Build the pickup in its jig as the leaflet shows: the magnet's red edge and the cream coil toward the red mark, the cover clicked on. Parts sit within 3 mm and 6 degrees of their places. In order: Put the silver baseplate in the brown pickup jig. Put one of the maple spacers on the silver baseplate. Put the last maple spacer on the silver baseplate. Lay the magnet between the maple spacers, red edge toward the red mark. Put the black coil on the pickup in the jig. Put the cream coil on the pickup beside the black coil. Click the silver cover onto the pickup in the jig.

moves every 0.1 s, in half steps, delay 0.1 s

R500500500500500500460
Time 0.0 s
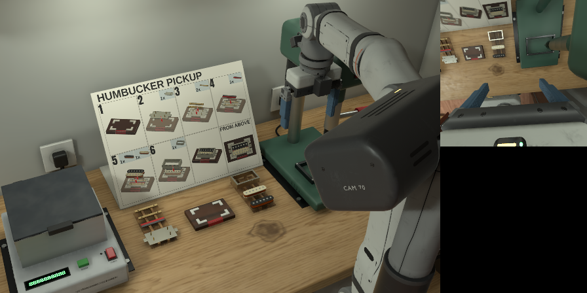C537 R551657489500600500590500543110e569595397

R497502497500500500460
R491504495500500500460
R481506491500500500460
R470510486500500500462
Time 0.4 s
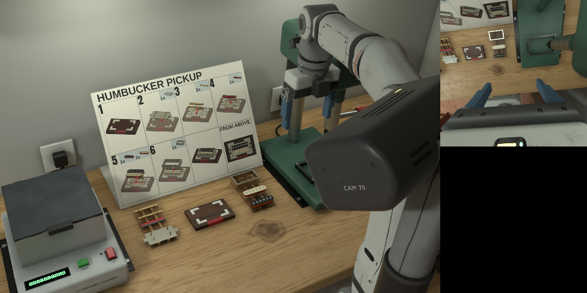C537 R549658488500600500590500543093e569595396

R458516477
R445522471
R432528464
R422532460499498501500
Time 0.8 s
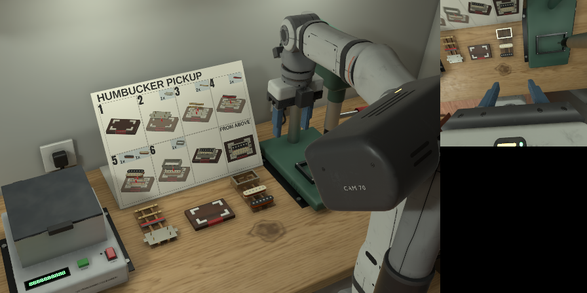C537 R539662483501600500590499543060e569595394

R415534456
R412534454
R411536452
R409536454
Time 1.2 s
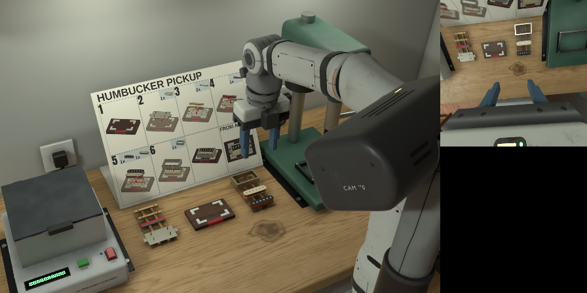C537 R520670472501600500590499543060e568595393

R408536455
R408538452
R409538454
R408540458500498503500
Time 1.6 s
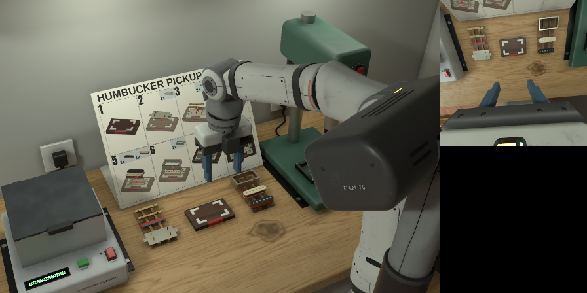C537 R498679460501600500590499543060e562596396

R408542464
R408546466
R416550479
R423552494
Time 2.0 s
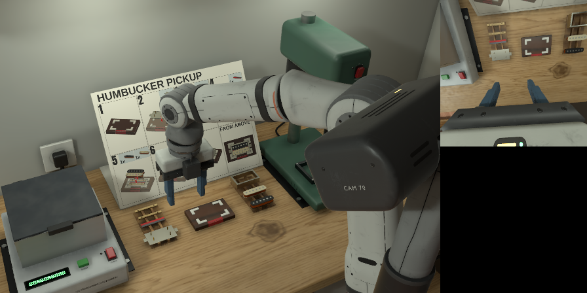C537 R481688453500600500590500544060e554597400

R440552512
R457552528
R472548536
R479544538
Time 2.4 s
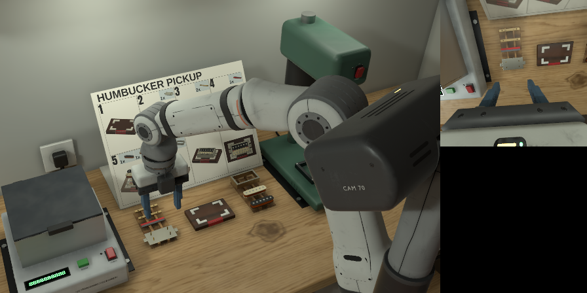C537 R469699456500600500590500544060e541601407

R484538532500498500500
R490530523
R493522513
R497516506
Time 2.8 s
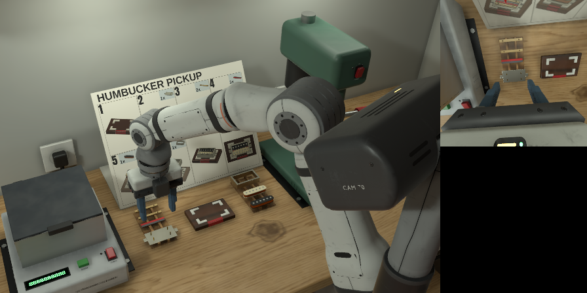C537 R466707462500600499589500545060e535605413

hold
R500502500
R501500499
hold
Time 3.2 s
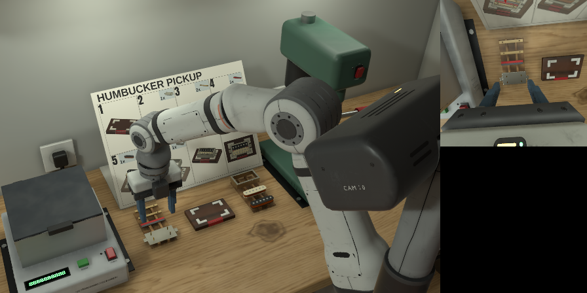C537 R466709463500600500589500545060e533606414

R500500500
R501502496
R507506490
R508520488
R504538493
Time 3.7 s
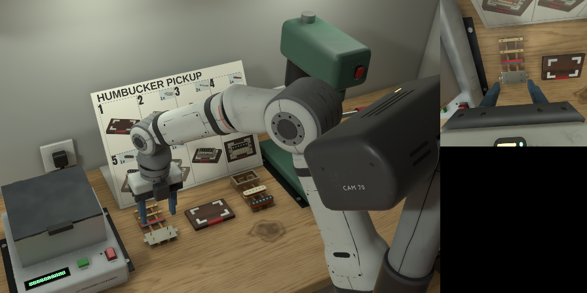C537 R466709462500600500589500545060e534606414

R500548497
R500546500
R501536499
R500524500
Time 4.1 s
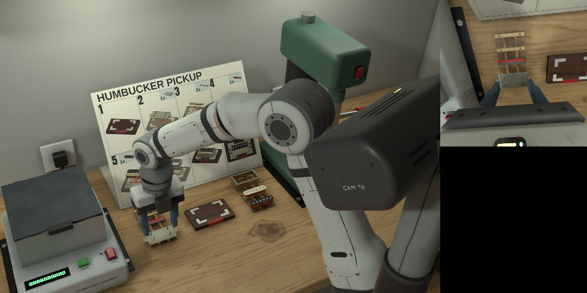C537 R467720461500600499589500545060e530608416

R500512500
hold
hold
R500498500501500501478
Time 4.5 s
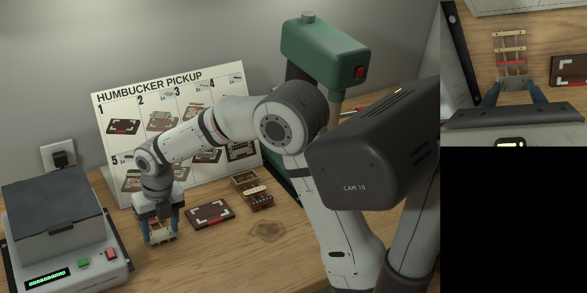C537 R467722461500600500589500545060e530609417

hold
hold
hold
hold
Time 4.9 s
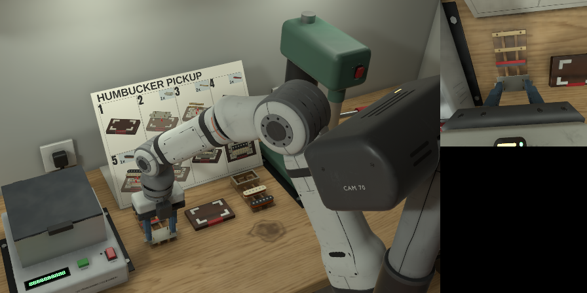C537 R467722461500600500589500545044e530608417

hold
hold
R500494500500500500492
R500484500
R506470503
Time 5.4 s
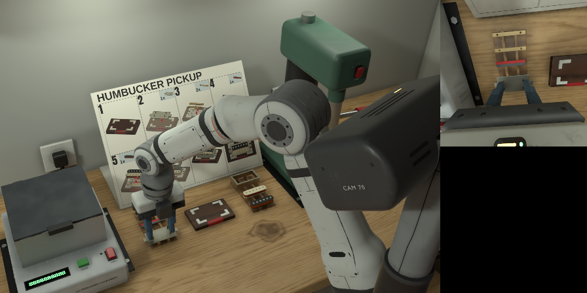C537 R467720461500600500589500545043e531608416

R516460509
R535466521
R556482536
R574496547
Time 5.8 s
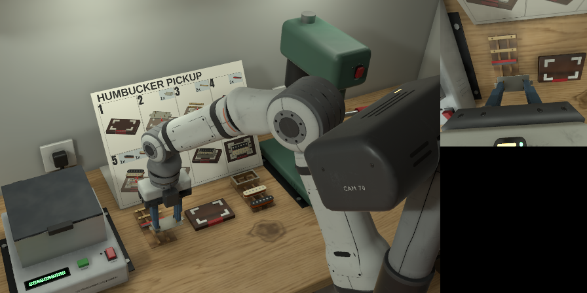C537 R472714464499600500589501545043e535606415

R584500554
R580500552
R571500547
R555510535
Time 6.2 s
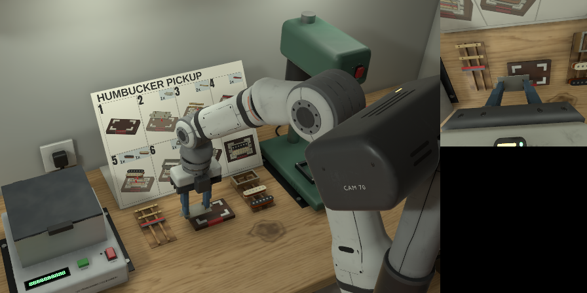C537 R491714477499600500589501545043e544604418

R535524521500502497500
R516528512
R504520504
R503510500
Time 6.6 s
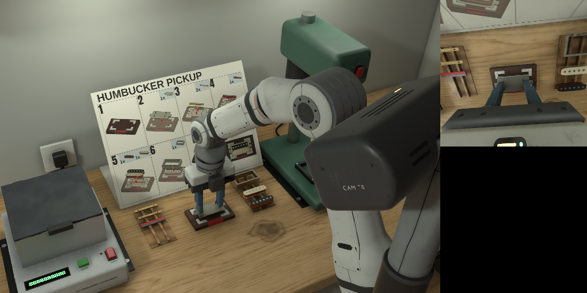C537 R496719481500600500590500544043e544605421

R501504499
hold
hold
hold
R500504500
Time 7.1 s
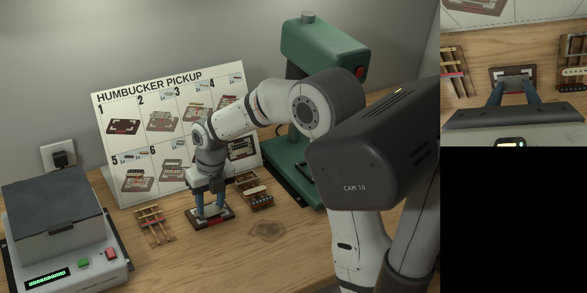C537 R496720480500600500590500544043e544605422

R499506501
R499506501
R500504500
R501506499
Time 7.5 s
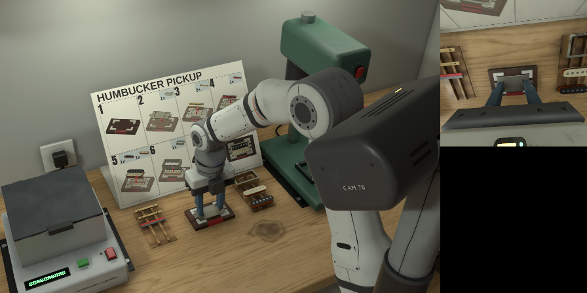C537 R496721481500600500590500544043e543605422

R501506499
R500506500500500500500
hold
hold
R500504500
R500502500
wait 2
R500504500
R500506500
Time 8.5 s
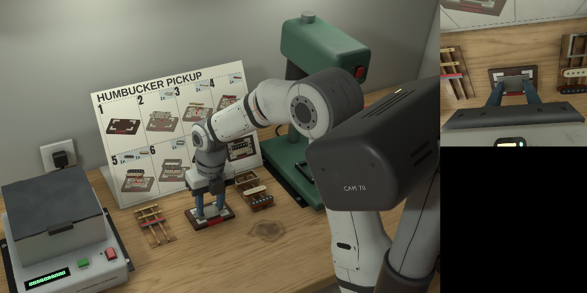C537 R496721481500600499590500544043e543605422

hold
hold
R500504500
R499502501
hold
hold
R500504500
R500506500
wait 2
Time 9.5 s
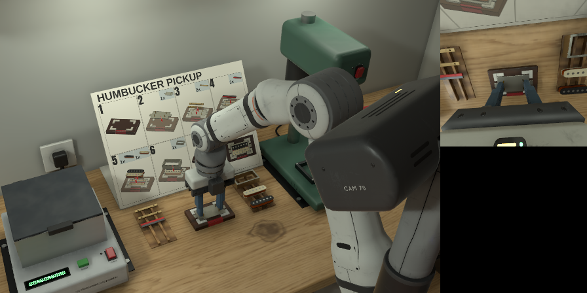C537 R496721481500600500590500544043e543605422

R499500501
R499496501
hold
hold
R501500501
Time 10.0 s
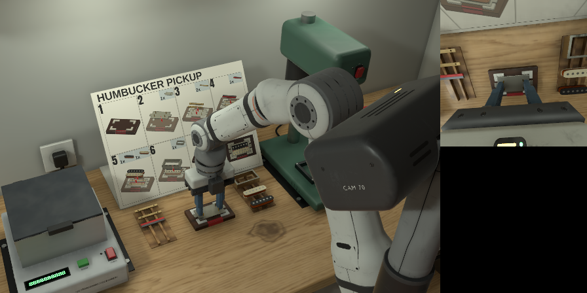C537 R495721481500600500590500544043e543605422

R501504501
R500506500
R500506497
hold
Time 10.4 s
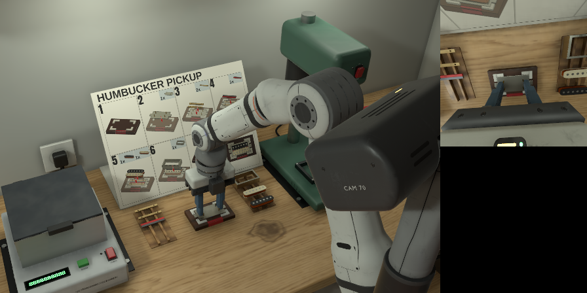C537 R496721481499600500590501544043e543605422

hold
R500500497
R500496497
hold
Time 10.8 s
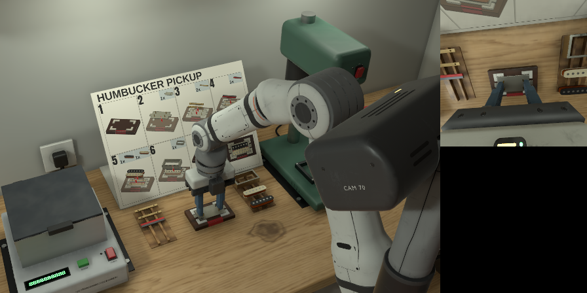C537 R496721481500600500590500544043e543605422

hold
R500502500
R500504500
R500504500
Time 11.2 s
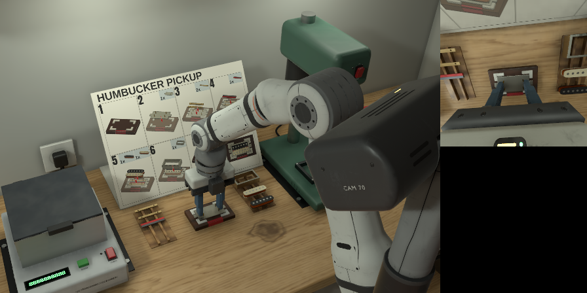C537 R496721481500600500590500544043e543605422

R500506500
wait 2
R500500500
R500496503
hold
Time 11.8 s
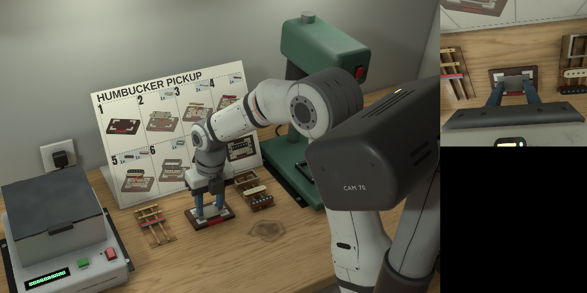C537 R496721481500600500590500544043e543605422

R500496500
R500498500499500499500
hold
R500500500
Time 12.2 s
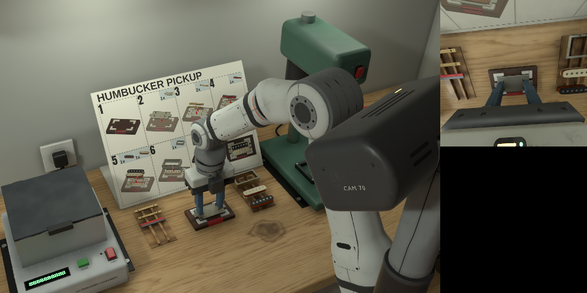C537 R496720481500600499590500544043e543605422

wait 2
R500502500
hold
R500504500
R501502499
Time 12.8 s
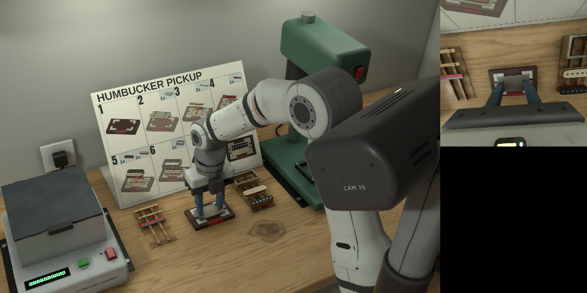C537 R496721481501600499590500544043e543606423

hold
R500502500
hold
R499502501
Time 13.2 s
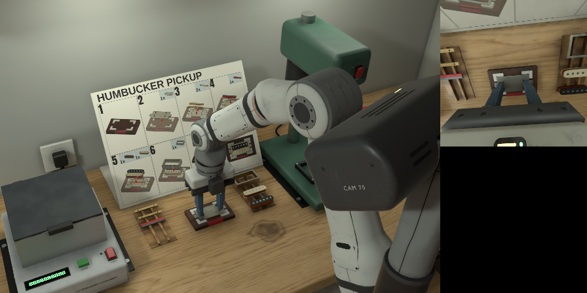C537 R496721481501600499590500544043e543606423

R500504500
hold
hold
R500500500500500500530
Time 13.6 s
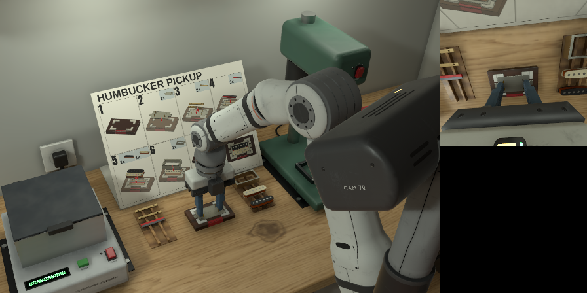C537 R496722481500600499590500544043e543606423

hold
hold
hold
hold
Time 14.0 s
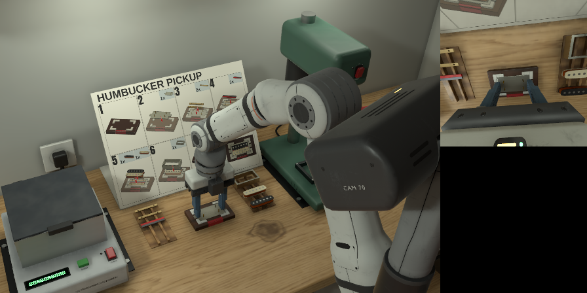C537 R496722481500600499590500544066e543606423

hold
hold
R500490500
R499480499
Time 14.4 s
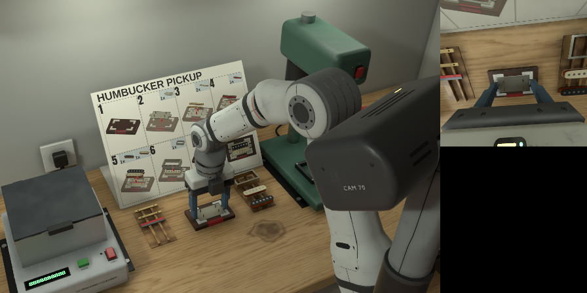C537 R496722481500600499590500544073e542606423

R490468499
R474464498
R449474496
R423488494
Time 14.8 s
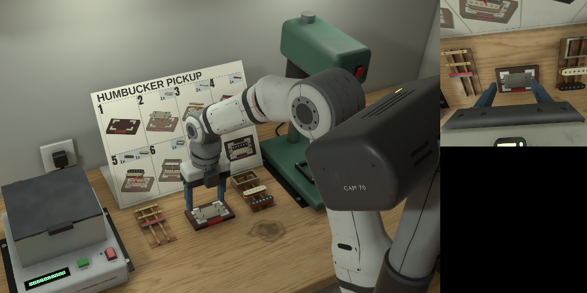C537 R490714480500600499590500544073e542605421

R408498493501500501500
R402500494
R406500492
R416502493
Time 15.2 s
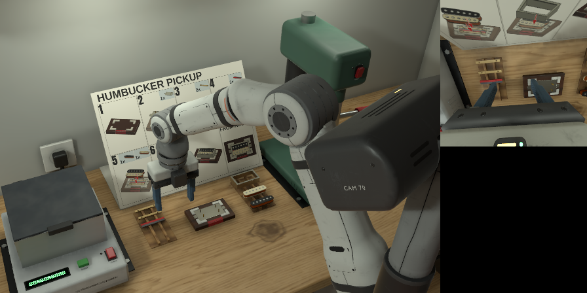C537 R472714479500600500590500544073e534609423

R436508495
R455512496
R476516499
R492516500
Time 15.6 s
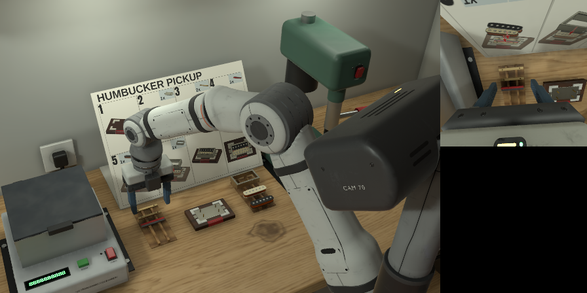C537 R459716477500600500590500544073e525614425

hold
R501502499
hold
hold
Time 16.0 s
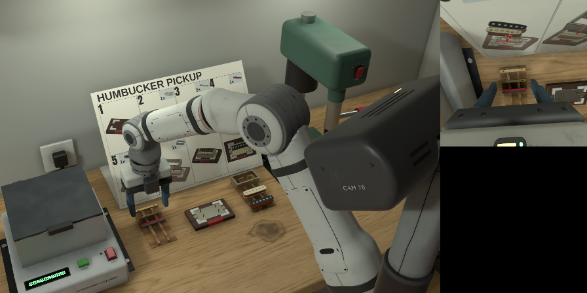C537 R459718477500600500590500544073e524615425

R500510500
R500520500
R500524500501498499500
R500520500
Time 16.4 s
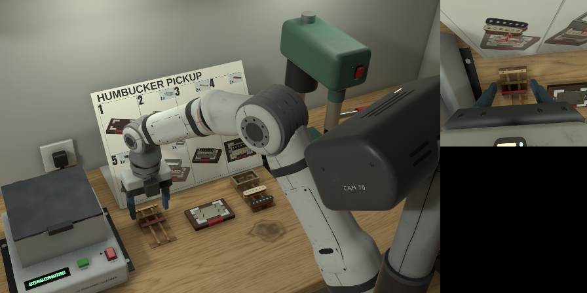C537 R458721477500600500590500544073e523616426

R500510500500500500500
hold
hold
hold
R500500500500500500480
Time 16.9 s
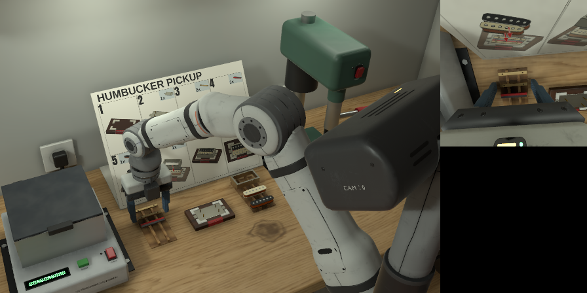C537 R458723477500600500589500545073e522617426

hold
hold
hold
hold
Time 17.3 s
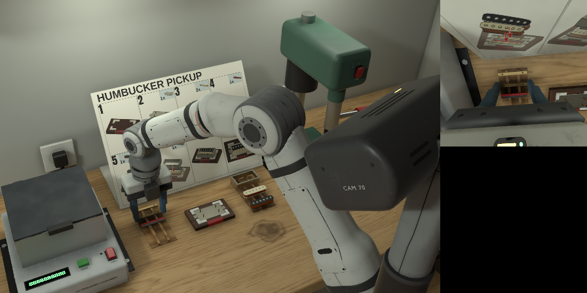C537 R458723477500600500589500545059e522617426

hold
R501498499500500500493
R501490499
R503480500
R510466501
R523460505
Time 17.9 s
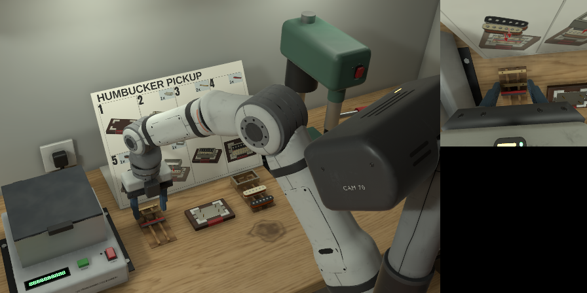C537 R459720477500600500589500545059e523616426

R548472507
R574488509
R592498512
R600500513
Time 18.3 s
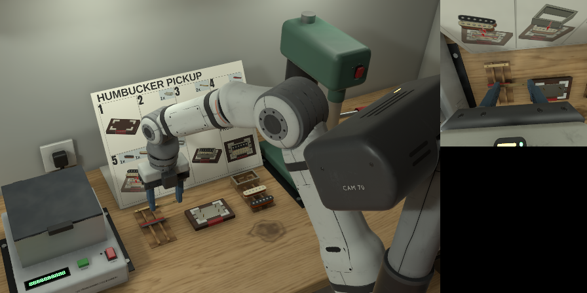C537 R474715480500600500589500545059e534609423

R592500512
R581500510501502499500
R564508508
R544516505
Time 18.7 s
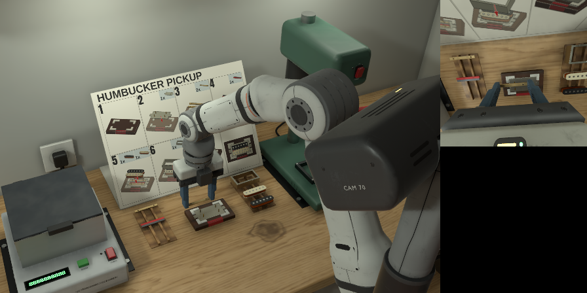C537 R492716483500600501590500544059e543605422

R521516503
R507514501
R500508500
hold
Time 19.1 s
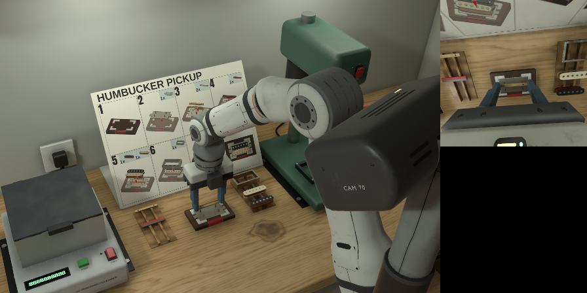C537 R495719483500600501590500544059e543606423

hold
R500502500
R499504501
R500506500
R500506500
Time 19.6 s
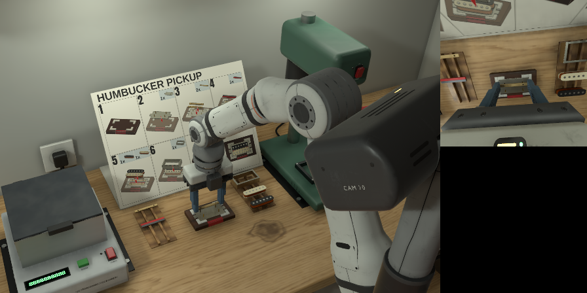C537 R494720483500600501590500544059e542606423

R500508500
R499510501
R499510501
R500506500
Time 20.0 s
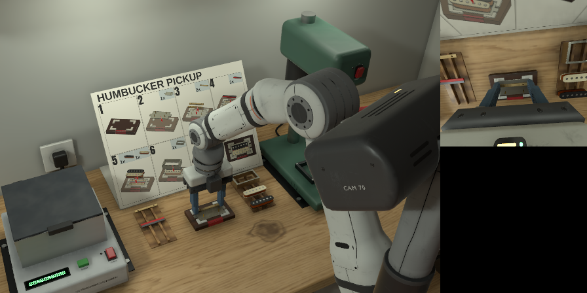C537 R494722483500600500590500544059e542607424

R500504500
hold
hold
R500500500500500500515
R500500500500500500514
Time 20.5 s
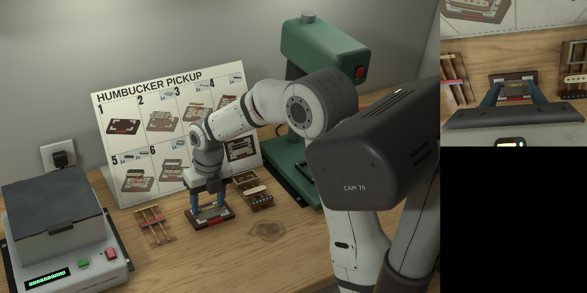C537 R494722483500600501590500544059e542607424

hold
hold
R500498500
R500490500
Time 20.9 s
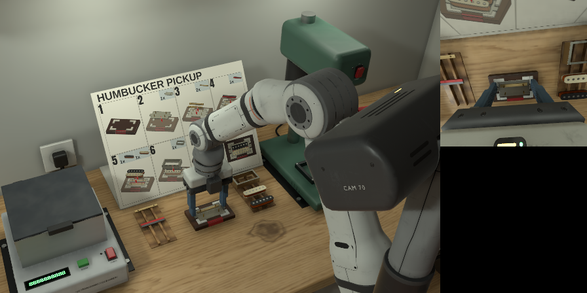C537 R494722483500600501590500544073e542607424

R497478500
R489466500
R475462501
R446474502
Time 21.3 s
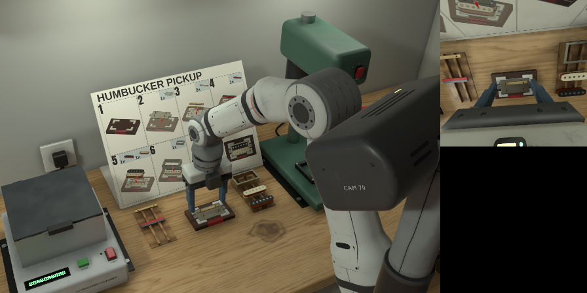C537 R493717483500600501590500544073e542606422

R421488503
R402498502
R397500502499498501500
R402500502
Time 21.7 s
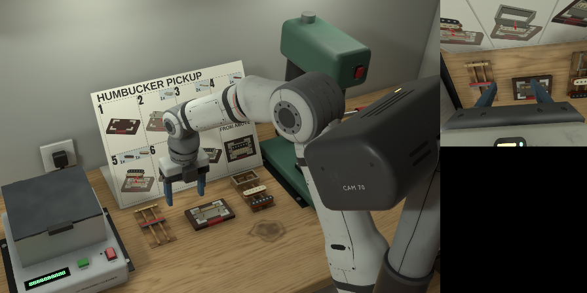C537 R475714483500600500590499544073e532611425

R414500502
R432506500
R450514500
R475518501
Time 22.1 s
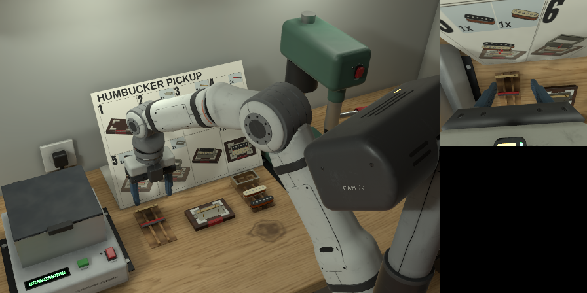C537 R458715483500600500589500545073e522618428

R493516502
R500508500
hold
hold
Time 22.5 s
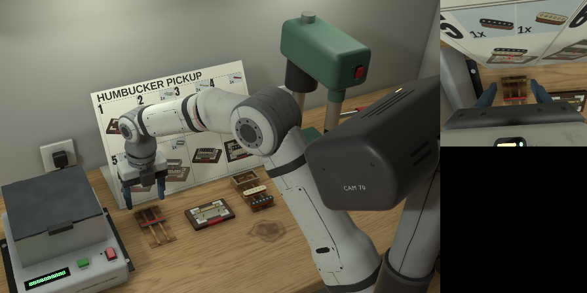C537 R455718483500600500589500545073e521619429

hold
R500510500
R500522500
R501524501
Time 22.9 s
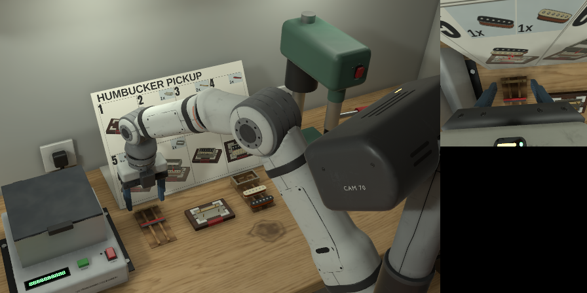C537 R455720483500600500589500545073e521620430

R501518501
R500510500
hold
hold
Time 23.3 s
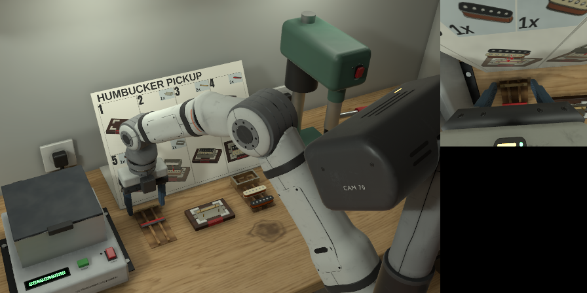C537 R455723483500600500589500545073e520620430

hold
R501498499500500500480
hold
R500500500
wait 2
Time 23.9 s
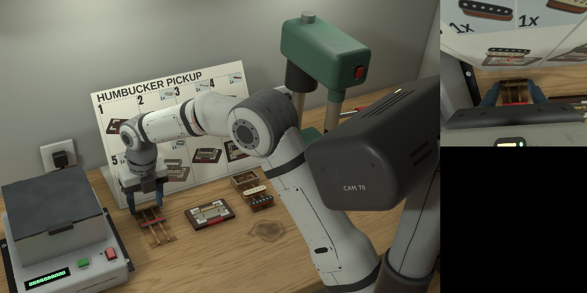C537 R456723483500600500589500545060e520620430

hold
R500496500500500500493
R500488500
R504474498
R511462497
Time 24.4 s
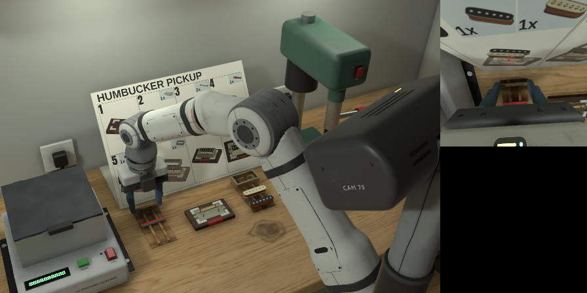C537 R456720483500600500589500545059e521619429

R528464496
R551478495
R570490492
R586496487
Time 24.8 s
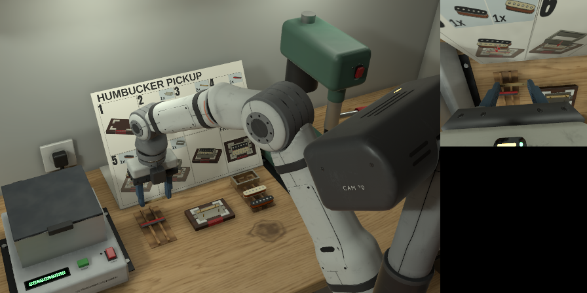C537 R464715483499600500589500545059e526615427

R594500487
R596500488
R590500488
R579500489
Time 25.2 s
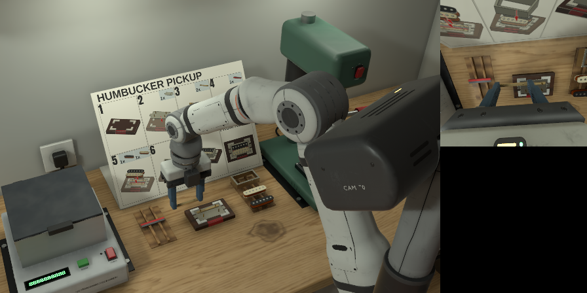C537 R486715480499600500589501545059e540606421

R562506492
R544514494
R525516496
R510514498
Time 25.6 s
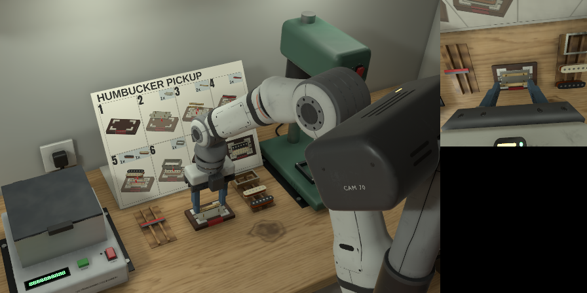C537 R496717479499600500589501545059e545604419

R503510500
R499506501
hold
hold
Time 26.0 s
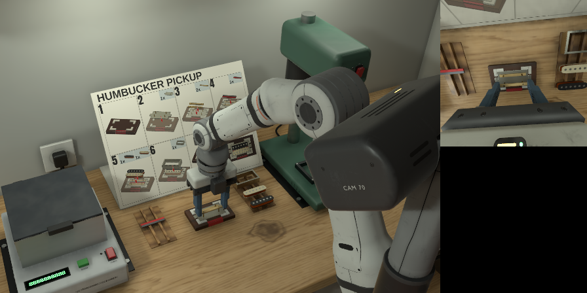C537 R497719479500600500589500545059e545604420

hold
R500500500
R501504499
R501506499
R500506500
R500508500
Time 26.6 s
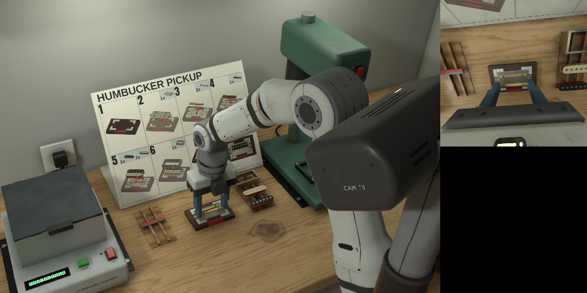C537 R497720479500600500589500545059e544604421

R501510499
R501508499
R501506499
hold
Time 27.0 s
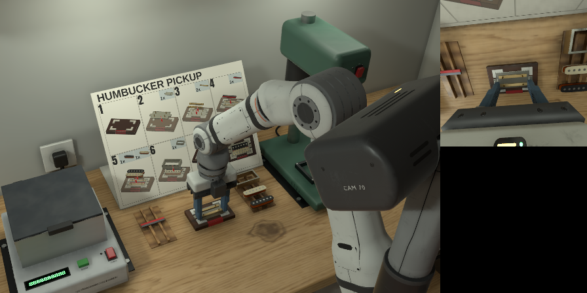C537 R497722479500600500589500545059e544605421

hold
hold
R500500500500500500515
hold
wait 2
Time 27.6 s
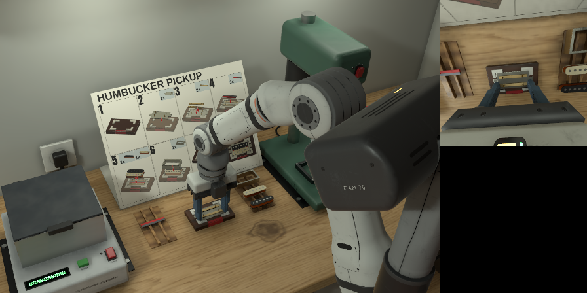C537 R497722479500600500589500545070e544605421

hold
hold
R500498500
R500496500
R500490500
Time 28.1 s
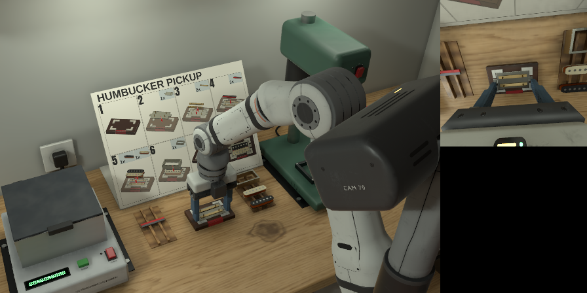C537 R497722479500600500589500545074e544605421

R500484500
R499478499500490500500
R496474499500472500500
R489476498500452500500
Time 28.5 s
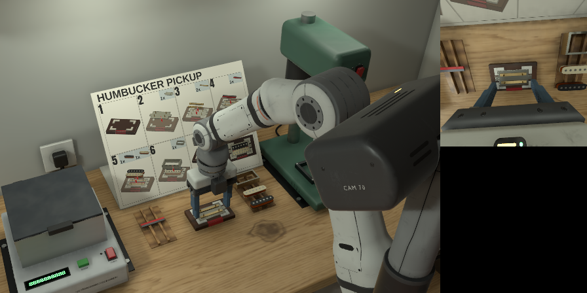C537 R497718479500600500586500550074e545604420

R480480495500430500500
R470488494500416500500
R463494493500410500500
R456498492501406499500
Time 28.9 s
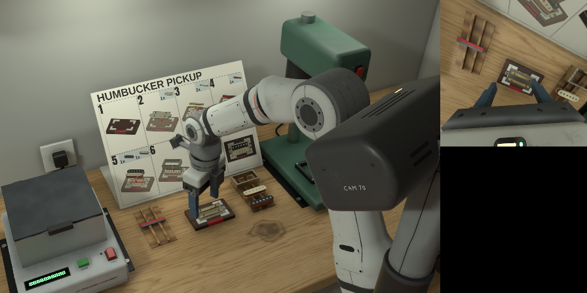C537 R491714478500600500548500588074e544604419

R450498492501404499500
R449498491500406500500
R447500489500406500500
R446500491500406500500
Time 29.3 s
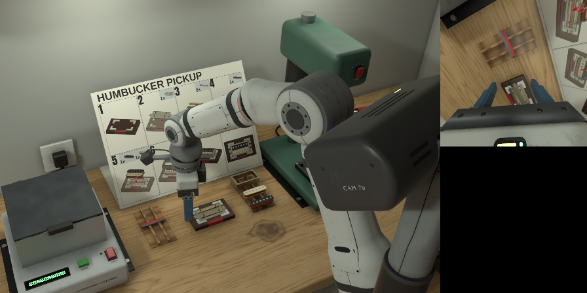C537 R479714475501600500469500595074e537606420

R446500491500406500500
R452500490500404500500
R456500492500404500500
R460500493500406500500
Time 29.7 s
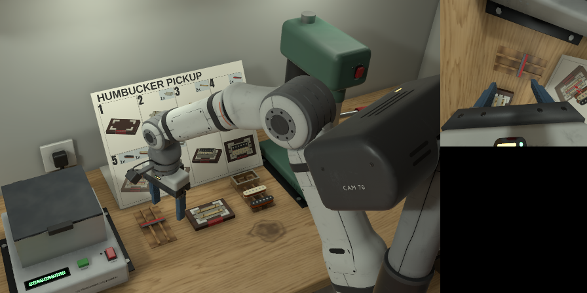C537 R468714473501600500414501551074e531609420

R464502494500406500500
R473504494499408501500
R480508495499410501500
R486512498501422501500
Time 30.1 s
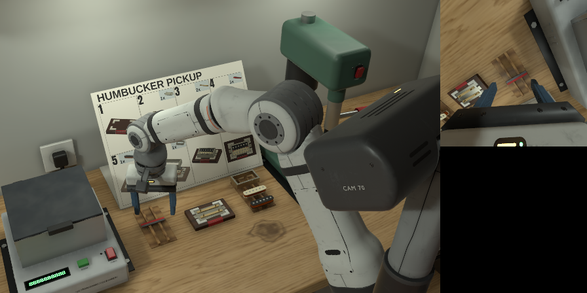C537 R463715472501600500400501492074e528611421

R491514497501442501500
R499510499500464500500
R500506500500484500500
R499504501
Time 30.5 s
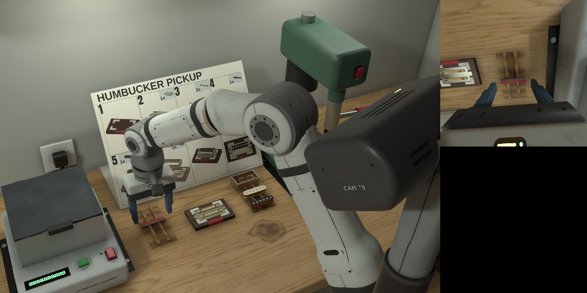C537 R461718471501600501411501455074e526612422

R500502500
hold
hold
hold
R500510500
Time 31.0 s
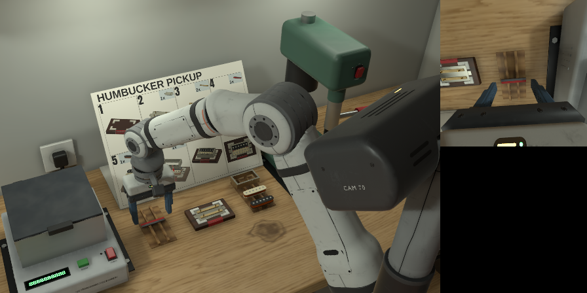C537 R461718471500600501411501455074e526612422

R501520499
R501522499
R500518500
R500510500
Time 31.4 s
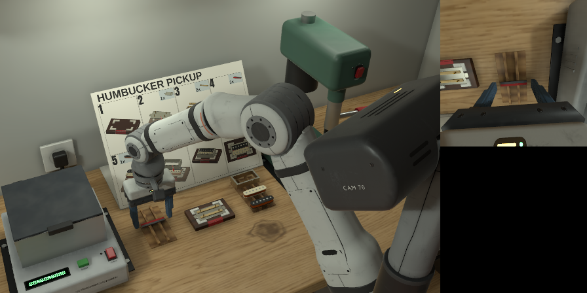C537 R461722471500600501411501455074e525614423

hold
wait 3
R501500499500500500480
hold
hold
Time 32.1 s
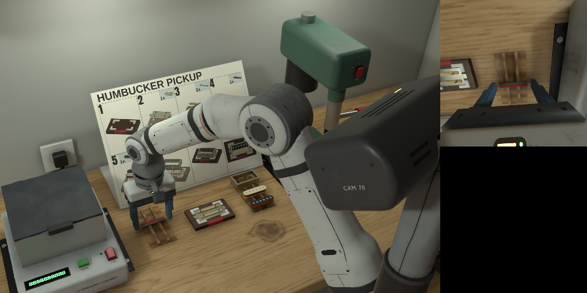C537 R461723471500600501411501455069e525614423

hold
hold
hold
R500498500500500500494
R500494500
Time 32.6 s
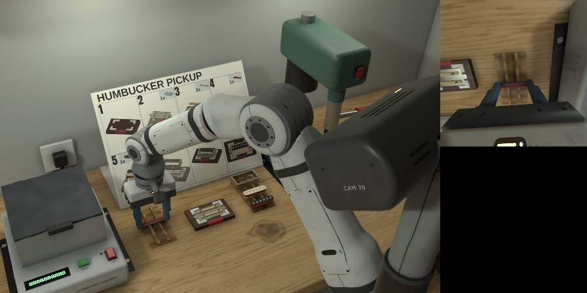C537 R461723471500600501411501455059e525614423

R500488500
R500484500
R500478500500510500500
R504474501500528500500
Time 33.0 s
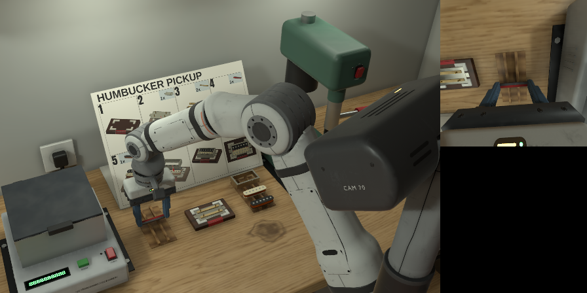C537 R461719471500600501409501458059e526613422

R511474502499550499500
R520478505500570500500
R529486507500584500500
R539494509500590500500
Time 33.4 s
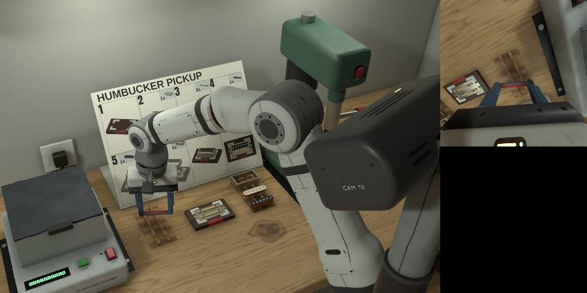C537 R464715472500600500400500497059e528611421

R546500513500592500500
R551500512500594500500
R556500514500596500500
R556498514499594499500
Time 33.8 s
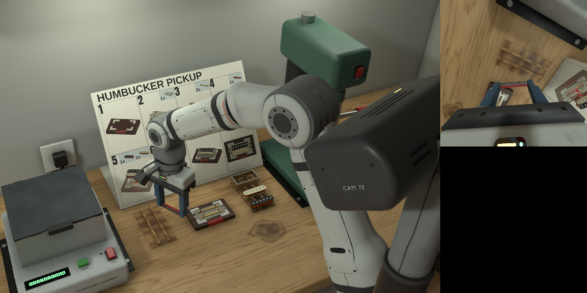C537 R476715475500600500428500570059e535607420

R553500514499594499500
R551500515501594499500
R549500512501594499500
R544500511500594500500
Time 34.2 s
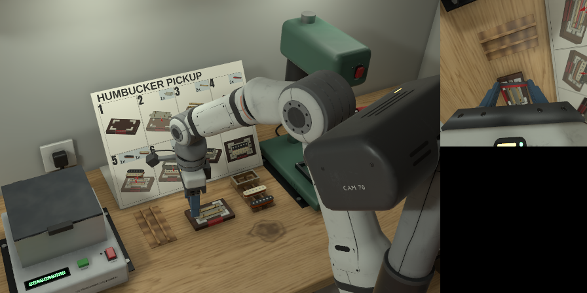C537 R487715479501600500491500600059e541605420

R540502510500596500500
R534504507500596500500
R524510506500592500500
R516514504500588500500
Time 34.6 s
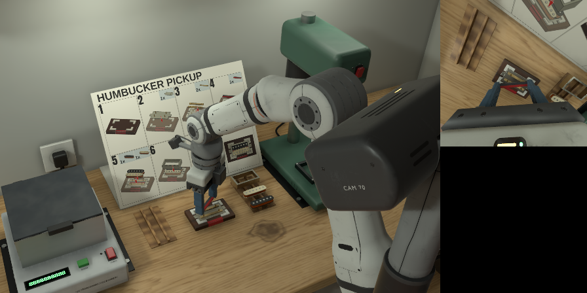C537 R494715480500600500552500585059e544604420

R509518503500576500500
R503516500500560500500
R500510500500538500500
R500506500500516500500
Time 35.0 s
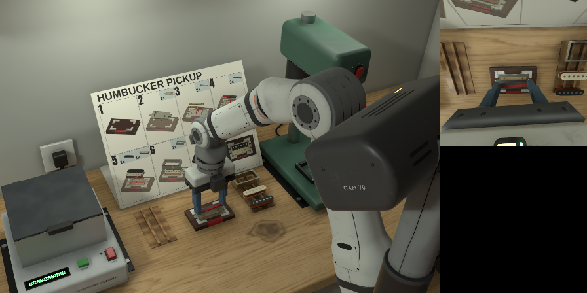C537 R496719481500600500589500546059e544605422

R500504500
hold
hold
hold
R500504500
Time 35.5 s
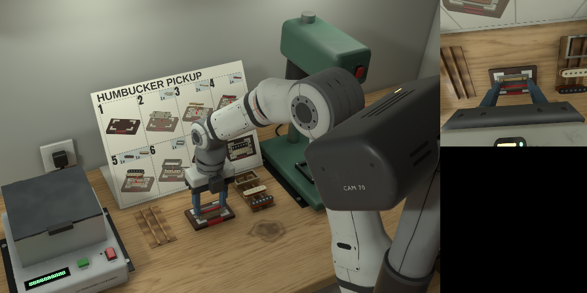C537 R496720481500600500589500545059e543605422

R500508500
R499508501
R500506503
hold
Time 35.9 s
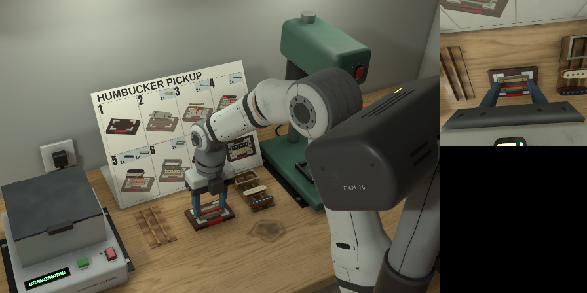C537 R496721481500600500589500545059e543606423

R501500499
R500500497
hold
hold
R500500500500500500519
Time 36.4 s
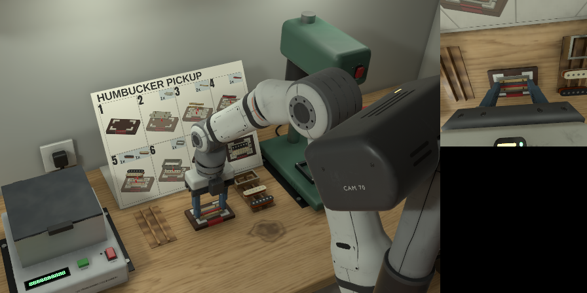C537 R496722481500600500589500545059e543606423

hold
hold
hold
hold
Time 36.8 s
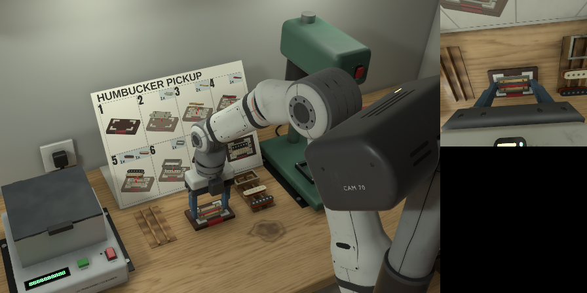C537 R496722481500600500589500545078e543606423

hold
R501498499
R501490499
R503480500
R509470503
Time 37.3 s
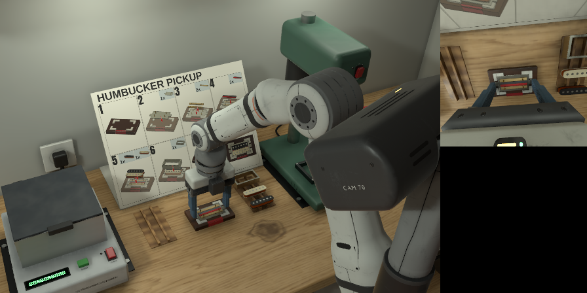C537 R496720481500600500589500545078e543605422

R520464505
R544474511
R567488519
R583498522
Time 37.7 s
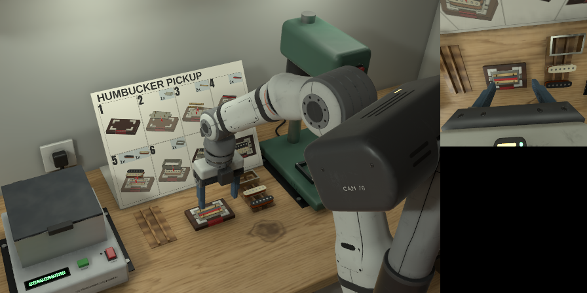C537 R503714483500600500589500545078e547603420

R590500524
R587500521
R576500519
R557506515
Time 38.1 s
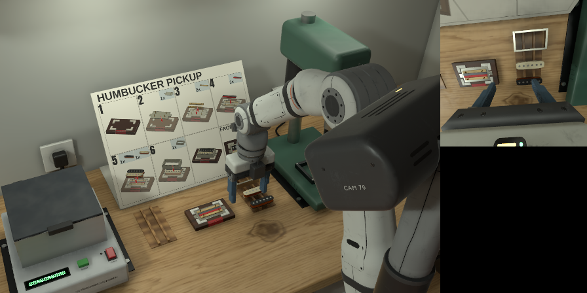C537 R523714489500600500589501545078e556601419

R541514511
R521516506
R507514501
R500508500
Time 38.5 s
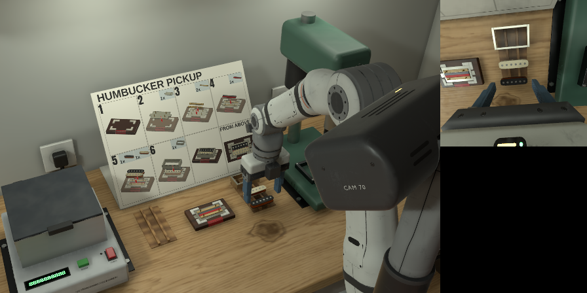C537 R529717490500600500589500545078e558602421

hold
hold
hold
R500510500
R500522500
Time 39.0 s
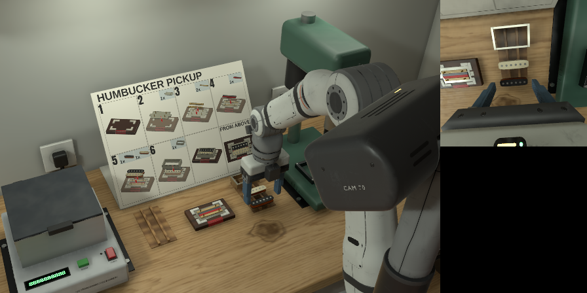C537 R529718491500600500589500545078e557602422

R500524500
R500518500
R501510499
hold
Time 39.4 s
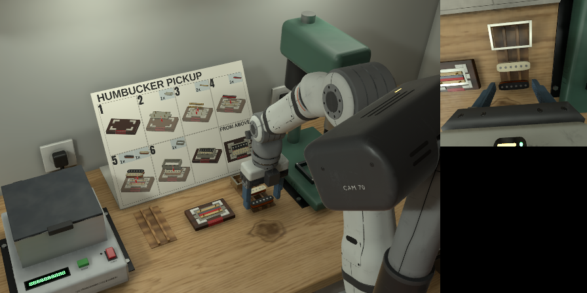C537 R529722490500600500589500545078e556603424

hold
hold
R500500500501502501479
hold
R500498500500500500500
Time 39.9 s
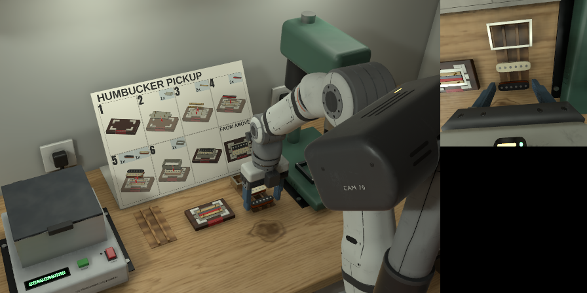C537 R529723490500600500590500544078e556603424

hold
hold
hold
hold
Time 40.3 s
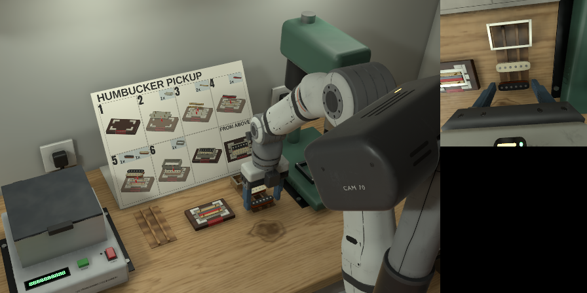C537 R529722490500600500589500545073e556603424

hold
hold
R500500500500500500491
R500496500
R500486500
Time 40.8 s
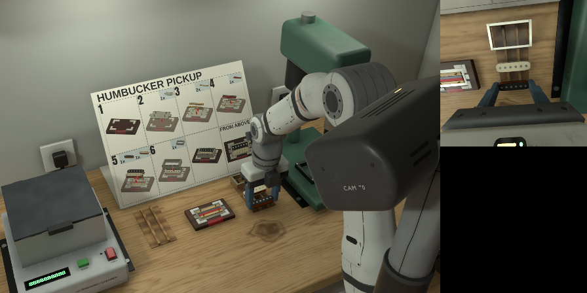C537 R529722490500600500589500545064e556603424

R494472497
R484460496
R466466493
R443482488
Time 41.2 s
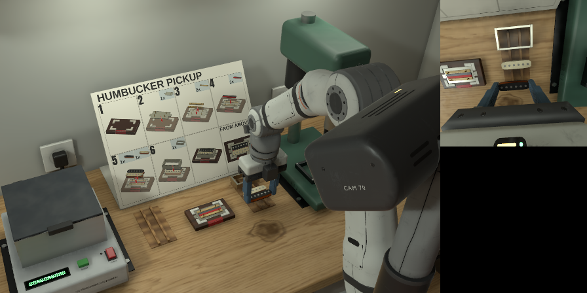C537 R526716490500600500589500545064e557602421

R419494485
R405498482500498500500
R406498481
R416500482
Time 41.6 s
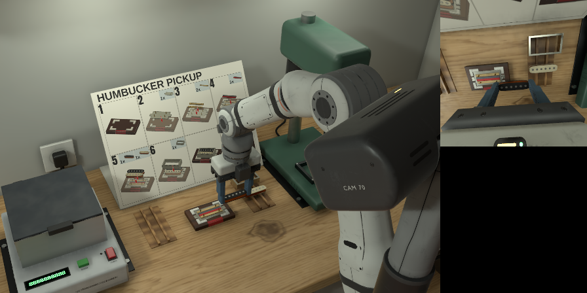C537 R508714486501600501589499545064e551602420

R433506487499500501500
R452514490
R472518495
R489516498
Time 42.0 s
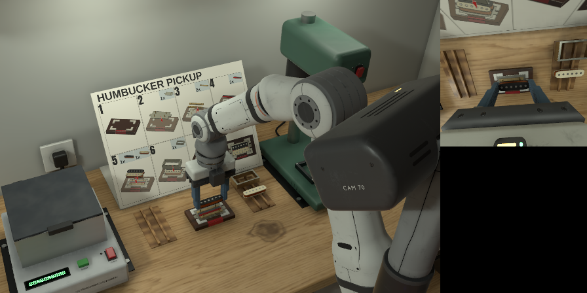C537 R495717483500600500589500545064e543605422

R497512500
hold
hold
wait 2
R501502501
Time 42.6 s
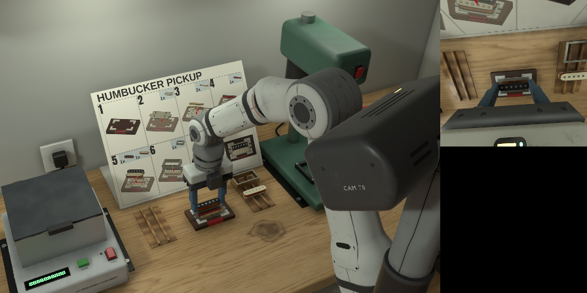C537 R494719483500600500589500545064e543606423

R501504501
R500504500
R500506500
R501508499
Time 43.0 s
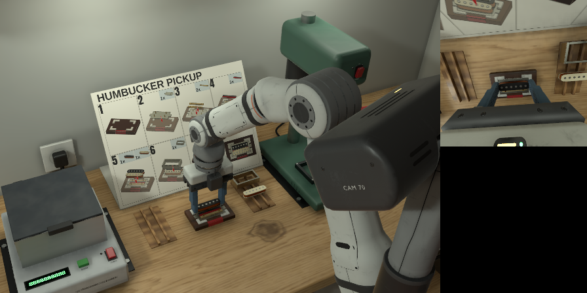C537 R495720483500600500589500545064e542606423

R501510499
hold
R500502500
hold
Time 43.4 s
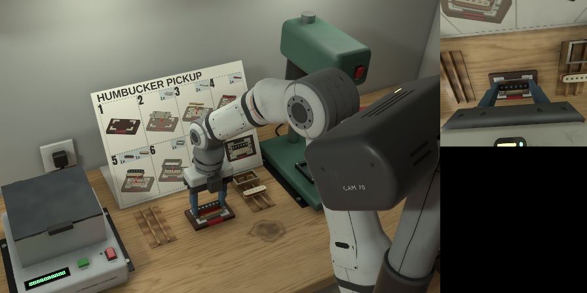C537 R495721483500600500589500545064e542606424

hold
R500500500500500500514
hold
hold
hold
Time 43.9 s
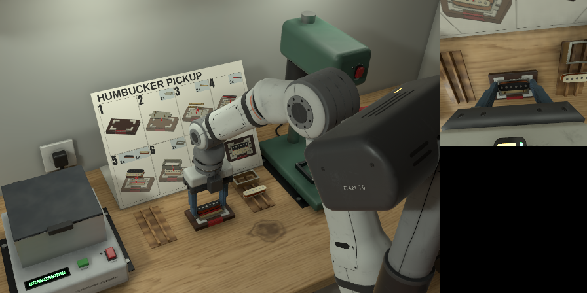C537 R495721483500600500589500545074e542606424

R500496500
R500486500
R506476503
R513466507
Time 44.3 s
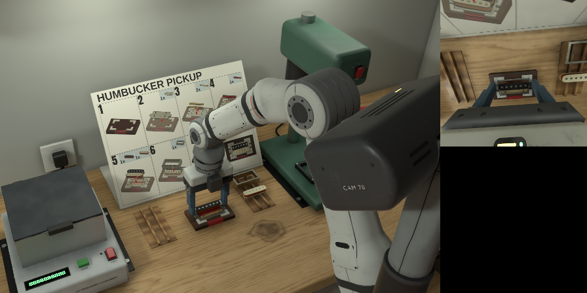C537 R495720483500600500589500545078e542606423

R530468517
R553482528
R571494538
R579498544
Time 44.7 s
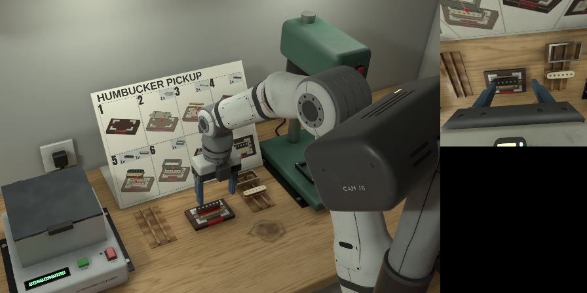C537 R503714488500600500589500545078e548604423

R581498542
R575500540
R561504532
R545512525
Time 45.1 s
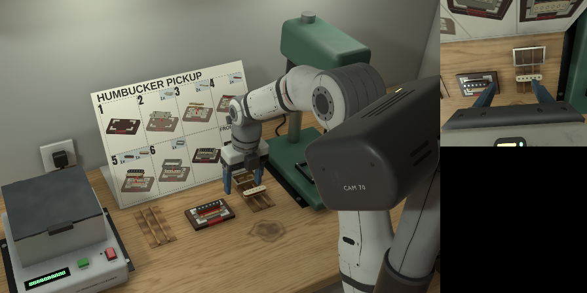C537 R520714497500600500589501545078e554604426

R527514515
R513516507
R503512500
hold
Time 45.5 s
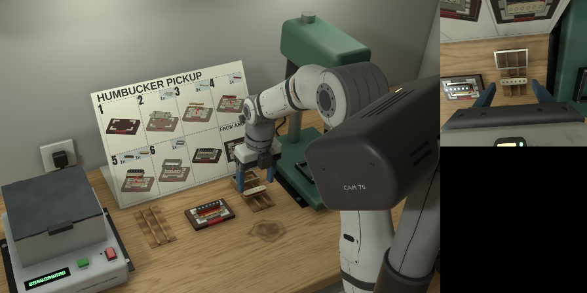C537 R525717500500600500589500545078e555605428

hold
hold
R499512501
R500522500
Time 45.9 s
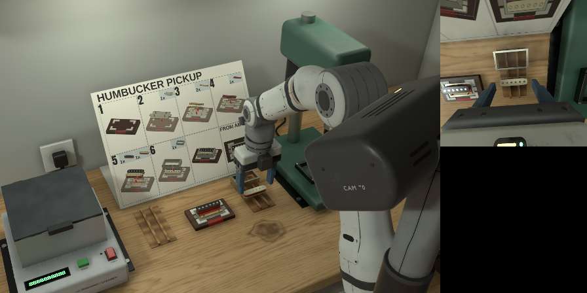C537 R525718500500600500589500545078e554605428

R500524500
R500518500
R500510500
hold
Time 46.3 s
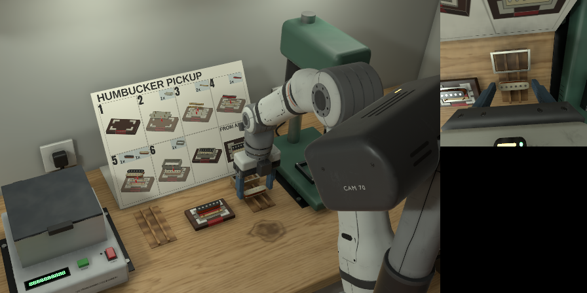C537 R525723500500600500589500545078e553606431

hold
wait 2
R500500500501500501479
hold
hold
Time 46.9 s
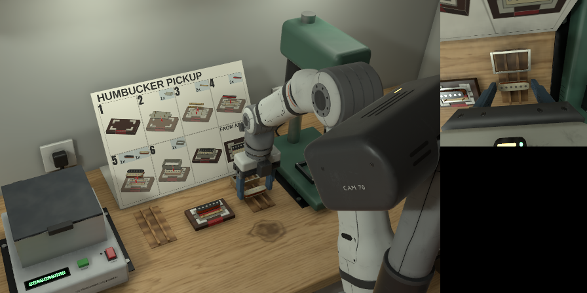C537 R525723500499600500589500545066e554606431

hold
hold
hold
R500494500500500500491
R499486499
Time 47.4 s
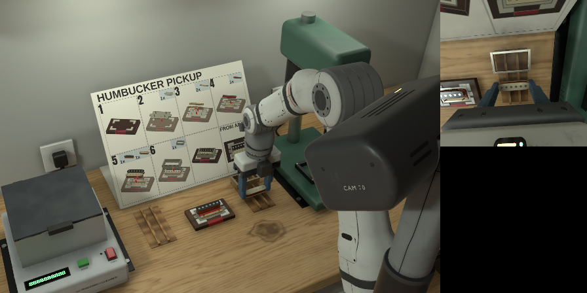C537 R525722500499600500589500545064e554606431

R496474496
R490462490
R474464481
R453478465499500499500
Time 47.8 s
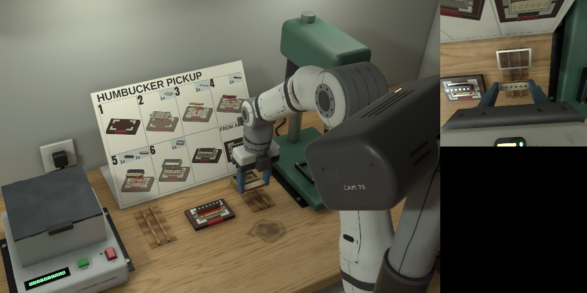C537 R522716498499600501589500545064e554604426

R436492454
R426498445
R424500443
R430500449
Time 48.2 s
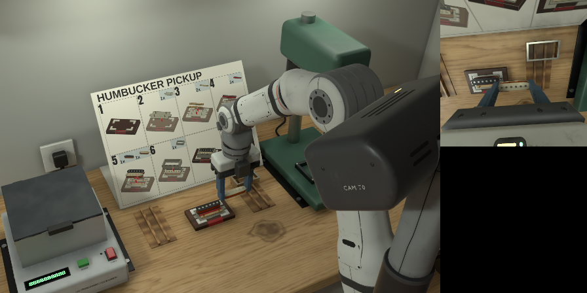C537 R507715486500600500589499545064e549603421

R443504458
R456508468
R472512480
R488514492
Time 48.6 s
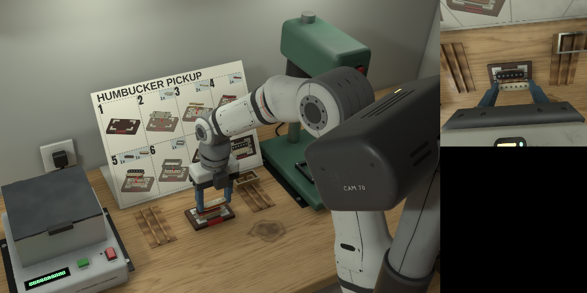C537 R497716479500600500589500545064e546603419

R499510499
R500504500
hold
hold
R501502501
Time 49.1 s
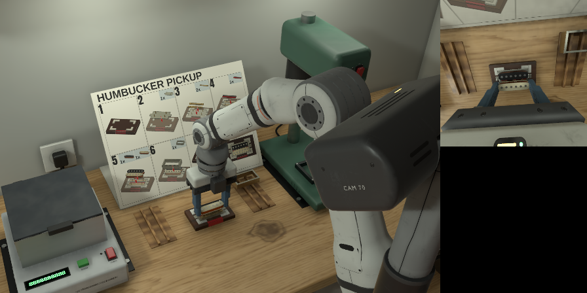C537 R497718479500600500589500545064e545604420

R501506501
R500508500
R500506500
R500508500
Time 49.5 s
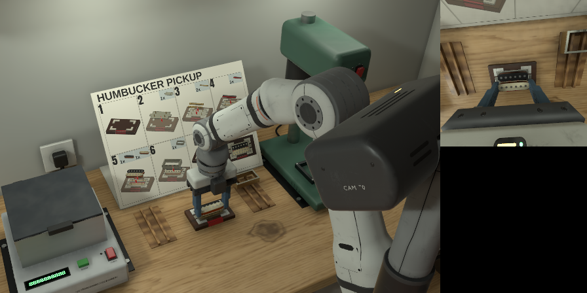C537 R497719479500600500589500545064e545604420

R500510500
R500516500
R500520500
hold
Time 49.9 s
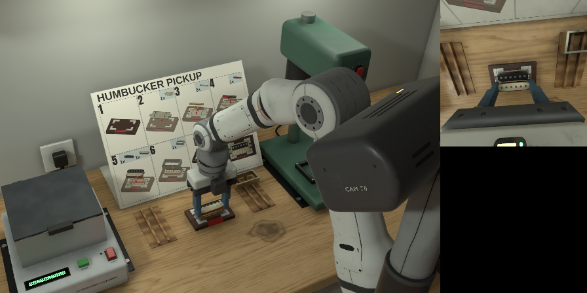C537 R497719479500600501589500545064e545604420

hold
R503508500500500497500
R501486499503500500500
R501486499
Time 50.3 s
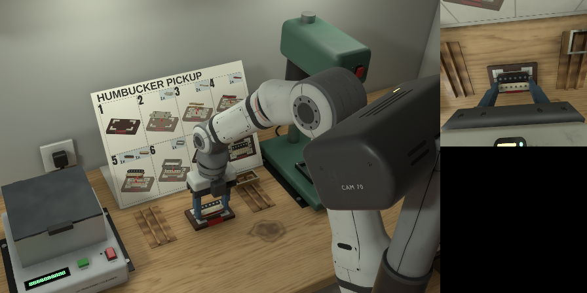C537 R497720479500600500589500545064e544605421

hold
R500504500
R501506499
R500508500
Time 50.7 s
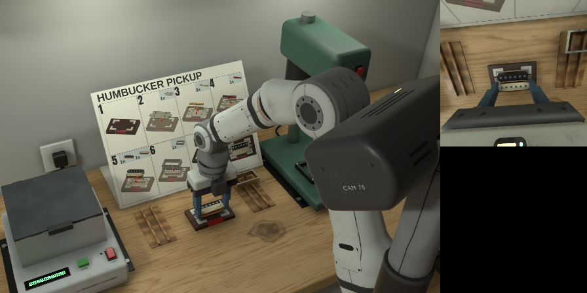C537 R497720479499600501589500545064e545604420

R499510501
hold
hold
hold
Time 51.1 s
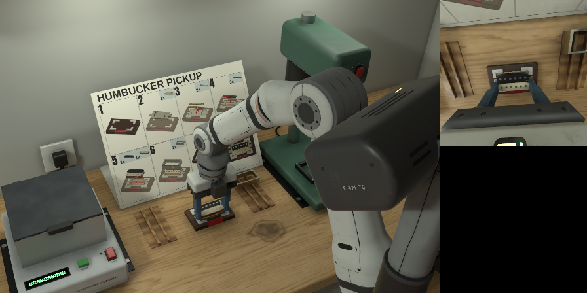C537 R497721479499600501589500545064e544604421

R500500500500500500521
hold
hold
hold
hold
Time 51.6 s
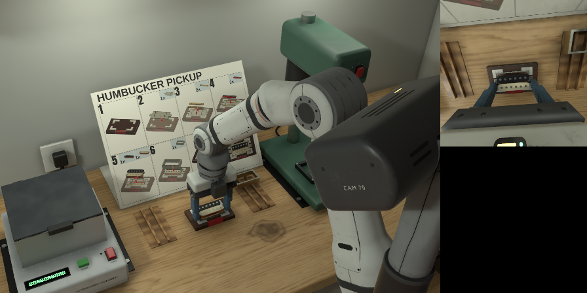C537 R497721479499600501589500545083e544604421

hold
R501494499
R501484499
R504474504
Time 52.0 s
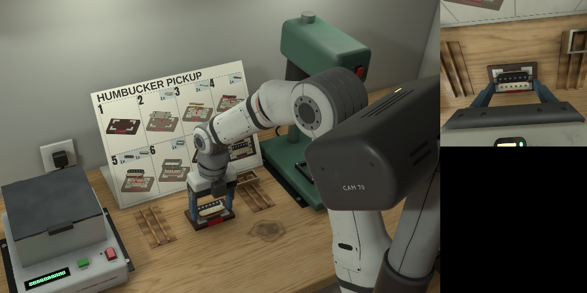C537 R497720479499600501589500545085e545604420

R510466515
R522470535
R537484557
R551496572
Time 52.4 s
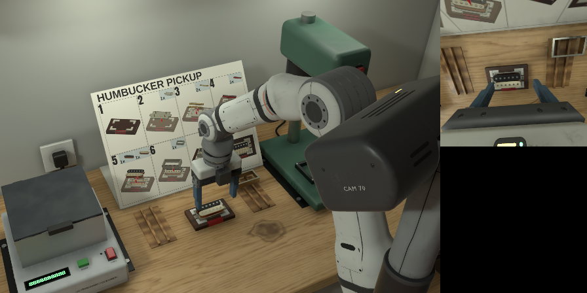C537 R502714486499600501589500545085e548604421

R558500581
R557498583
R552500576
R545502563500500497500
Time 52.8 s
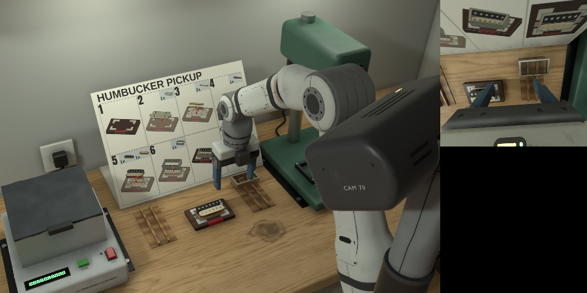C537 R514714504499600500589501545085e550607431

R534504551
R522508535
R510512515
R503510503
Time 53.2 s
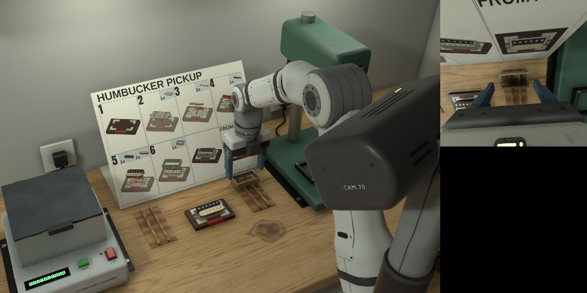C537 R519716512500600500589500545085e551610436

R500504500
hold
hold
R500506500
R501512499
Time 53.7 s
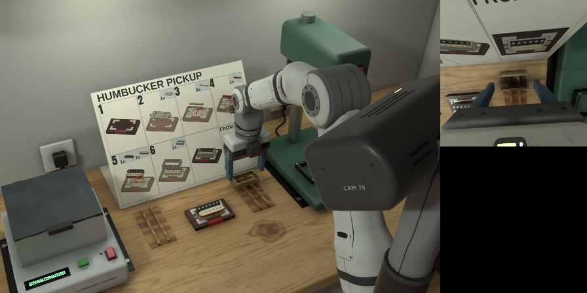C537 R519717512500600501589500545085e550610437

R501518499
R500520500
R500518500
R500512500
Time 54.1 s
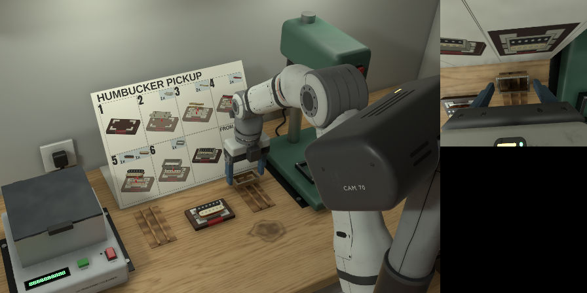C537 R519721512500600500589500545085e550611438

hold
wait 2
R500500500500500500473
hold
hold
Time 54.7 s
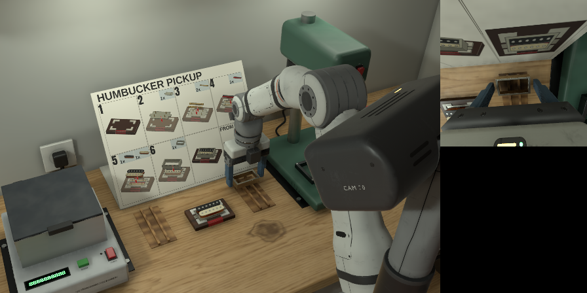C537 R519722512500600500589500545080e550612439

hold
hold
hold
R500494500
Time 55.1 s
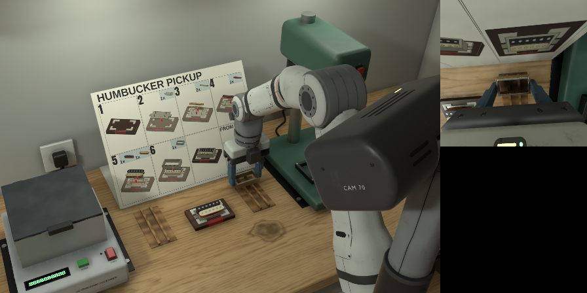C537 R519722512500600500589500545069e550612439

R500484500
R497470494
R491460486
R478464471
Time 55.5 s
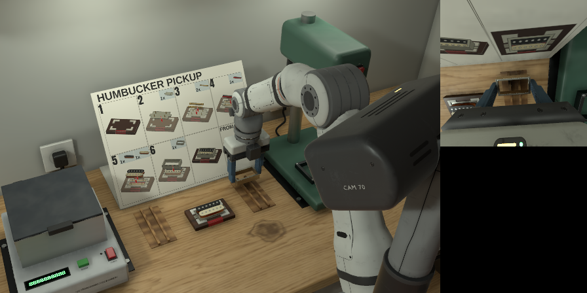C537 R518716510500600501589500545069e550610436

R460480449
R447494431
R441498420
R439498419
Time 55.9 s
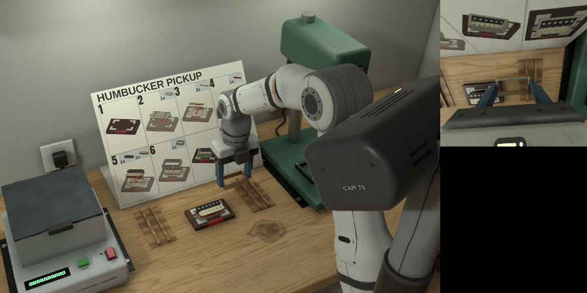C537 R508713497501600501589499545069e548606427

R442500424
R452504437
R464508453
R476510470
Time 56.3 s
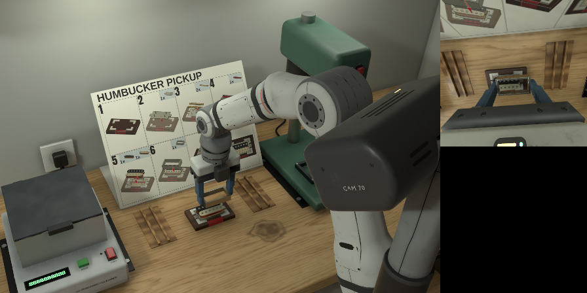C537 R498714483501600501589499545069e546604421

R490514488
R497512497
hold
hold
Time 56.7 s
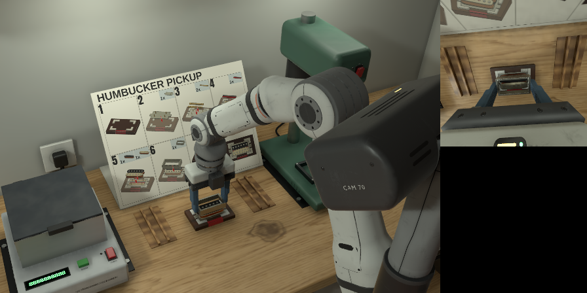C537 R496717481500600500589499545069e544604420

hold
R501502501
R501504501
R500506500
R500508500
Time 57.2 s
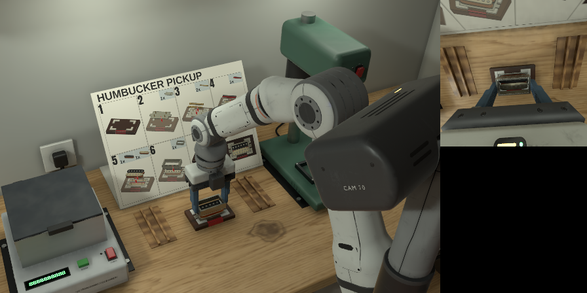C537 R496717481500600500589499545069e544604421

R501510499
R501510499
R500508500
R500508500
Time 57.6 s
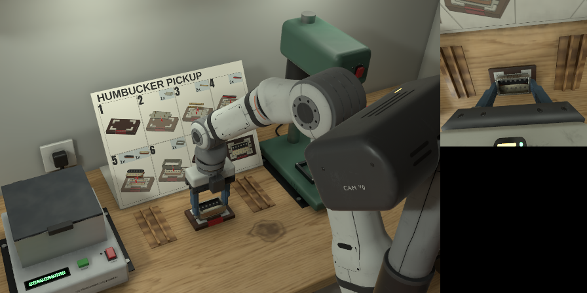C537 R496719481500600501589499545069e544605421

hold
hold
hold
R500500500
R500502500
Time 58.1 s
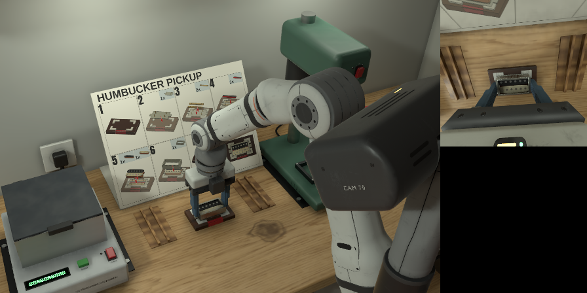C537 R496720481500600500589499545069e543605422

R500504500
R500506500
R500506500
R500508500
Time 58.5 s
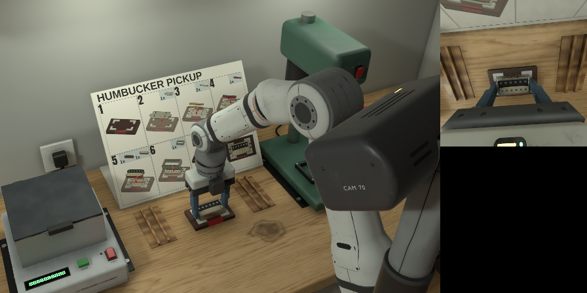C537 R496721481500600500589500545069e543605422

R500508500
hold
R500504500
R500500500
R500498500
R500494500
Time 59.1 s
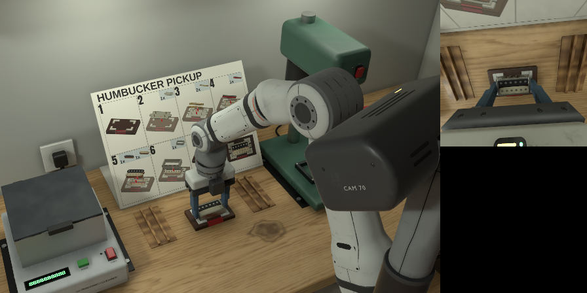C537 R496721481500600500589500545069e543605422

R501494499501502501500
hold
R500498500500500500500
hold
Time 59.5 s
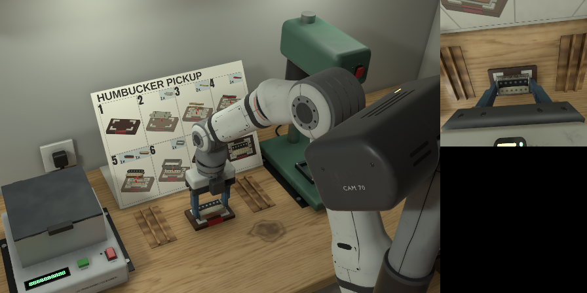C537 R496720481500600501590500545069e544605422

hold
hold
R500500497
R500502497
R500504500
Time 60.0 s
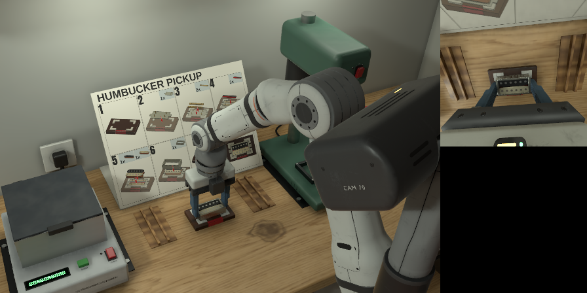C537 R496721481500600501589500545069e543605422

R500504500
hold
hold
R501502501
R500502503
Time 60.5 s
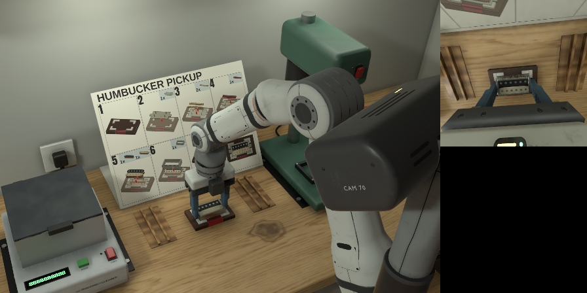C537 R496721481500600501589499545069e543605422

hold
hold
R500500500
hold
R501500499
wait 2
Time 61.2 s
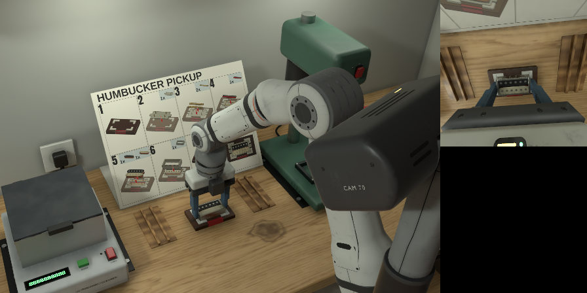C537 R496721481500600501589500545069e543605422

hold
R500502500500500500521
hold
hold
R500500500
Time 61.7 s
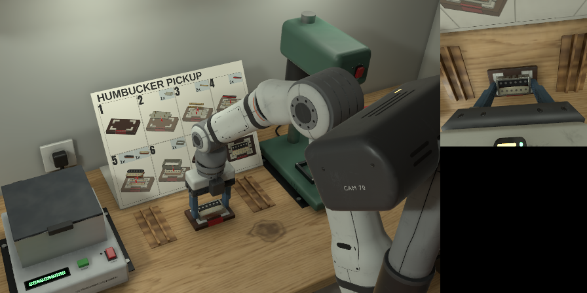C537 R496721481500600501589500545079e543605422

hold
hold
R500494500
R500486500
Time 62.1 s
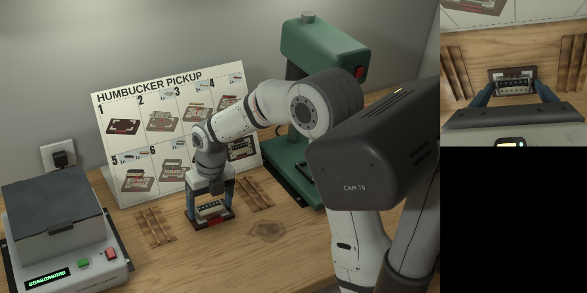C537 R496721481500600501589500545090e543605422

R501472499
R501456496
R505444488
R512438476
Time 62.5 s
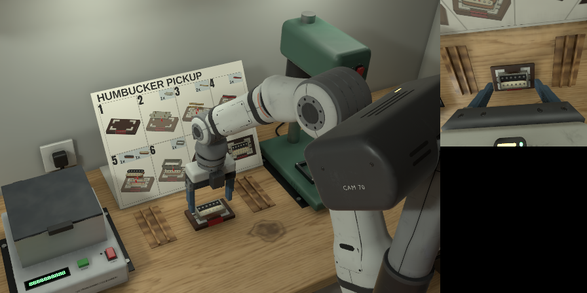C537 R496712480500600501589500545090e547603417

R517444467
R516458465
R512474473
R508484483
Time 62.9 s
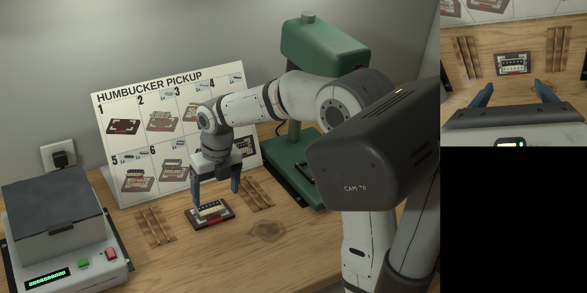C537 R499703474500600501589500545090e552599410

R505492491
hold
hold
hold
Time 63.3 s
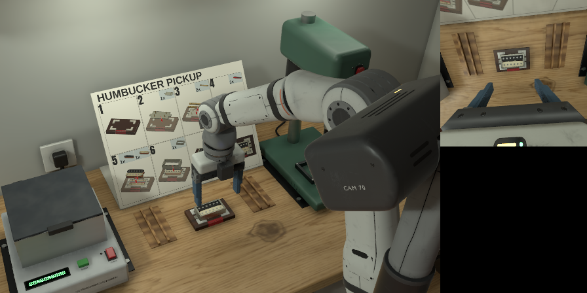C537 R500701472500600501589500545090e554598408

hold
hold
hold
hold
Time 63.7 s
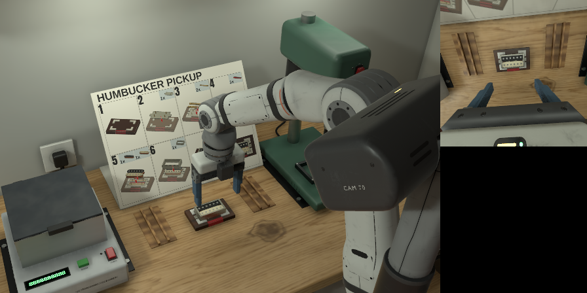C537 R500701472500600501589500545090e554598408

hold
hold
hold
hold
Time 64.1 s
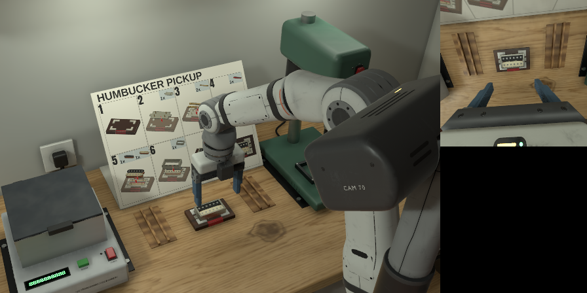C537 R500701472500600501589500545090e554598408

done
